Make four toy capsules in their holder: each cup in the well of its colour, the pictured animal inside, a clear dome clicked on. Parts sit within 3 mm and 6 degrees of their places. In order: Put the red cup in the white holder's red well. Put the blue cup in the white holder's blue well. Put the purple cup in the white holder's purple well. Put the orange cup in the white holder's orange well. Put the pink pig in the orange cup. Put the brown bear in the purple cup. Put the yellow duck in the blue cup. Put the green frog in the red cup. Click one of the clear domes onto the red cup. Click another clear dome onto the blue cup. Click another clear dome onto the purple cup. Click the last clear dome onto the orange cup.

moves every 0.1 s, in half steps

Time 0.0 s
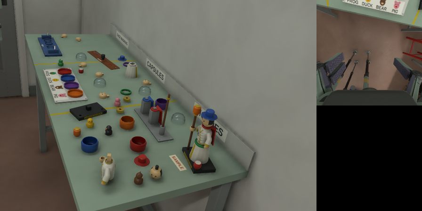C529 R371590500500600500559500419120e323556571

hold
B503498497
B511494491
B522487482
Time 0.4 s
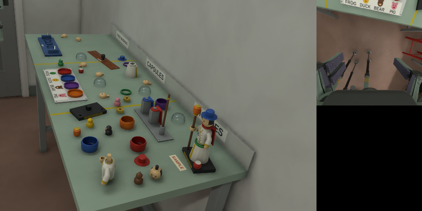C529 R374590499500600500558500418120e326556571

B533480472
B542474464
B549470457
B553467454
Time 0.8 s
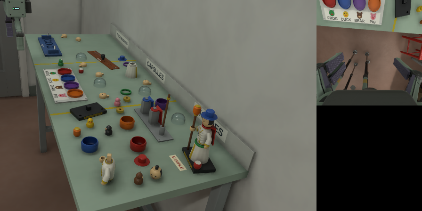C529 R399590486500600500549500413120e354556564

B558464450
B558464450
B554466453
B551468456
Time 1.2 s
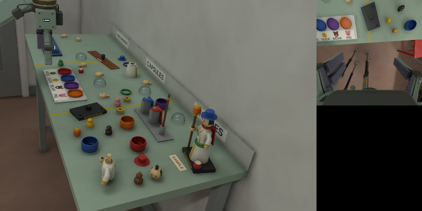C529 R428590466500600500536500407120e395556549

B545472461
B537478468
B526485477
B515491487
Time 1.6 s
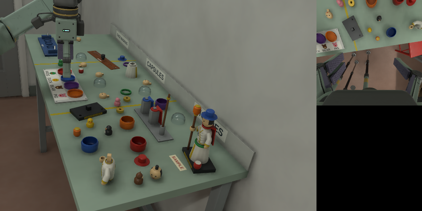C529 R445590451500600500528500404120e422556536

hold
hold
hold
hold
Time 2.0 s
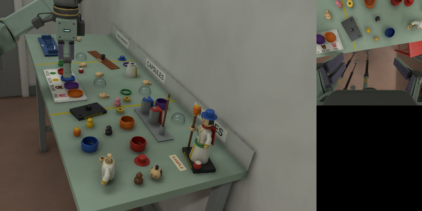C529 R445590451500600500527500404120e424556534

hold
hold
hold
R510504497500492500460
R519510495500480500460
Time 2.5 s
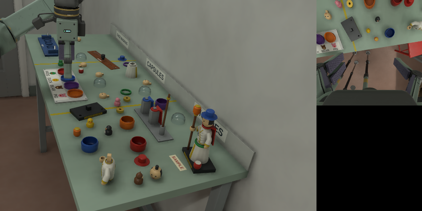C529 R445590451500600500529500404120e424556534

R531516493500470500460
R538518491500464500460
R545522490500460500460
R548524487500460500462
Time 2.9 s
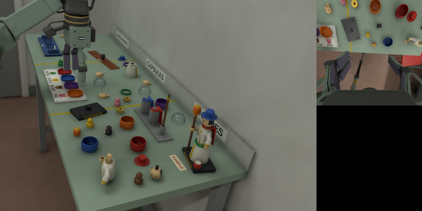C529 R453594449499600500551500414093e424554532

R550524487500460500500e526512482
R552524488499460497500e533524483
R552526488499460497500e524512482
R553526486501460498500
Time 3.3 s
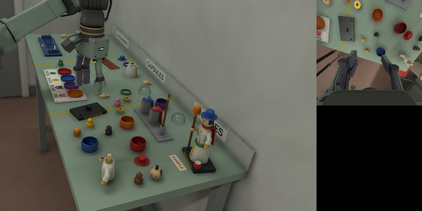C529 R464599446500600500574500433064e430556528

R552524488500460500500e521504478
R553524486498460499500e531526480
R552526488499460497500e531528480
R550526487501462498500
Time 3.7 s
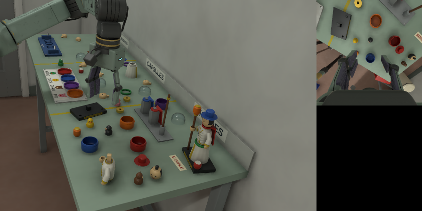C529 R474605444499600500590500457064e435559524

R550524487501460498500
R550524487500460500500
R552524488500460500500
R553524486499460497500
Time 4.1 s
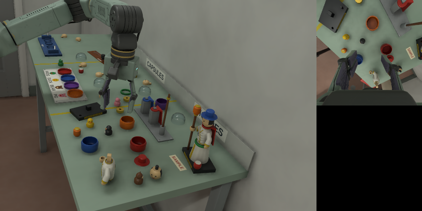C529 R485610441499600500599501484064e440560518

R551526485499460497500
R550526487501460498500
R550528487500460500500
R545530490500460500500
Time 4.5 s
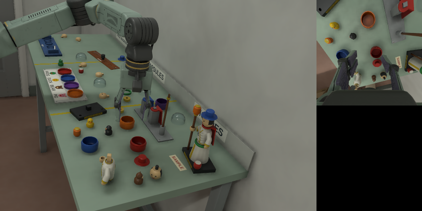C529 R496615438499600500599501513064e444561512

R538534491499460497500
R526534493499462497500
R514528497501468498500
R507520498500476500500
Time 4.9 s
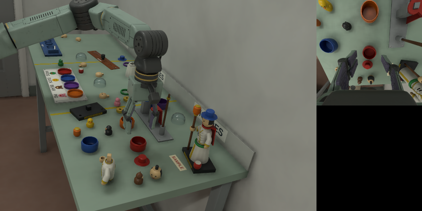C529 R501622437500600500592500539064e446563508

R503512499500486500500
hold
hold
hold
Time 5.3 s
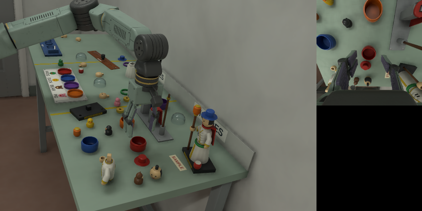C529 R502624437500600500590500545064e446564508

hold
R501530498
R500558494
R500566496
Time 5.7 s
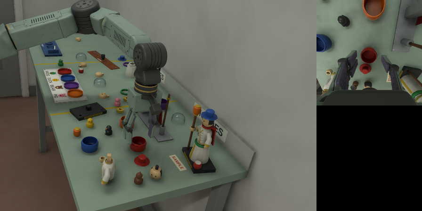C529 R502631436500600500590500544064e447566508

R499550497500498500478
R500528500
R500510500498502499500
hold
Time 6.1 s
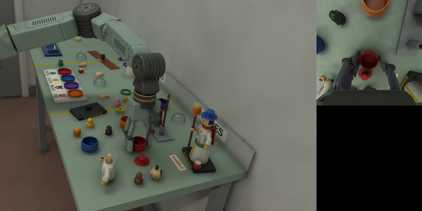C529 R502636436500600500590500544049e448569509

hold
hold
hold
R500500500500500500492
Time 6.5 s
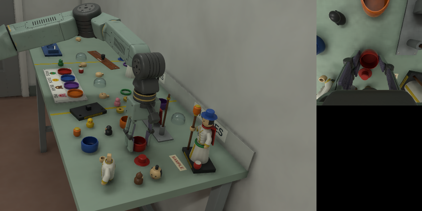C529 R502636436500600499590500544048e448570509

hold
hold
hold
hold
R500474500
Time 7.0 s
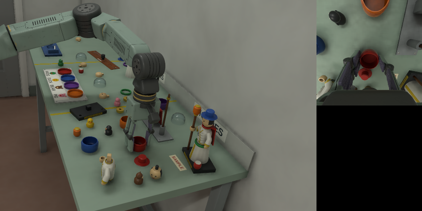C529 R502636436500600499590500544048e448570509

R499444502
R491416512
R479412526e479470522
R463432552e470488550
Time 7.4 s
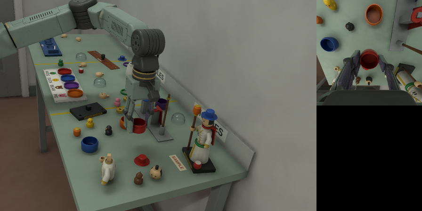C529 R499619440501600499590500544048e445563511

R445460575e456496575
R436482589e440496588
R431494594e432494587
R432502592e429500584
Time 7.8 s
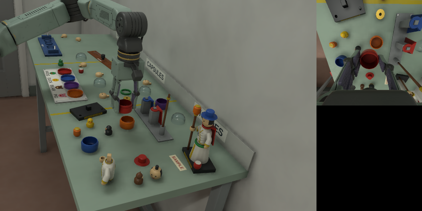C529 R486616458501600499590500544048e433562528

R432502592e424504580
R432502592
R430502593
R430502591
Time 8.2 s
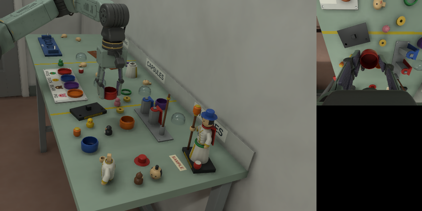C529 R472616476501600499590500544048e416563544

R433502590
R433502590
R432502592e390508545
R433502590502500501500e387504536
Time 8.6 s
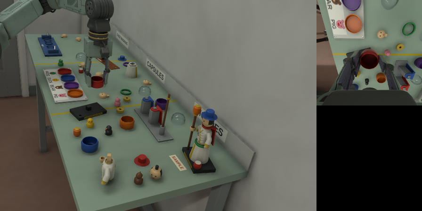C529 R458616495501600499590500544048e395566555

R432500592
R432500592
R433502590
R432502592
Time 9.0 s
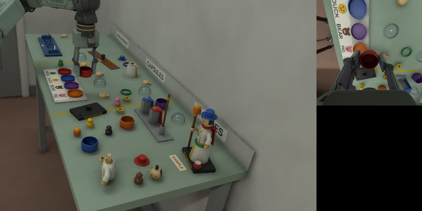C529 R444616514501600500590499544048e371571561

R432500592e384508496
R433500590e382480478
R432500592e388486474
R436500589e402506475
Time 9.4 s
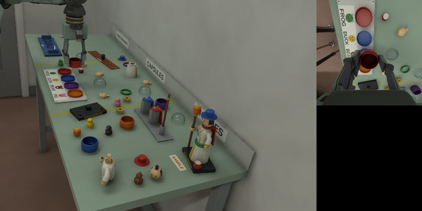C529 R430616532501600500590500544048e346571558

R435502591e405498468
R434512588e414504467
R439524579e431518473
R459540557
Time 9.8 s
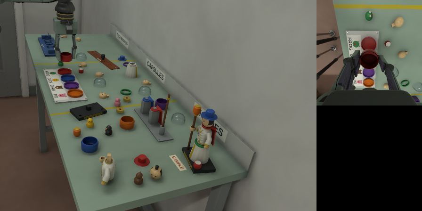C529 R417619550501600499590500544048e329574552

R480546529
R495532509
hold
hold
hold
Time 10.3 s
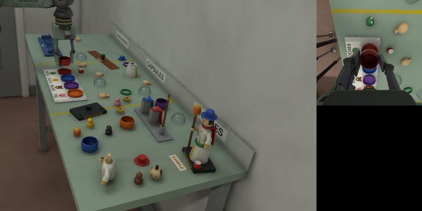C529 R415625552500600500590500544048e326577551

R502518501
R501536503
R499542502
R499532502
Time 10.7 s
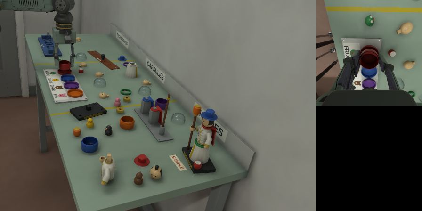C529 R415630552500600500590500544048e325580552

R500524500
R500520500
R500512500
hold
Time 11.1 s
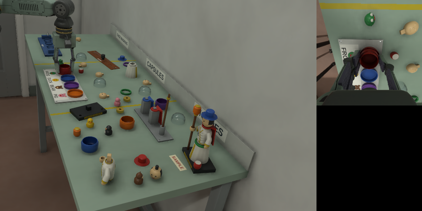C529 R415634552500600500590500544048e325582552

hold
R500506500500500500512
hold
hold
hold
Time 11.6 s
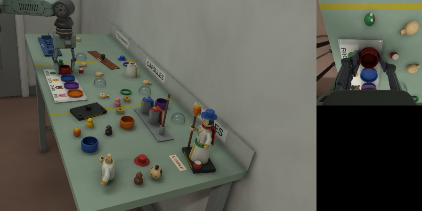C529 R415634552500600500590500544059e325582552

hold
R500498500
hold
hold
hold
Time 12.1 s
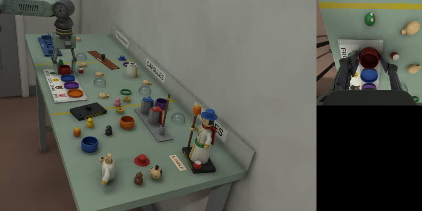C529 R415635552500600500590500544060e325582552

R500470500
R502440494500500500505
R512424470
R524426443
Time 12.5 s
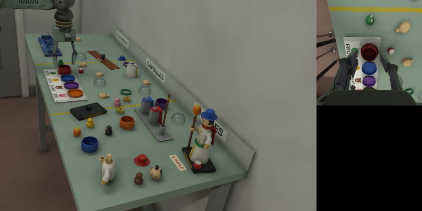C529 R416625550500600500590500544064e327577551

R535448415
R542476398
R545494391
R545500391
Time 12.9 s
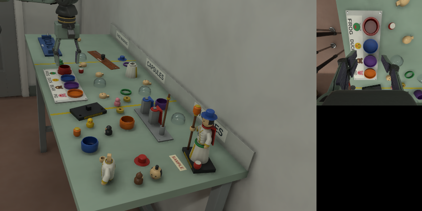C529 R424617531500600501590500544065e338568554

R545502389e584456509
R546502387e602472514
R545502389e614490516
R546500387e629504516
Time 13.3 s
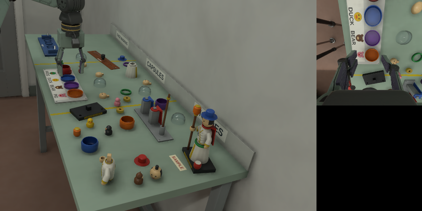C529 R434617508500600501590500544065e359562557

R545502389e636502503
R546500387e644506494
R545502389e644504479
R545502391e634494464
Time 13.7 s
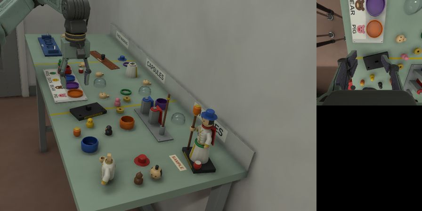C529 R443618485500600501590500544065e388562556

R547500390e638504453
R547500390e630502441
R547502390e627510433
R546500387e620512422
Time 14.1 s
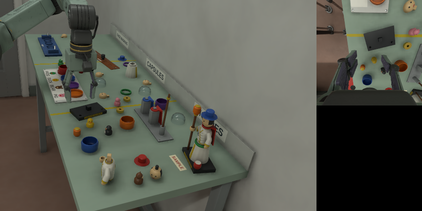C529 R453618462500600501590500544065e415562544

R546500387e608506415
R545502391
R546506393
R544516397e576516409
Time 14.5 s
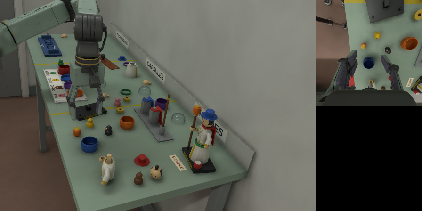C529 R462618439499600501590500544065e435561525

R533532427e561544438
R518544460e538546468
R508534486
R503512497
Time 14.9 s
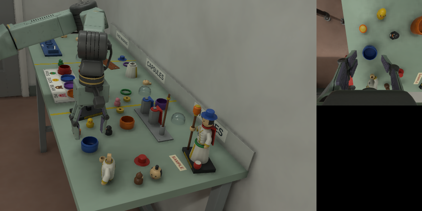C529 R466625428500600500590500544065e444568516

hold
hold
R501526503
R503548503500502500500
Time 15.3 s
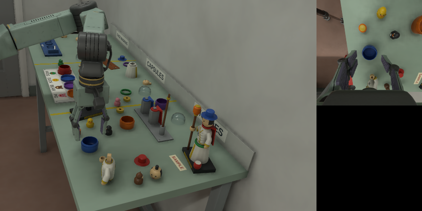C529 R466627428500600500590500544065e445569516

R501554503
R500542500500502500478
R500524500
R502508501500498500500
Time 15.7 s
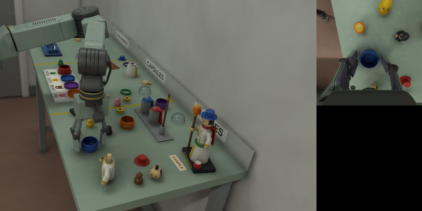C529 R467636429500600500590500543059e446573517

hold
hold
hold
hold
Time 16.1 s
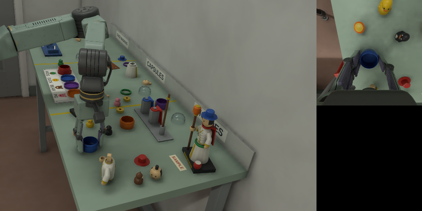C529 R467636429500600500590500544048e446573517

R500498500500500500492
hold
hold
hold
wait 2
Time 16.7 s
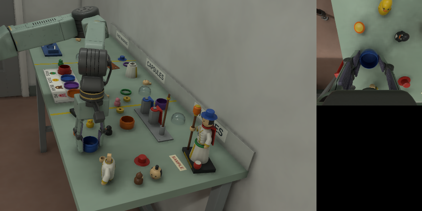C529 R467636429500600500590500544048e445573517

R500472500
R499442504
R493414517
R484410537
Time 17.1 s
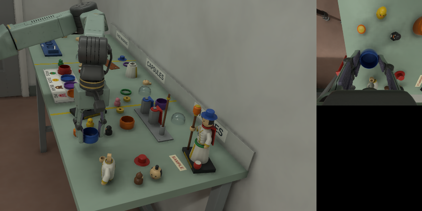C529 R466626430500600500590500544048e443568517

R472430566
R462462592
R458486608
R457498612
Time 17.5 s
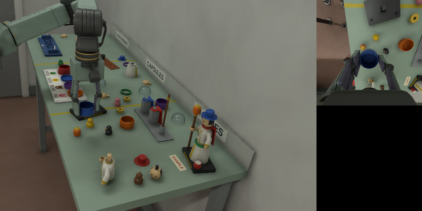C529 R459615447501600500590500544048e431565533

R455502611
R455502611e408536582
R455502611e391520576
R455502609e378504566
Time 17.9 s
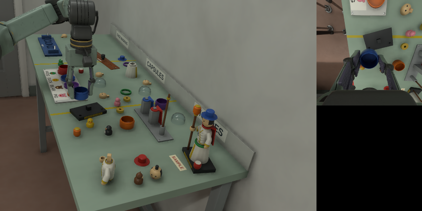C529 R450615470500600499590500544048e411571550

R455502609e371504557
R455502611e360498544
R457502612e360502534
R455500611e355496521
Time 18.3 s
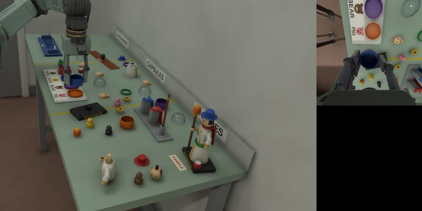C529 R441615493500600500590500544048e382571560

R455502609e363504509
R455502609e367496495
R457500610e376500488
R455502609e382492478
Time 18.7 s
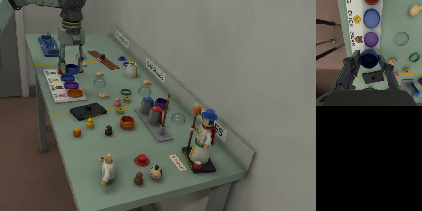C529 R432615516500600499590500544048e354571560

R456510607e399508478
R461522601e415506476
R473538569e441498479
R486548537e468500488
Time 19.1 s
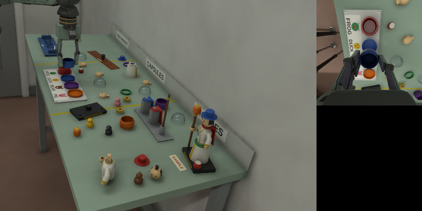C529 R423620535500600499590500544048e336572555

R495534513
R501514503
hold
hold
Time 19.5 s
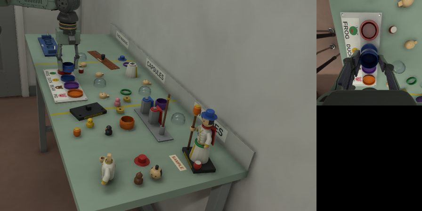C529 R423624537500600500590500544047e335573555

R500518500
R498536499
R498540499
R500532500
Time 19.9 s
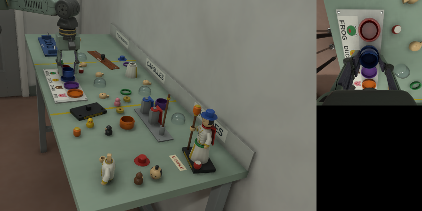C529 R423631537500600500590500544047e335576555

R500526500
R500520500
R500510500
R500504500500500500512
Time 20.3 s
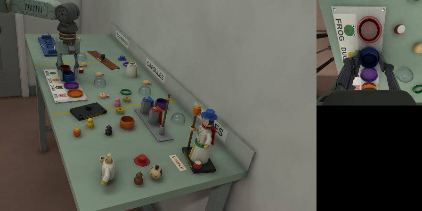C529 R423634537500600500590500544047e335578555

hold
hold
hold
hold
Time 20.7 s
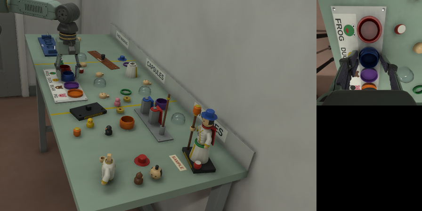C529 R423634537500600500590500544060e335578555

hold
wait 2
R500472500
R504446500
R526426493
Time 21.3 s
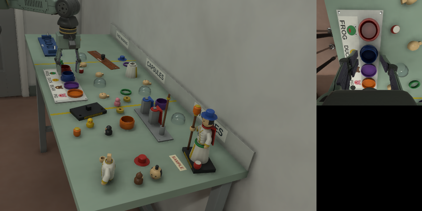C529 R423627537500600500590500544060e335575555

R552428482500502500505
R582446472500508500500
R597474467500514500500
R606494464500522500500
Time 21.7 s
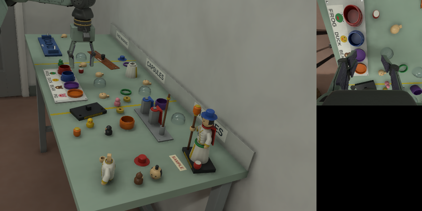C529 R440618531499600500593501538065e352567558

R606498464501526498500
R609500463501530498500
R606500464501530498500
R607502462500530500500
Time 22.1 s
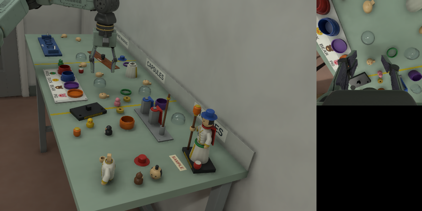C529 R463617524499600500598501518065e377566559

R609502463501530498500
R606502464499530497500
R608500465499530497500
R606500466501530498500
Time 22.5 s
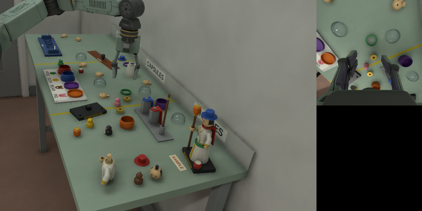C529 R485617516499600500600501496065e401568554

R606502464501530498500
R606502464501530498500
R608504465501530498500
R606510466501530498500
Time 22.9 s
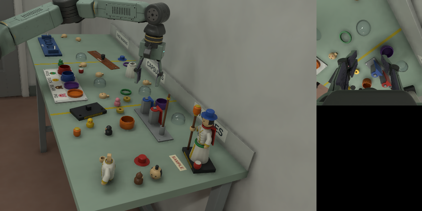C529 R507618508499600500597501475065e422569542

R598520469501530498500
R569536477501526496500
R539544489500518496500
R513532499499510497500
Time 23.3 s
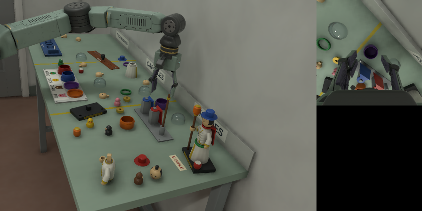C529 R519625504500600500592500460065e434574533

R504512501
hold
R500500500
R502506501
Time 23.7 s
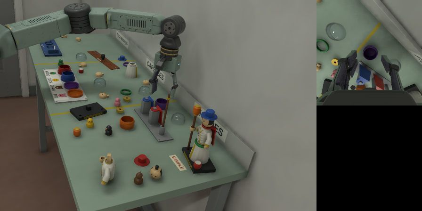C529 R519625504500600500591500459065e434575533

R503526499
R505548498
R505552498
R503542499500502500478
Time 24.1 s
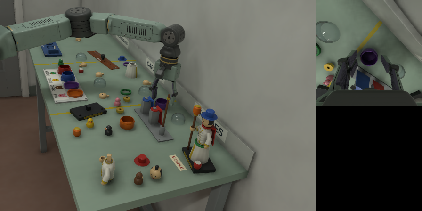C529 R520634504500600500591500459065e435579533

R500524500
R499508502500498500500
hold
hold
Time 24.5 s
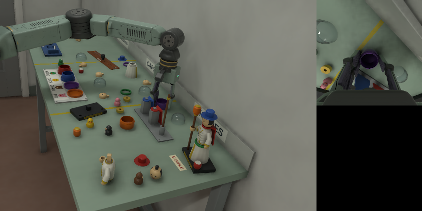C529 R520636504500600499591500460048e435580533

hold
hold
R500500500501500498492
hold
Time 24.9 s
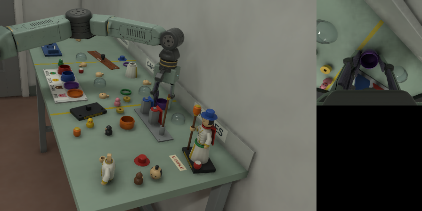C529 R520636504500600500591500460048e435580534

hold
hold
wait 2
R500470500
R497440501
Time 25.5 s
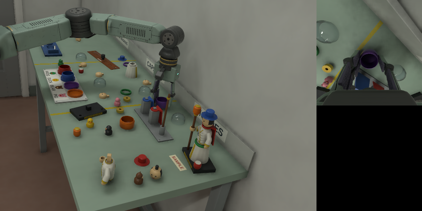C529 R520632504501600500592499460048e435579534

R483414506
R461410517
R432434532499492502500
R409464542499484502500
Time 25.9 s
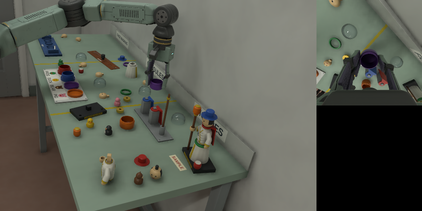C529 R510617508501600500593499463048e428571537

R392486546499476502500
R388496540499470502500
R386502533499466504500
R381502529499464504500
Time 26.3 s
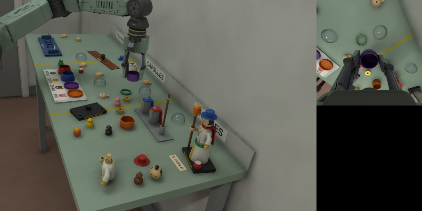C529 R487616516501600500599499483048e407568551

R382502523499466502500
R379502518499466502500
R380500511499466502500
R381500509499464504500
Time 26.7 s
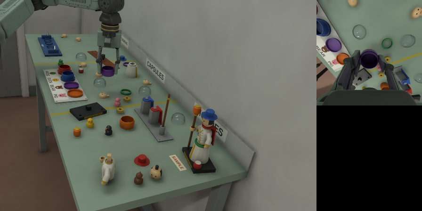C529 R462616520501600501600499508048e384566558

R381500509499466504500e384488506
R381504509499466502500e378490500
R383512508499464502500
R390524507499464502500
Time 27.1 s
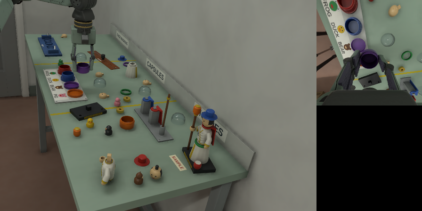C529 R438617521501600501595499532048e359564558

R422540506499470502500
R458548503497478501500
R485536501
R496514500500496500500
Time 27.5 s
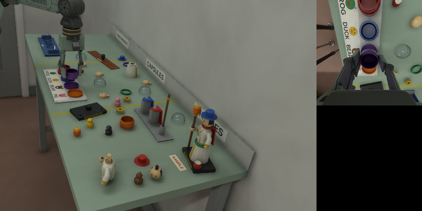C529 R430625522500600500590500544048e347568557

R500500500
hold
R500504500
R500518500
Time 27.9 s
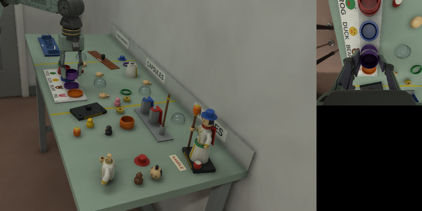C529 R430625522500600500590500544048e347568557

R500534500
R501538498
R501530498
R498524499
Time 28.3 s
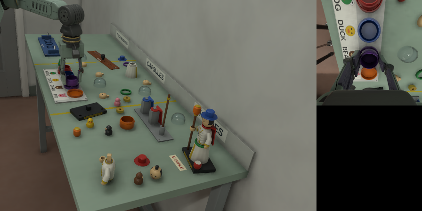C529 R430632522500600500590500544048e347571558

R498520499
R500512500
R502504501499500502512
hold
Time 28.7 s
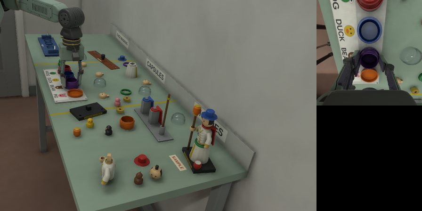C529 R430634522499600500590501544051e348572558

hold
hold
hold
hold
R500472500
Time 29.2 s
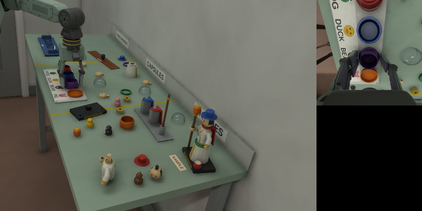C529 R430634522500600500590501544060e348572558

R503442497
R521424478
R543428456500500500505
R565452437500504500500
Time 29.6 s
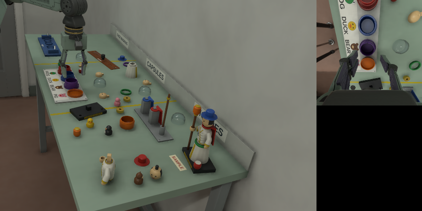C529 R434621518500600500590500544061e354564557

R578476425500508500500e626490506
R586494417500512500500e638504504
R586500417498514499500
R583500419501516498500
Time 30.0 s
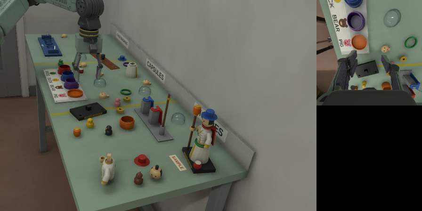C529 R452618501499600500593501537065e381562557

R583500419501516498500e630518475
R585500419498516499500e631528467
R584502421498516499500e615516457
R585500419501516498500
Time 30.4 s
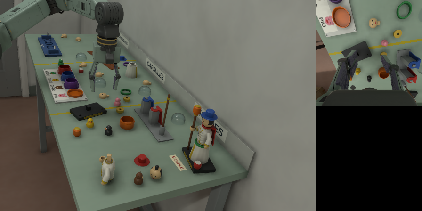C529 R469618485499600500597501526065e407564550

R583502419501516498500
R582508420499516497500
R578516425499516497500
R556532449499512497500
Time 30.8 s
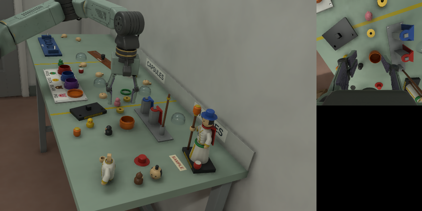C529 R486619468499600500599501515065e427565536

R532542472499510497500
R513532490
hold
hold
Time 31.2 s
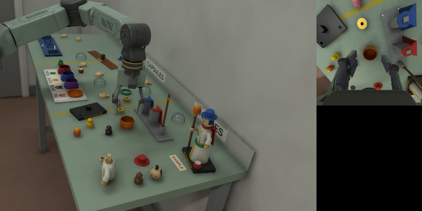C529 R490625464500600500599500511065e432568533

hold
hold
hold
R504524500
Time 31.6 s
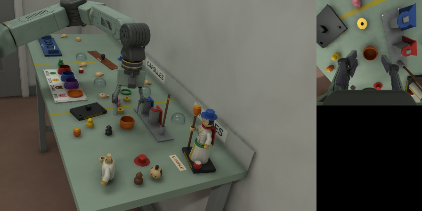C529 R490625464500600500599500511065e431568533

R507548498
R504556500500502500500
R500544500500502500478
R498524499
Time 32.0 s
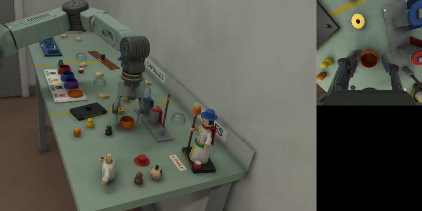C529 R491635464500600500600500510063e433573534

hold
hold
hold
hold
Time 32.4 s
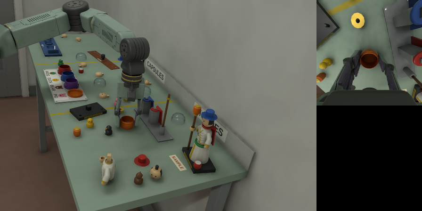C529 R491636464500600500600500510048e433573534

hold
R500500500500498500492
hold
hold
hold
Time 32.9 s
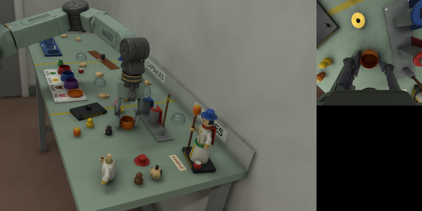C529 R491636464500600500599500511048e433573534

hold
R500470500
R497440501
R485416511
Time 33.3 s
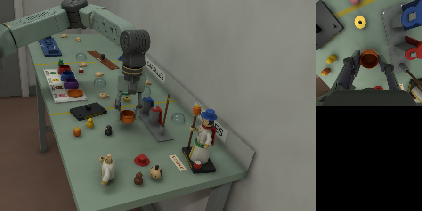C529 R490628464500600500599500511048e432570533

R468410526
R443434548502496501500
R419462565501492503500
R409488574499486502500
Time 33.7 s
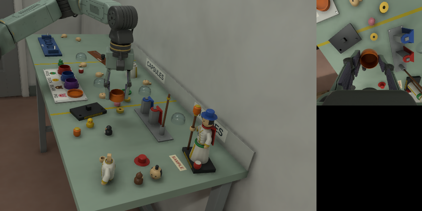C529 R477616475501600500599499514048e421563541

R406496575499482502500
R407502573499482502500
R406502575501482503500
R406502575501480503500
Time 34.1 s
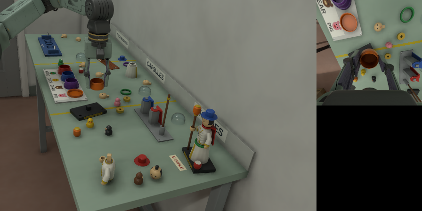C529 R458615490501600500596499527048e398564553

R407504573501480503500
R409512574499480502500
R416524568499482502500
R438540549499484502500
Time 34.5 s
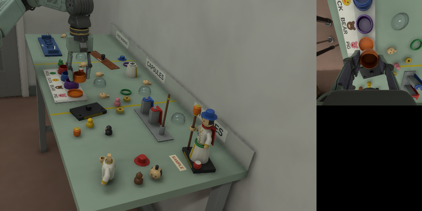C529 R440619505501600500592499540048e372569560

R466548526501488503500
R490536509
hold
R500502500
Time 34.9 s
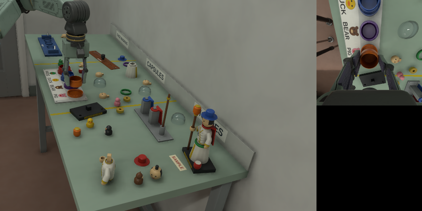C529 R438624506500600500590500543048e366572561

hold
R500504500
R500518500
R500534500
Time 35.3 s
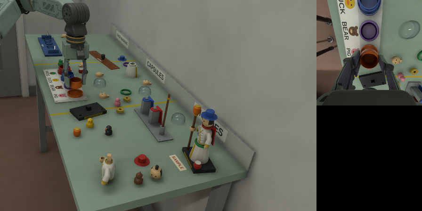C529 R438627506500600500590500543048e366573561

R500538500
R500530500
R500524500
R500520500
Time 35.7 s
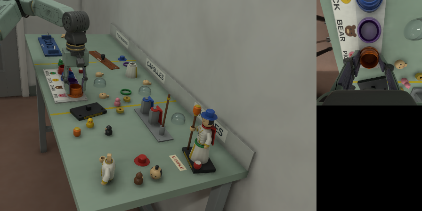C529 R438633506500600500590500543048e367576562

R500512500
R500504500500498500512
hold
hold
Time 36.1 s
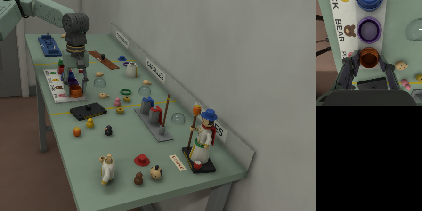C529 R438634507500600500590500544054e367577562

hold
hold
hold
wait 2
R500474500
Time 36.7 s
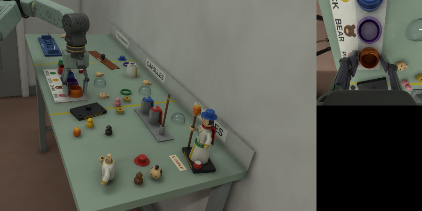C529 R438634506500600500590500544060e367577562

R504448500
R524428494
R549426489500500500470
R576448482
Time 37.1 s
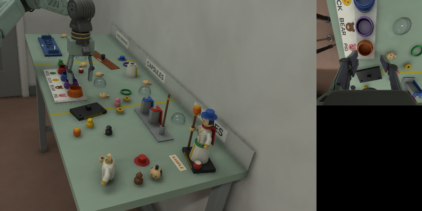C529 R444620505500600500590500544058e371570560

R596470479
R606492477
R608500476
R604508476
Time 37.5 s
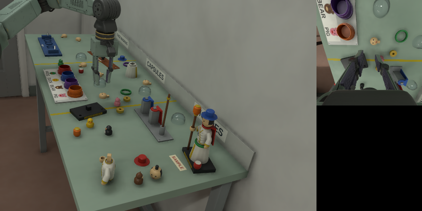C529 R466618500499600500590501544030e393566556

R596516479
R570530484
R544538491
R519530496
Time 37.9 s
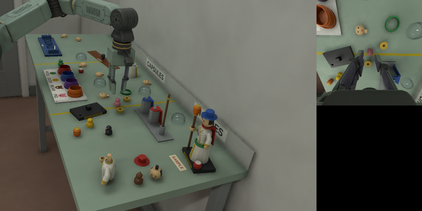C529 R478624498499600500590501544030e406568551

hold
hold
hold
hold
hold
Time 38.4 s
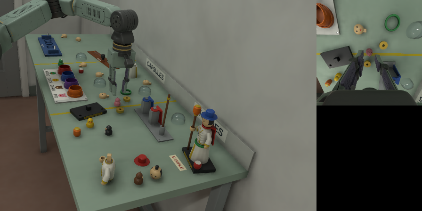C529 R479624497500600500590500544030e407568551

R500518500
R500536500
R500540500
R501530498498500499483
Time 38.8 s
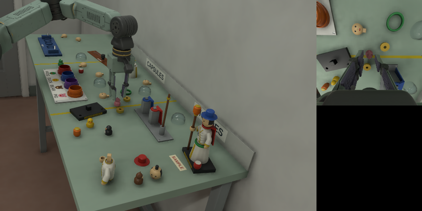C529 R479630497500600500590500544030e407571552

R500516500
R500506500500502500500
hold
hold
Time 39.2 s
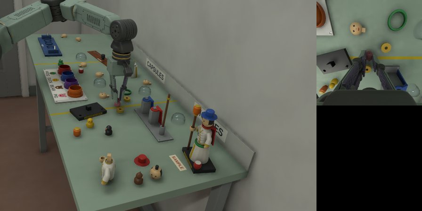C529 R479632497500600500590500543016e407572552

hold
R499500502500500500496
hold
R500500500
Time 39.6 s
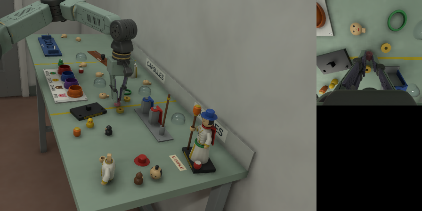C529 R479632497500600500590500543015e407572552

hold
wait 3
R500472500
R497442501
R483418504
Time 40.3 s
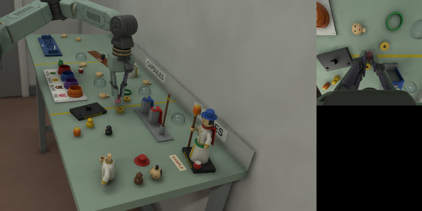C529 R479626497500600500590500543015e406569552

R463410507
R432430514
R406460521
R389486526
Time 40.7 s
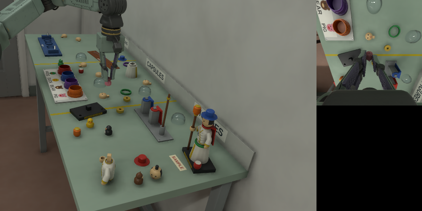C529 R466612500501600500590499543015e394563554

R387498527
R388510527
R394520523
R425534516
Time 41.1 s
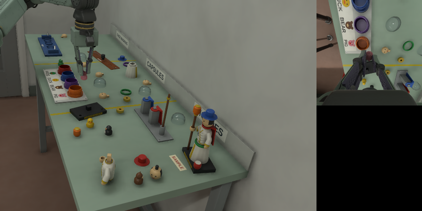C529 R443613505501600500590499543015e372567559

R458542509
R483534504
hold
R498502499
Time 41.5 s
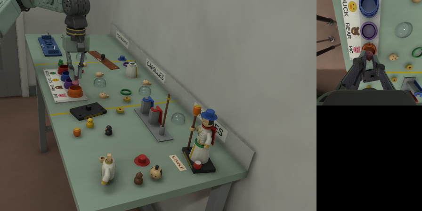C529 R438619507500600500590500543015e366571561

hold
R500504500
R500526500
R500548500
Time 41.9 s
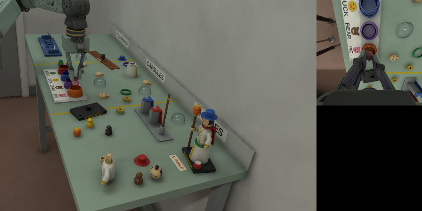C529 R438621506500600500590500543015e366572561

R500550500
R500536500
R500520500
R500508500501498498513
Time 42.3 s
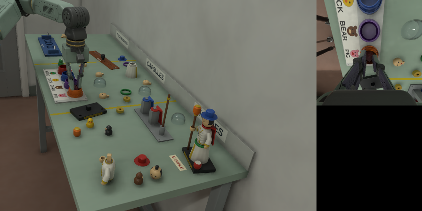C529 R437629506500600500590500543015e366575562

hold
R500502500500500500500
hold
hold
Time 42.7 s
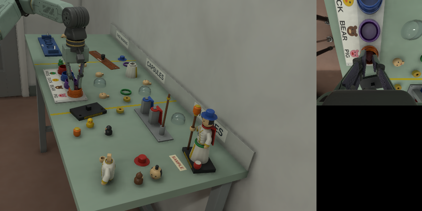C529 R438629507500600500590500544017e366575562

hold
hold
hold
hold
hold
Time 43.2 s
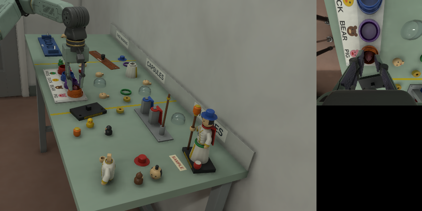C529 R438629507500600500590500544028e366575562

R504478495
R510452485
R524440460
R539448432
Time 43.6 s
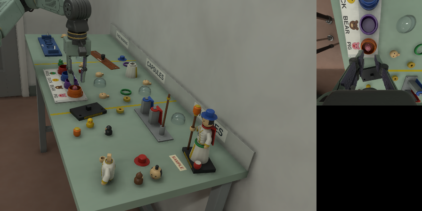C529 R441620501500600500590500544028e371570560

R552470415500494500500
R558486407500486500500
R558496405500478500500e626486463
R559498403498474499500e622494457
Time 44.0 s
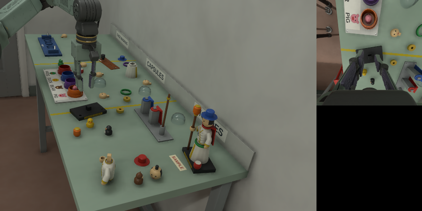C529 R453617482499600501584500554028e394562554

R561498404498472499500e618502451
R561496404501472498500e613502441
R559498403501470498500e607502434
R559500403498470499500e600512431
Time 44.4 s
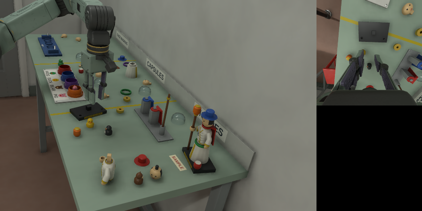C529 R465616462499600501571500570028e418562542

R558498405498472499500e591510426
R558498405499472497500e578498421
R558498405499470497500
R558498407499472497500
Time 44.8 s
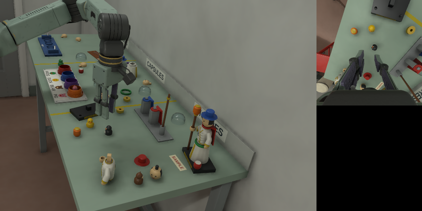C529 R477616442499600500556500583028e436562525

R560496405499472497500e561508408
R560496405501472498500e560524405
R560500405500472500500e553522403
R561500404498470499500
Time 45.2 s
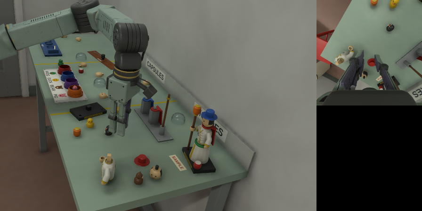C529 R490615422499600501538500593028e448564504

R560500407499470497500
R559500409499472497500
R559510409499472497500
R553526420499472497500
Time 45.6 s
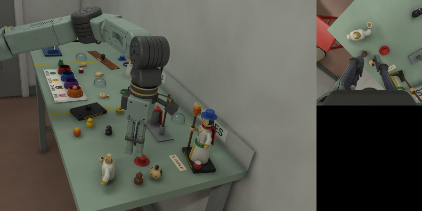C529 R501617403499600500518500598028e454566481

R532542450501476498500
R516548481501482498500
R507534498499490497500
R503514503
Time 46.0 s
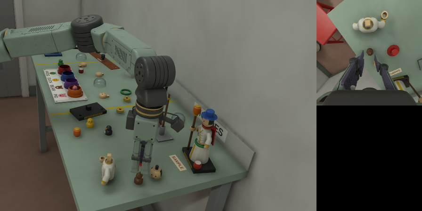C529 R505624398500600500507500600028e456570474

hold
R500500500
R500502500
R499518502
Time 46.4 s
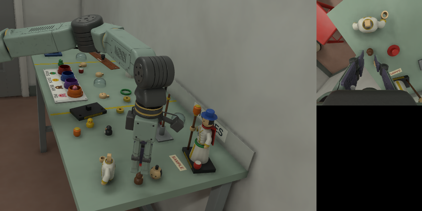C529 R504624398500600500507500600028e456570474

R500534504
R500538504
R501530503500502500485
R500516500500500500500
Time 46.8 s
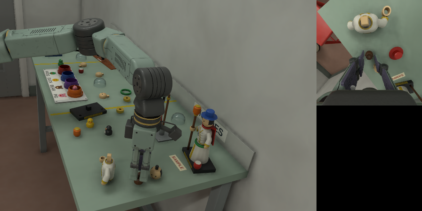C529 R504631399500600500508500600026e457573476

R500508500
hold
hold
R500500500500500500496
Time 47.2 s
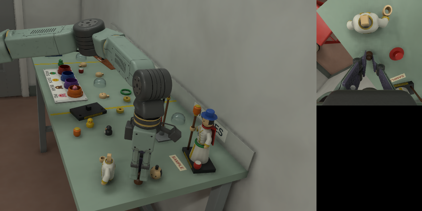C529 R504632399500600500507500600015e457573476

hold
hold
R500472500
R499440502
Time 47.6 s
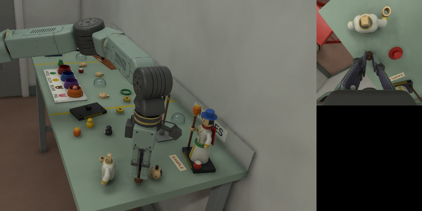C529 R504628399500600500507500600015e457573476

R490412515
R477408536
R461430566500504500500
R449464587500512500500
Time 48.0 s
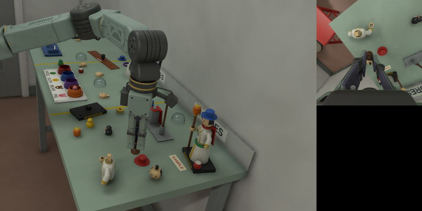C529 R498613408501600500509500600015e453563483

R442488600501520503500
R439498601501524503500
R437502602501526503500
R438502605501526503500
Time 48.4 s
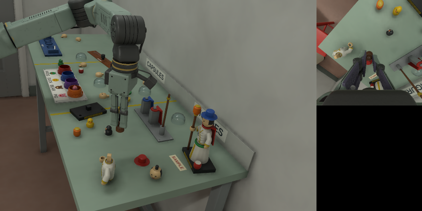C529 R486612429501600500526500597015e446561507

R438500605501526503500e451514603
R439502603501526503500e444516600
R438502605501528503500e436518598
R437502606501528503500e429520595
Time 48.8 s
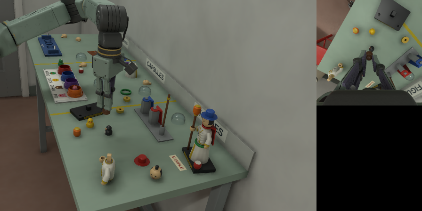C529 R473612451501600500544500590015e434563528

R436502604501526503500e424526591
R439502603501526503500
R438500605501526503500
R438500605499528502500e393510572
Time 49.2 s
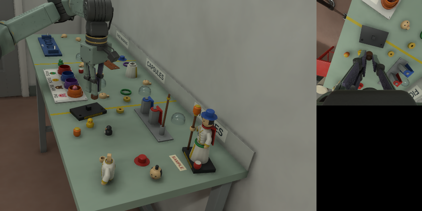C529 R460612472501600500559500580015e417569545

R438502605499528502500e382506566
R439500601502526501500e380504554
R439502603502526501500e371502544
R439500603501526503500e363494533
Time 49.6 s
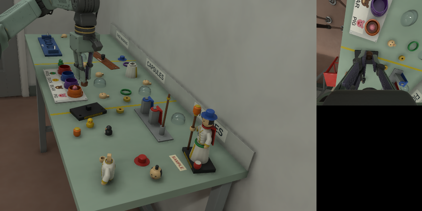C529 R447612493501600500574500568015e391570557

R438500605499526502500e355492521
R439502601500526500500e363504511
R439508601502526501500e368510502
R442516595502526501500e378512493
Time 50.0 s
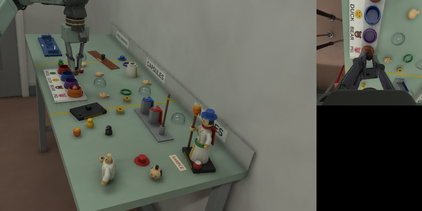C529 R435613514501600500585500553015e362570560

R458532570501522503500e409496486
R476544540502518501500e442498488
R492532516502510501500e478500496
hold
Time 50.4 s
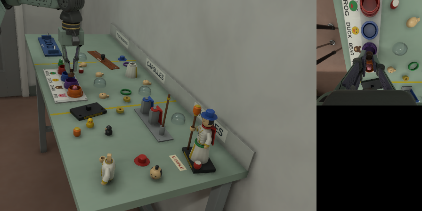C529 R430619521500600500590500544015e349571558

hold
hold
R502526501
R500550500
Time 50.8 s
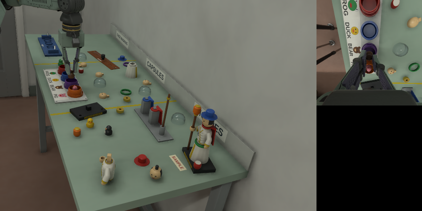C529 R430623521500600500590500544015e349572559

R500554500
R500538500
R500518500
R500506500500500500513
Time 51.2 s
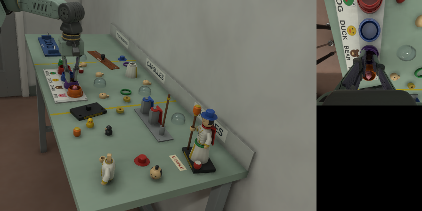C529 R430629521500600500590500544015e349576560

hold
hold
hold
hold
hold
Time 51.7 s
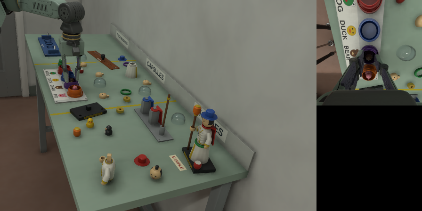C529 R430629522500600500590500544028e349575560

R500478494
R506454485
R520442459
R534450429
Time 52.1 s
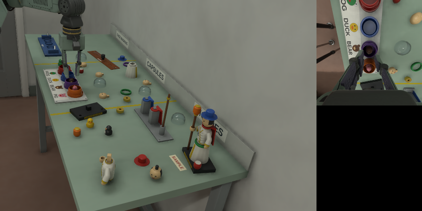C529 R432621518500600500590500544028e353571559

R543470412500502500500
R546488404500504500500
R548498398498506499500
R549500397498508499500e625494486
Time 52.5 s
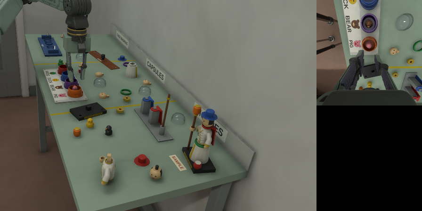C529 R441618498500600500591500542028e373562558

R548500398498510499500e628502481
R547502400498510499500e630514473
R547500400500510500500e630512463
R547502400498510499500e618504451
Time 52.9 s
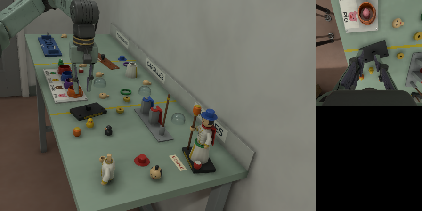C529 R451618477499600500594501535028e401563552

R548506403499510497500e604492442
R544514410499510497500
R531528432500508500500
R519538462498506499500
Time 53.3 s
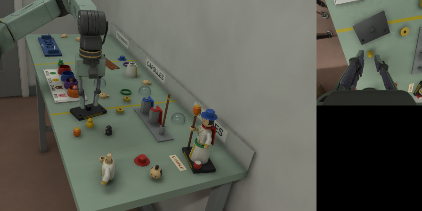C529 R460621459499600501596500529028e420562540

R508528486
hold
hold
hold
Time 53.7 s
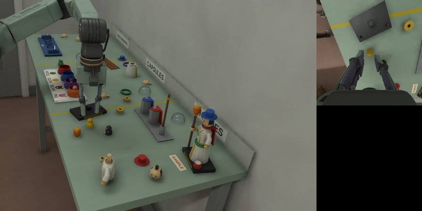C529 R461624457500600500596500528028e422563539

hold
hold
R503518499
R505536498
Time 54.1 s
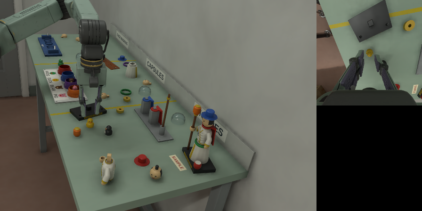C529 R461626457500600500596500528028e422564540

R503540497
R501530498500502500485
R500516500
R500506500500498500500
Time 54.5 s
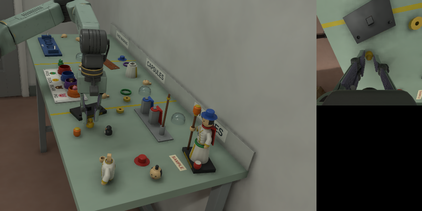C529 R461632457500600500596500527019e424567540

hold
R500500500
hold
R500500500500500500496
hold
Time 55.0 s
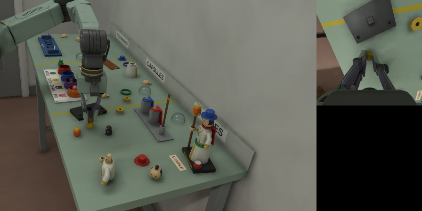C529 R461632457500600500596500528015e424566540

hold
hold
hold
R500474500
R499444502
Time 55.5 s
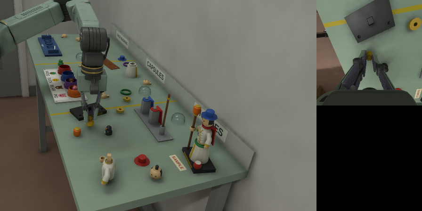C529 R461628457500600500596500528015e424566539

R494418515
R485412533
R472430562
R459460585502498501500
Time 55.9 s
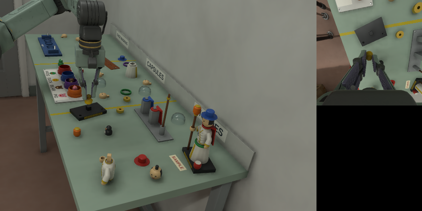C529 R457613466501600500596500528015e415560543

R453484600502494501500
R449496603
R449500605499494502500
R451502603501492503500
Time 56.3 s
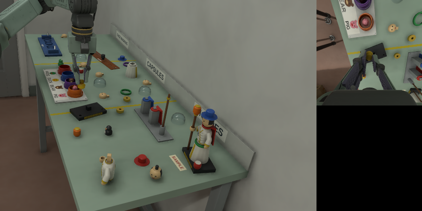C529 R447611487501600499595500532015e393566556

R451502603502492501500
R451502605502492501500e372510519
R449502605502494501500e367498506
R449500603502494501500e367488494
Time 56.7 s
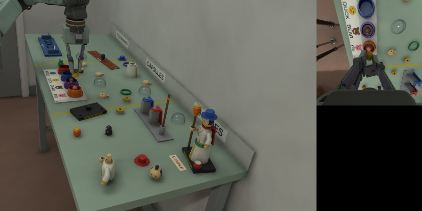C529 R436612508501600500593500537015e368569560

R449500605500494500500e378504489
R451502603501492503500e389500483
R452510602502492501500e398500475
R455518594502492501500e414510477
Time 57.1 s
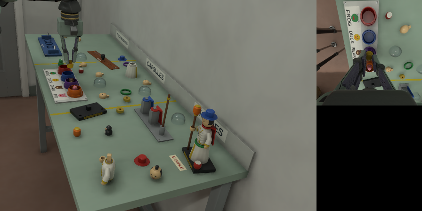C529 R426613529500600500591500542015e344570557

R467532569
R483542538502496501500
R495532513502498501500
hold
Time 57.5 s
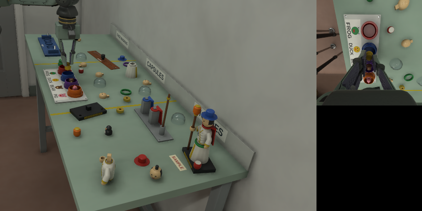C529 R423619537500600500590500544015e336575555

hold
R500500500
R500504500
R500526500
R502548501
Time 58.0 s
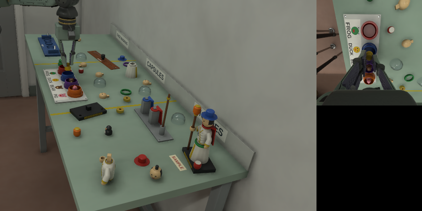C529 R423621537500600500590500544015e336576555

R502552501
R500536500
R498520499
R500506500500500500513
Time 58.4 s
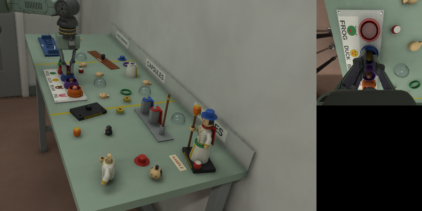C529 R423629537500600500590500544015e335580556

hold
hold
hold
hold
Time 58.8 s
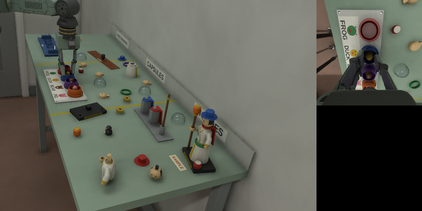C529 R423629537500600500590500544028e335580556

hold
hold
hold
R497476507
R491450518
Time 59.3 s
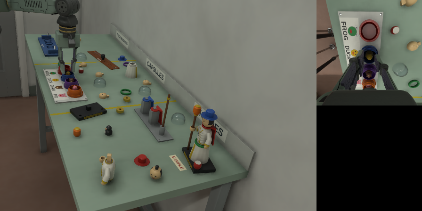C529 R422626538500600500590500544028e335579556

R477440549e468460477
R463452578e451456466
R453472598
R451490603e453488471
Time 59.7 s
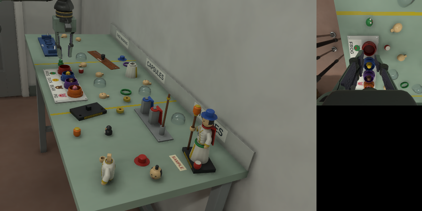C529 R414617554500600499590500544028e327573551

R451506603e461488474
R453514600e469494480
R465528574e479516492
R478538545
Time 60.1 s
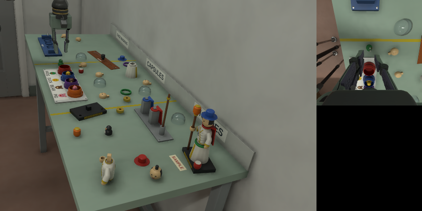C529 R406621572500600499590500544028e320573547

R491528518
R498512506
hold
hold
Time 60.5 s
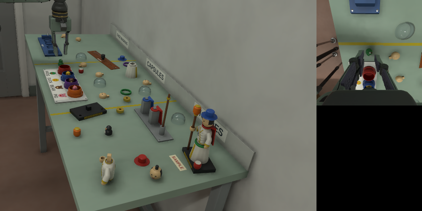C529 R405624573500600500590500544028e320575547

R501518498
R501536498
R501540498
R501532498500502500485
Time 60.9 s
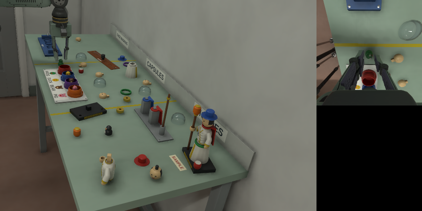C529 R406630573500600500590500544028e319578547

R500516500
R500506500500500500500
hold
hold
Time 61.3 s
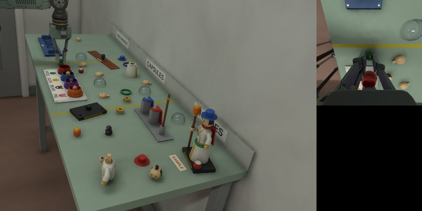C529 R405632573500600500590500544015e319579547

hold
R500500500500500500497
R500500500500498500497
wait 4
R500478500
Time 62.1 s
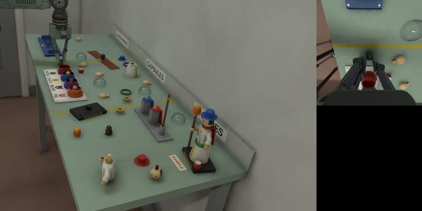C529 R405632573500600500590500544015e319579547

R501452498
R503426493
R508414484
R520426459
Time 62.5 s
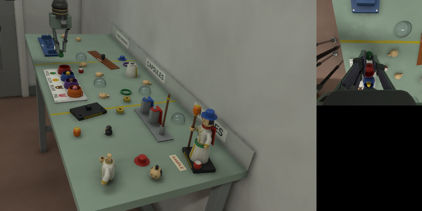C529 R406618571500600500590500544015e321572547

R531454431
R539488416500502500500
R537514420
R527534442
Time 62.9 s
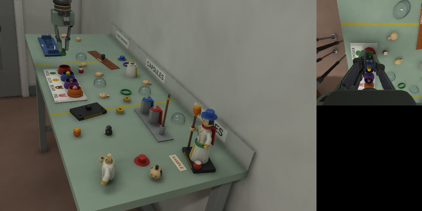C529 R413614556500600501590500544015e325567547

R513540471
R504530489
hold
hold
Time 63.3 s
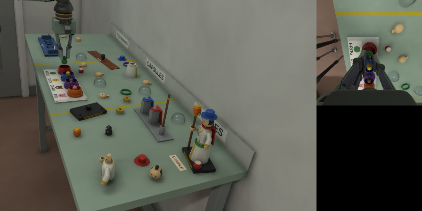C529 R415619552500600500590500544015e326569549

hold
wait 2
R499500502
hold
R499500502
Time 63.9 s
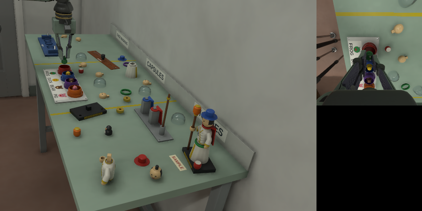C529 R415619552500600500590500544015e325569549

hold
hold
R500526500
R500550500e497514503
R500552500
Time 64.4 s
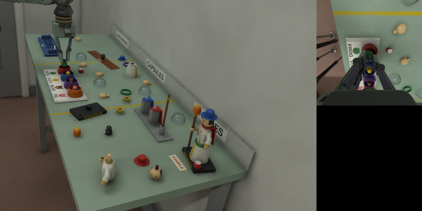C529 R415624552500600500590500544015e325571549

R500536500
R500520500
R500508500500500500513
hold
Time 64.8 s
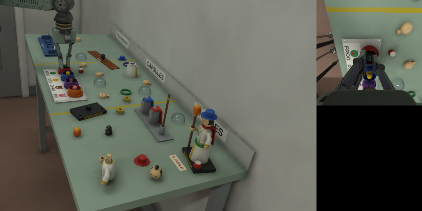C529 R415629552500600500590500544016e325573549

hold
hold
hold
hold
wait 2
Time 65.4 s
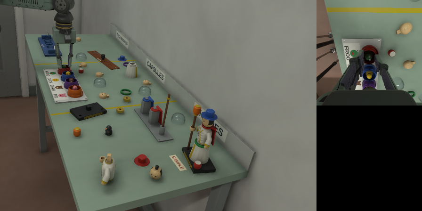C529 R415629552500600500590500544028e325573549

R500478506
R502452518
R507440548
R512452575500500500538
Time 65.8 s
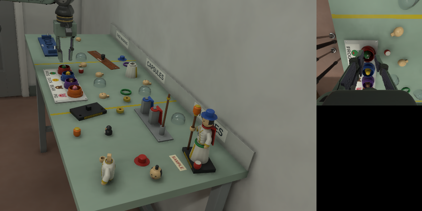C529 R416621557500600500590500544028e326570549

R515470598
R515488605
R517498610
R516502613
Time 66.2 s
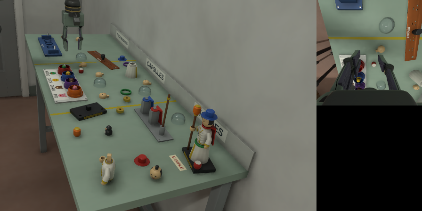C529 R419617578500600499590501544052e333570553

R517508612
R516516603
R512530575
R507538543
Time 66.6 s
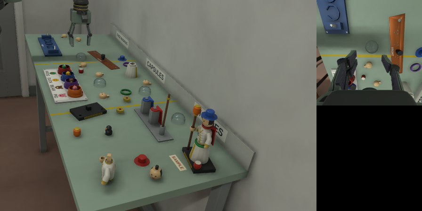C529 R422620598500600499590501544066e343573557

R504530519
hold
hold
hold
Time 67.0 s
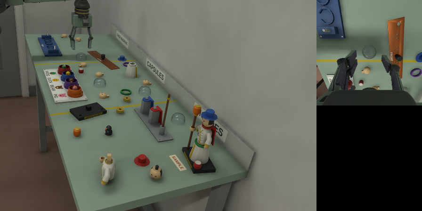C529 R422624600500600500590500544066e343575558

hold
R498532499
R499560497
R499568497
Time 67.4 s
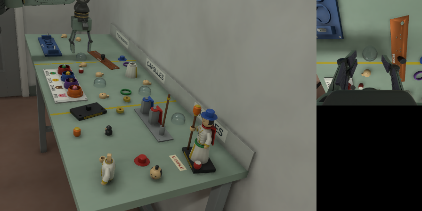C529 R422630600500600500590500544066e342578558

R500550500500502500474
R500528500500500500500
R500510500
hold
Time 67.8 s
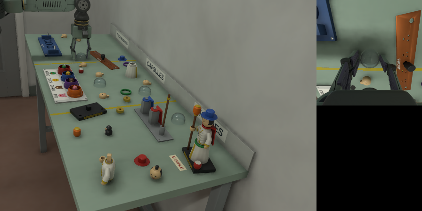C529 R422637600500600500590500544052e342581559

hold
hold
hold
hold
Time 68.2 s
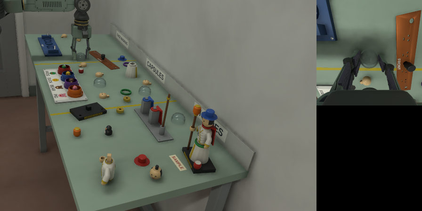C529 R422637600500600500590500544048e342581559

R500500500500500500490
hold
hold
hold
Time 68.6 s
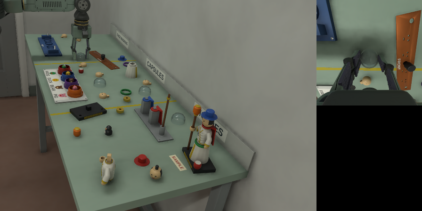C529 R422637600500600500590500544047e342581559

hold
R500476500
R499450497
R497424490
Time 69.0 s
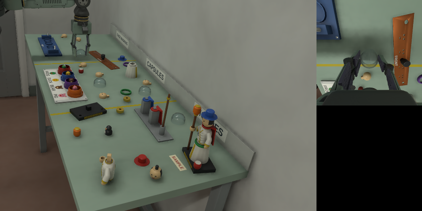C529 R422630599500600500590500544047e342579558

R497414475
R492430448
R488454420
R485478402
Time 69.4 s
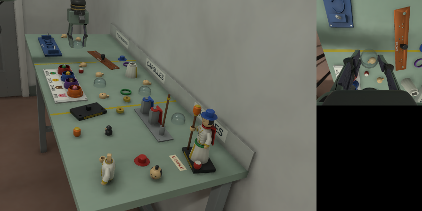C529 R420617587500600501590500544047e338571555

R484492397
R485500395
R486502394
R486506398
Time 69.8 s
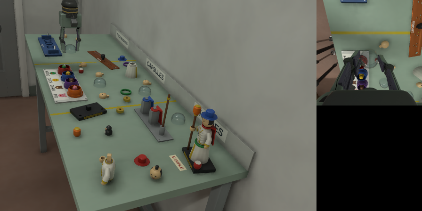C529 R417617566500600501590500544047e330569551

R485514400
R488524425
R494532455
R498524482
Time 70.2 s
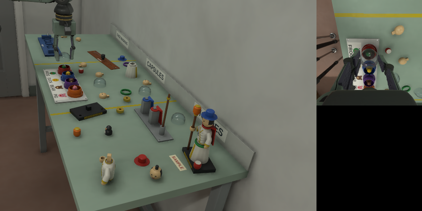C529 R415622553500600500590500544047e325570549

hold
R500502500
hold
hold
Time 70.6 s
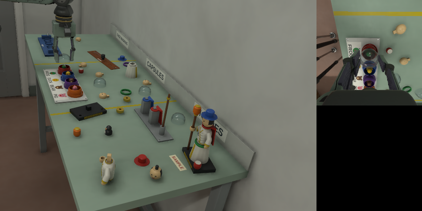C529 R415623552500600500590500544049e325570549

hold
R500514500
R500530500
R501532498
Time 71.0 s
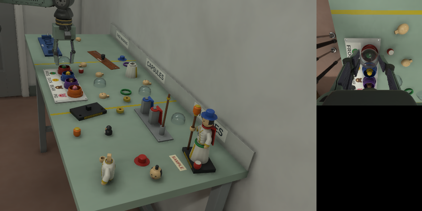C529 R415626552500600500590500544050e325572549

R500524500
R500516500
R500510500
R500508500
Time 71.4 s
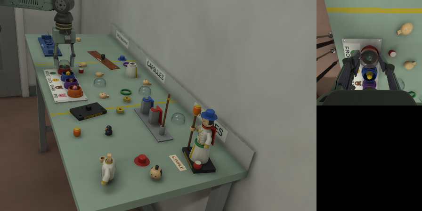C529 R415629552500600500590500544050e325574550

R500508500
R500508500
R500508500
R500510500
R500512500
R500514500
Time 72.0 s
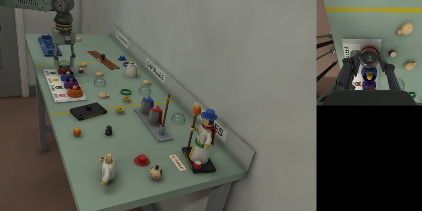C529 R415630552500600500590500544050e325574550

R500516500500500500500
R500516500e498502499
R500518500e498502499
Re498502499
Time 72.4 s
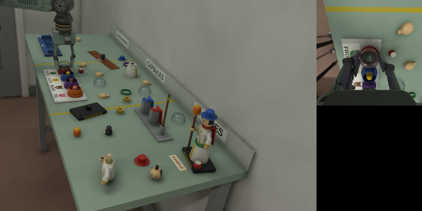C529 R415630552500600500590500544050e325574550

hold
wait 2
R500504500
R500492500
R500488500
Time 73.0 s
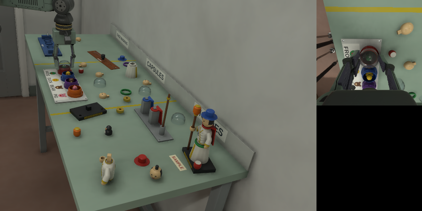C529 R415630552500600500590500544050e325573549

hold
hold
hold
R501506503
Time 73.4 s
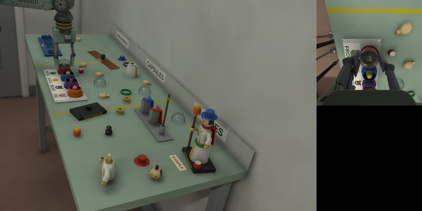C529 R415629552500600500590500544050e325573549

R501512503
hold
R500504500500500500512
hold
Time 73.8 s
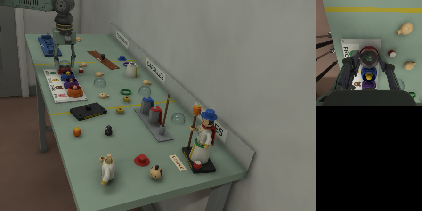C529 R415630553500600500590500544052e325573550

hold
hold
hold
hold
R503476499
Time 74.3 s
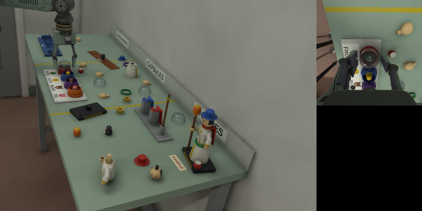C529 R415630553500600500590500544062e325573550

R510452495
R536440486
R562444473500500500504
R583464464
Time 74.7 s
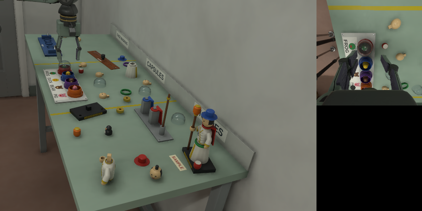C529 R422620550500600500590500544062e332567551

R593484459
R597498460
R596502458
R596508458
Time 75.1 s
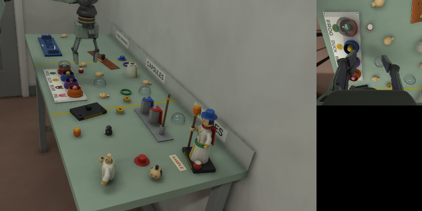C529 R442618541499600500590501544066e353562556

R588516461e598522519
R564528473e572538519
R536538484e540534513
R513526494e513514505
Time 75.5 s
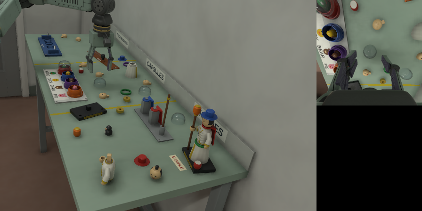C529 R456623535499600500590501544066e369567560

Re499506502
hold
hold
R500532500
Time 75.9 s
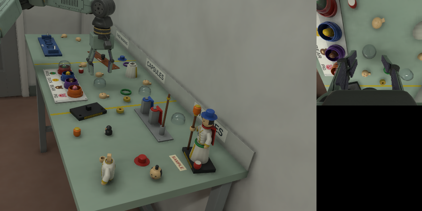C529 R456624535500600500590500544066e369568560

R500562500
R501568498
R500550500500502500475
R500528500500500500500
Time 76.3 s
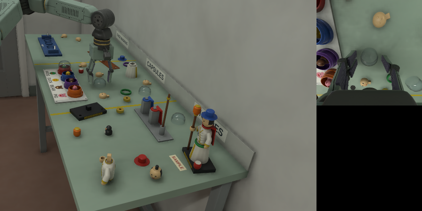C529 R456636535500600500590500543066e370573561

R500510500
hold
hold
hold
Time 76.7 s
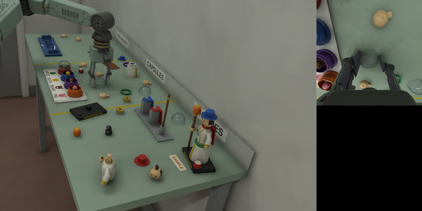C529 R456637535500600500590500544050e370573561

hold
hold
R500500500500500500490
hold
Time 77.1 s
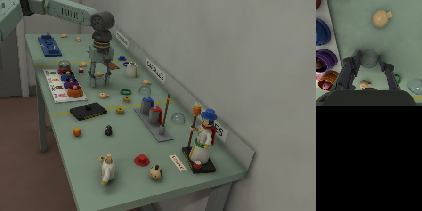C529 R456637535500600500590500544048e370573561

hold
hold
hold
R500472500
R497440501
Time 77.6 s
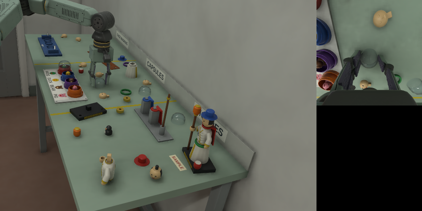C529 R456635535500600500590500544047e370573561

R480414503
R458412503
R428434504
R401464507
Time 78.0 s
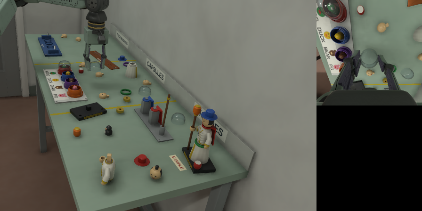C529 R448619535500600500590500544047e361566559

R383490508
R386506507
R415526503
R445536502
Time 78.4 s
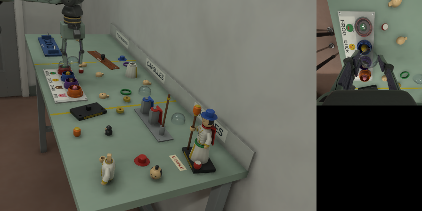C529 R426619537501600500590499544047e338569555

R476528501
R491512501
hold
hold
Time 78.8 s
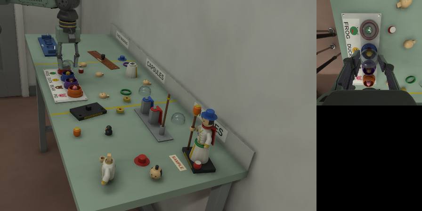C529 R423623537500600500590500544048e335571554

R500516500
R500530500
R500532500
R500524500
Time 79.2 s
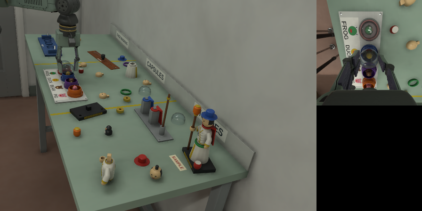C529 R423627537500600500590500544049e335573555

R500516500
R500510500
R500508500
R500508500
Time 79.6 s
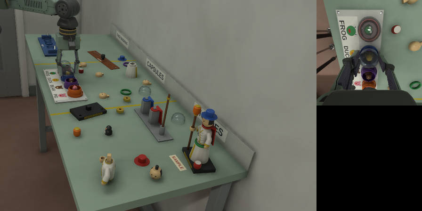C529 R423630537500600500590500544050e335575555

R500506500
R500508500
R500510500
R500512500
R500514500
R500516500
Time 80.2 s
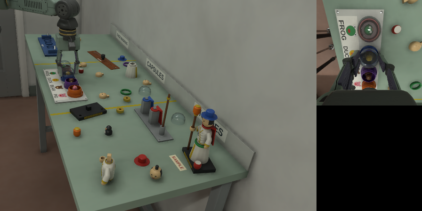C529 R423630537500600500590500544050e335575555

R500516500
R500518500
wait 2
R500504500
R500492500
R498490499
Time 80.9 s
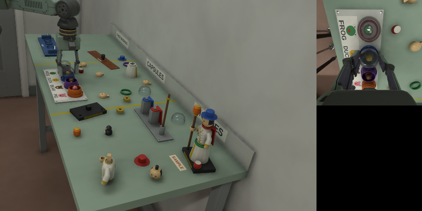C529 R423629537500600500590500544050e335575555

R498490499
hold
hold
R500506500
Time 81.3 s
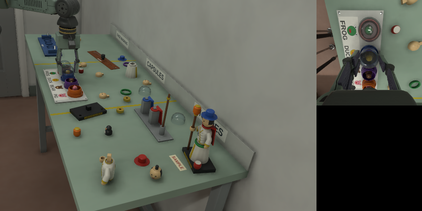C529 R423629537500600500590500544050e334574555

R499512502
hold
R500504500500500500512
hold
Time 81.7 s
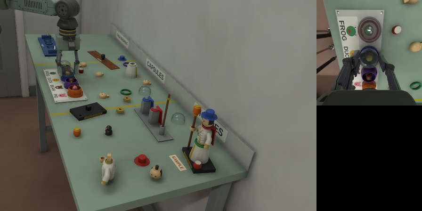C529 R423630537500600500590500544051e334575555

hold
hold
hold
hold
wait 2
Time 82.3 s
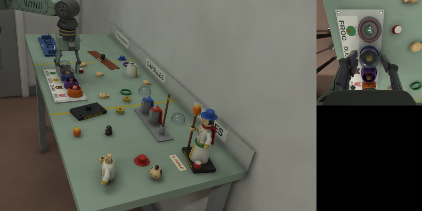C529 R423630537500600500590500544062e334575555

R502474501
R511450500
R540438496
R572446491500500500505
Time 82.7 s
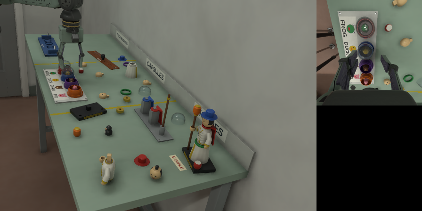C529 R428621537500600500590500544062e338571555

R596466490
R608484488
R611498490
R611500490
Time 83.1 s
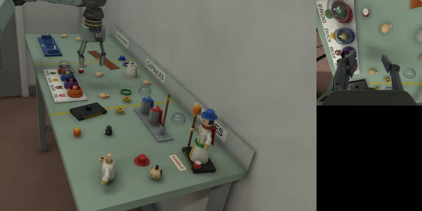C529 R450617534499600500590501544067e361565559

R609502489
R609502489
R609502491
R609500489
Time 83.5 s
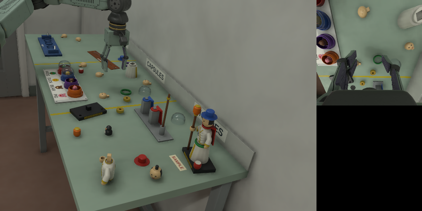C529 R473617532499600500590501544067e384565557

R608502488
R609504491
R609508491
R600516492
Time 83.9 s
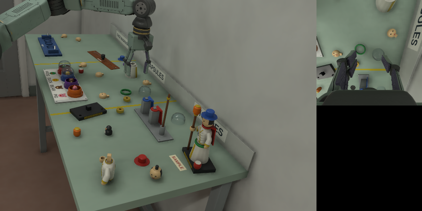C529 R495618530499600499590501544067e406566551

R571530493
R539540498
R517530500
hold
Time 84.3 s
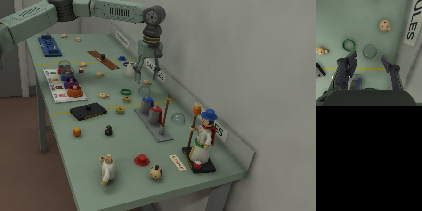C529 R503624529499600500590501544067e415570547

hold
hold
R500532500
R502560501
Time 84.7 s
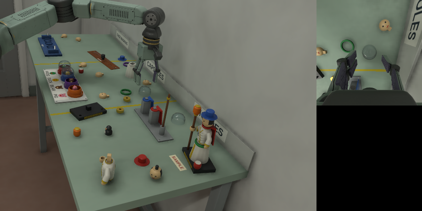C529 R503628529500600500590500544067e415571548

R502570501
R500552500501500498474
R500528500
R499510502
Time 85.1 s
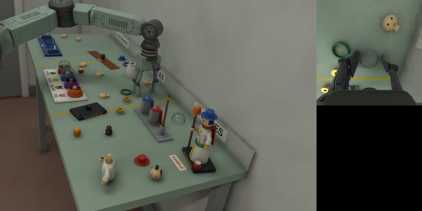C529 R503637529501600500590499544060e415576549

hold
hold
hold
hold
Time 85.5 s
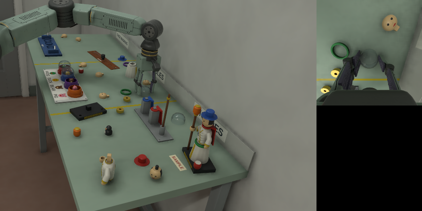C529 R503637529501600500590499544048e415576549

hold
R500500500500498500490
hold
hold
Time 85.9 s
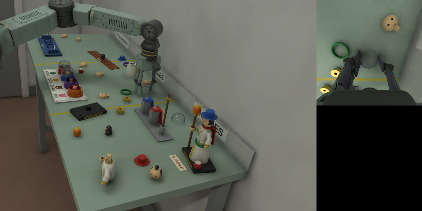C529 R503637529501600500590499545047e415576549

hold
hold
R500476500
R498448499
R488420498
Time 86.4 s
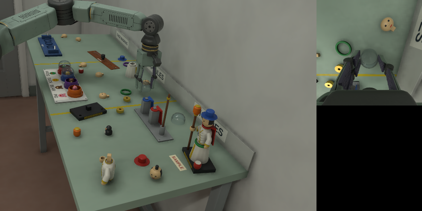C529 R503630529501600500590499545047e414574549

R471412497
R440428494
R413456492
R397480490
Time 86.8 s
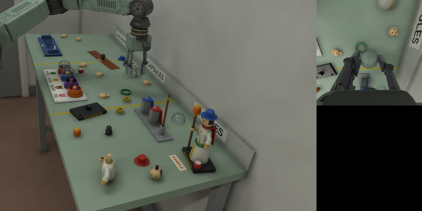C529 R489617528502600501590498545047e404565552

R392494490
R390500490
R388502489
R391502488
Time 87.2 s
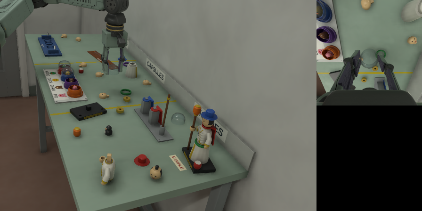C529 R466617525502600501590498545047e384563557

R391502488e405494508
R392502490e402496503
R388502489
R390506490
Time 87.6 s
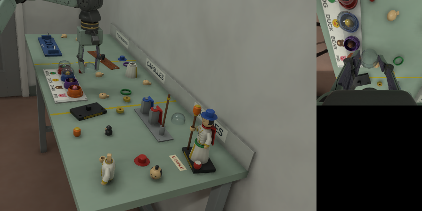C529 R444617523502600501590498545047e363563558

R399512491
R426524493
R453534495
R480524496
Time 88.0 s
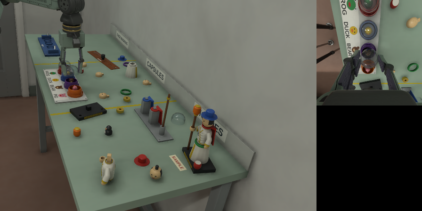C529 R430622522501600500589499545047e347567557

R494510500
hold
hold
R500516500
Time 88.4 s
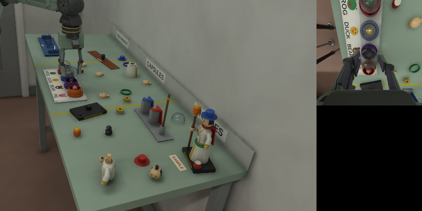C529 R430623522501600500590499545049e347567557

R500530500499502502500
R500532500
R502524501500500500500
R500514500
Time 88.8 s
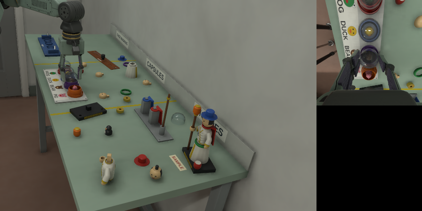C529 R430629522500600500590500544049e347570558

R500510500
R500508500
R500508500
R500508500
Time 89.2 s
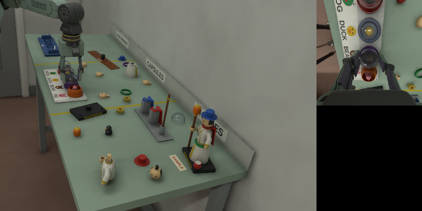C529 R430630522500600500590500544050e347571558

hold
R500512500
hold
R500514500
R500516500
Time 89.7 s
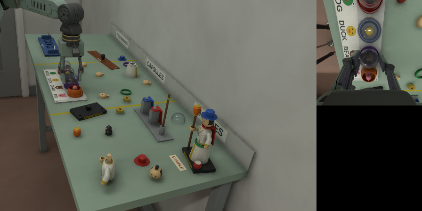C529 R430630522500600500590500544050e347571558

hold
R500518500
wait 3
R500504500
R500492500
R500488500
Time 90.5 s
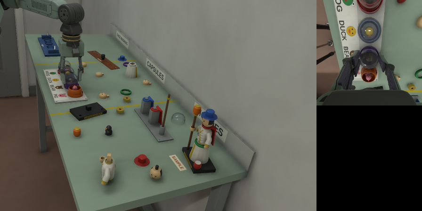C529 R430630522500600500590500544050e347571558

hold
hold
hold
R500506500
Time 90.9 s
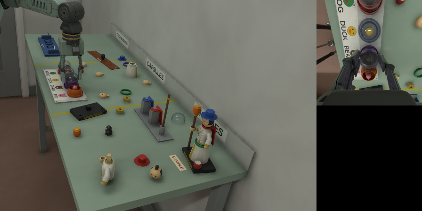C529 R430629522500600500590500544050e347570558

R500512500
hold
R500504500500500500512
hold
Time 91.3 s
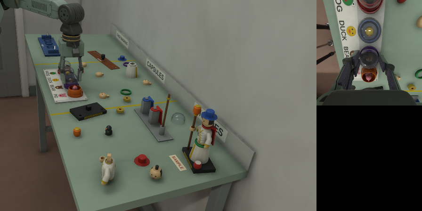C529 R430630522500600500590500544052e347571558

hold
hold
hold
hold
R504474500
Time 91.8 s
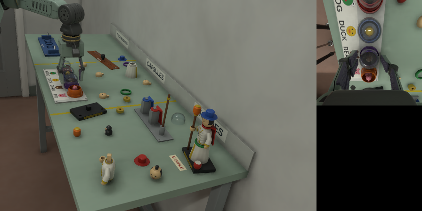C529 R430631522500600500590500544062e347571558

R512448496
R538436485
R566442474500500500505
R590460466500496500500
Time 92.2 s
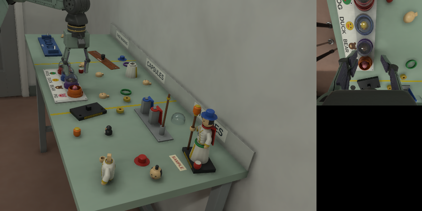C529 R437619519500600500590500544063e356564558

R598480463500490500500e621492504
R601492460500486500500e624504501
R605496457500482500500
R604496459501480498500
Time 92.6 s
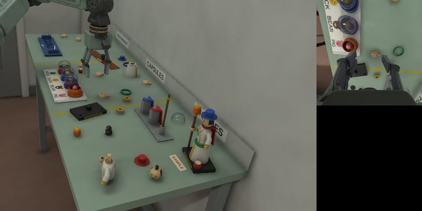C529 R458616511499600500585501552067e381562557

R603496461501478498500e611514479
R605496461501478498500e609522474
R606498460501480498500e604512463
R604498459501480498500
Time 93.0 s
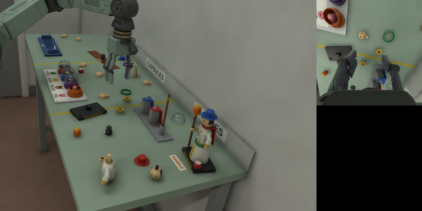C529 R480615503499600500577501564067e404564551

R604496459501480498500
R605498461501478498500
R604498463501480496500
R605500461501480496500
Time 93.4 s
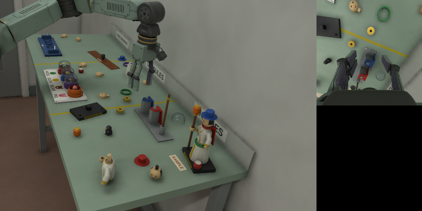C529 R501614494499600500566501575067e424563538

R603502463501480498500
R605502461499482497500
R605504461500486496500
R598516463
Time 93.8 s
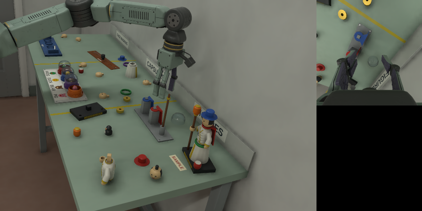C529 R523615486499600499556501583067e441566521

R584530471
R554544482501500498500e537522444
R523548496
R505532504
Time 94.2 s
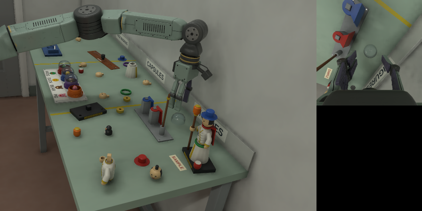C529 R535622481499600500556501583067e449571508

R501514503501500498500
hold
hold
R503530503
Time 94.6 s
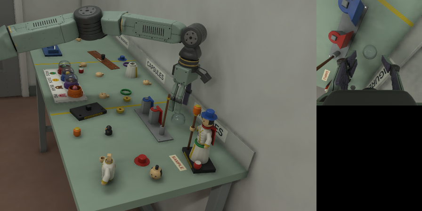C529 R535624481500600500556500583067e449572509

R504560501
R502568501500498500500
R500554500500498500474
R499528502500500500500
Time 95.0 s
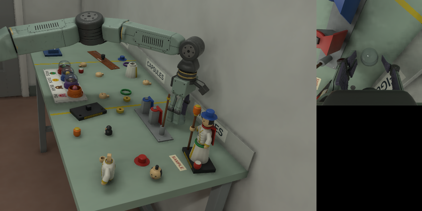C529 R535636482500600500555500583065e450577510

hold
hold
hold
hold
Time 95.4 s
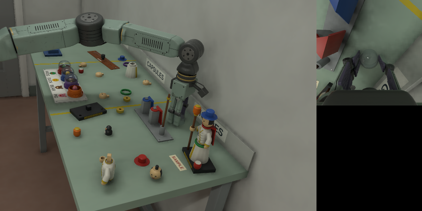C529 R535637482500600500555500583049e450578511

hold
hold
R500500500500502500490
hold
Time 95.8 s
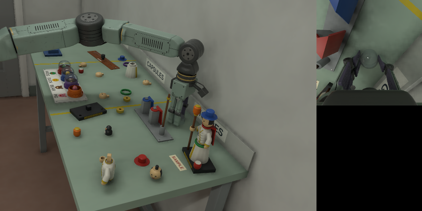C529 R535637482500600500556500583047e450578511

R500500500500500500500
hold
hold
R500472500
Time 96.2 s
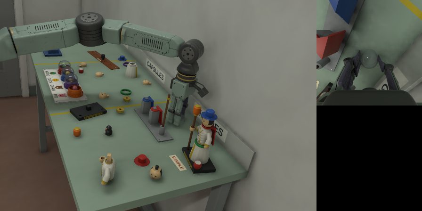C529 R535637482500600500556500583047e450578511

R500440500
R498408499
R486400503
R454416512500504500500
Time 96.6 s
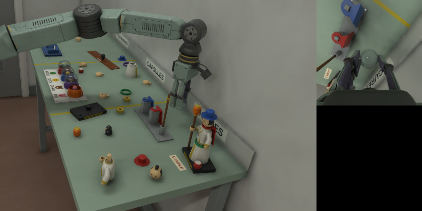C529 R533618482500600500556500583047e448570509

R419448522500508500500
R394478530499512502500
R385492530499516502500
R384500528499518502500
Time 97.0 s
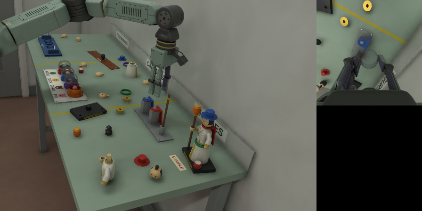C529 R512614488502600501564498577047e434562527

R381502529499518504500
R381504529499518504500e420516578
R385504530499518504500e420526574
R383506532499518502500e414520567
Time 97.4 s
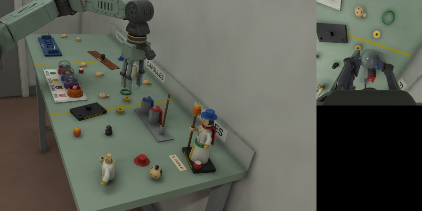C529 R488614494501600500573499568047e416563544

R383504530499518502500
R384506528499520502500
R383508530499520504500
R385508530499518504500
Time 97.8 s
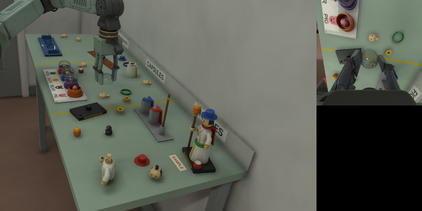C529 R464615500501600500581499558047e396565555

R386508529499518502500e392508529
R384512528499518502500e384510523
R388518527499518502500
R417530521499514502500
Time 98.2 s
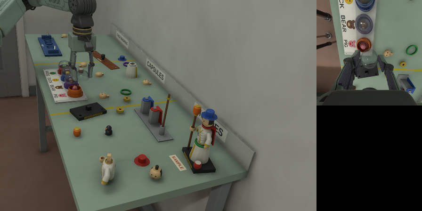C529 R442618505501600500588499547047e373568560

R449538515499512502500
R476528506
hold
hold
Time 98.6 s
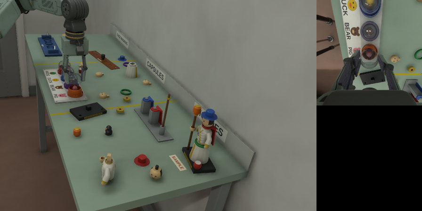C529 R437622507500600500590500544047e366573561

hold
R500516500
R500530500
R500532500
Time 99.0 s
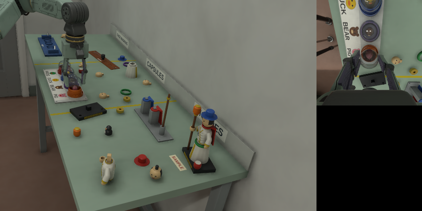C529 R437626507500600500590500544049e366574562

R500524500
R500516500
R500510500
R500508500
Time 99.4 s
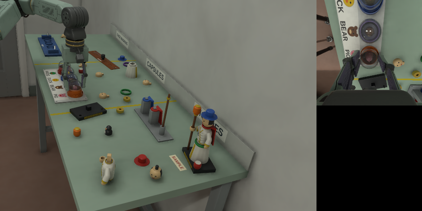C529 R437630507500600500590500544049e366576562

R500508500
R500506500
R500508500
R500510500
R500512500
R500514500
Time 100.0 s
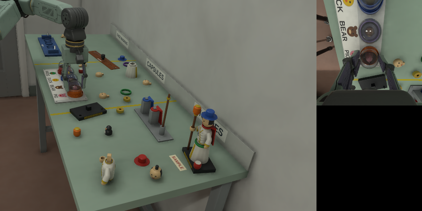C529 R437630507501600500590500544050e366576562

R500516500
R500516500
R500518500
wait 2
R500504500
R500492500
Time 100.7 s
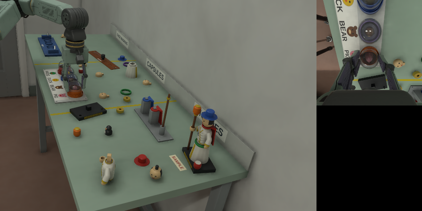C529 R437630507500600500590500544050e366577562

R500490500
hold
R500496500
hold
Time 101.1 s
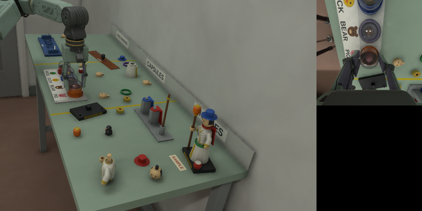C529 R437629507500600500590500544050e366576562

R500500500
R500506500
R502512501
hold
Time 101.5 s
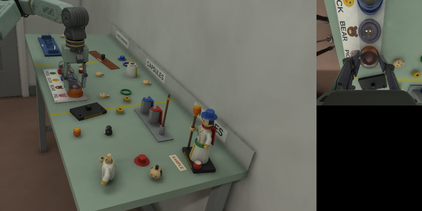C529 R437630507500600500590500544050e366576562

R500504500500500500512
hold
hold
hold
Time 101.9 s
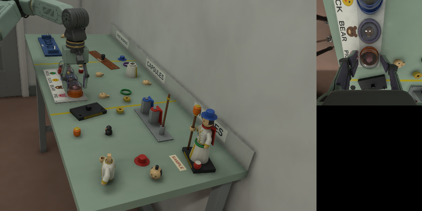C529 R437630507500600500590500544062e366577562

hold
hold
R500472500
R500440500500500500518
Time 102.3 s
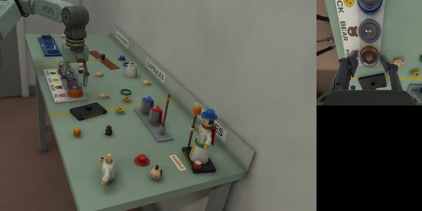C529 R437627507500600500590500544062e366576562

R502410501
R500400500
R500410500
R500432500
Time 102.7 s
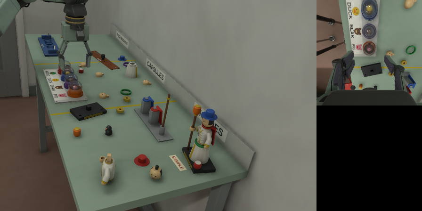C529 R437608507501600500590500544080e366567560

R500464500
hold
R500500500
hold
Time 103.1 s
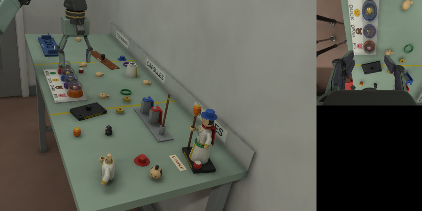C529 R437605507500600500590500544080e366565559

hold
hold
hold
hold
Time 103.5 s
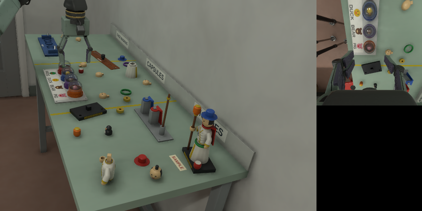C529 R437605507500600500590500544080e366565559

hold
hold
hold
hold
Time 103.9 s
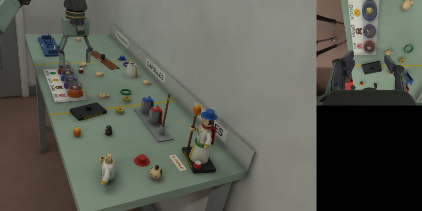C529 R437605507500600500590500544080e366565559

done
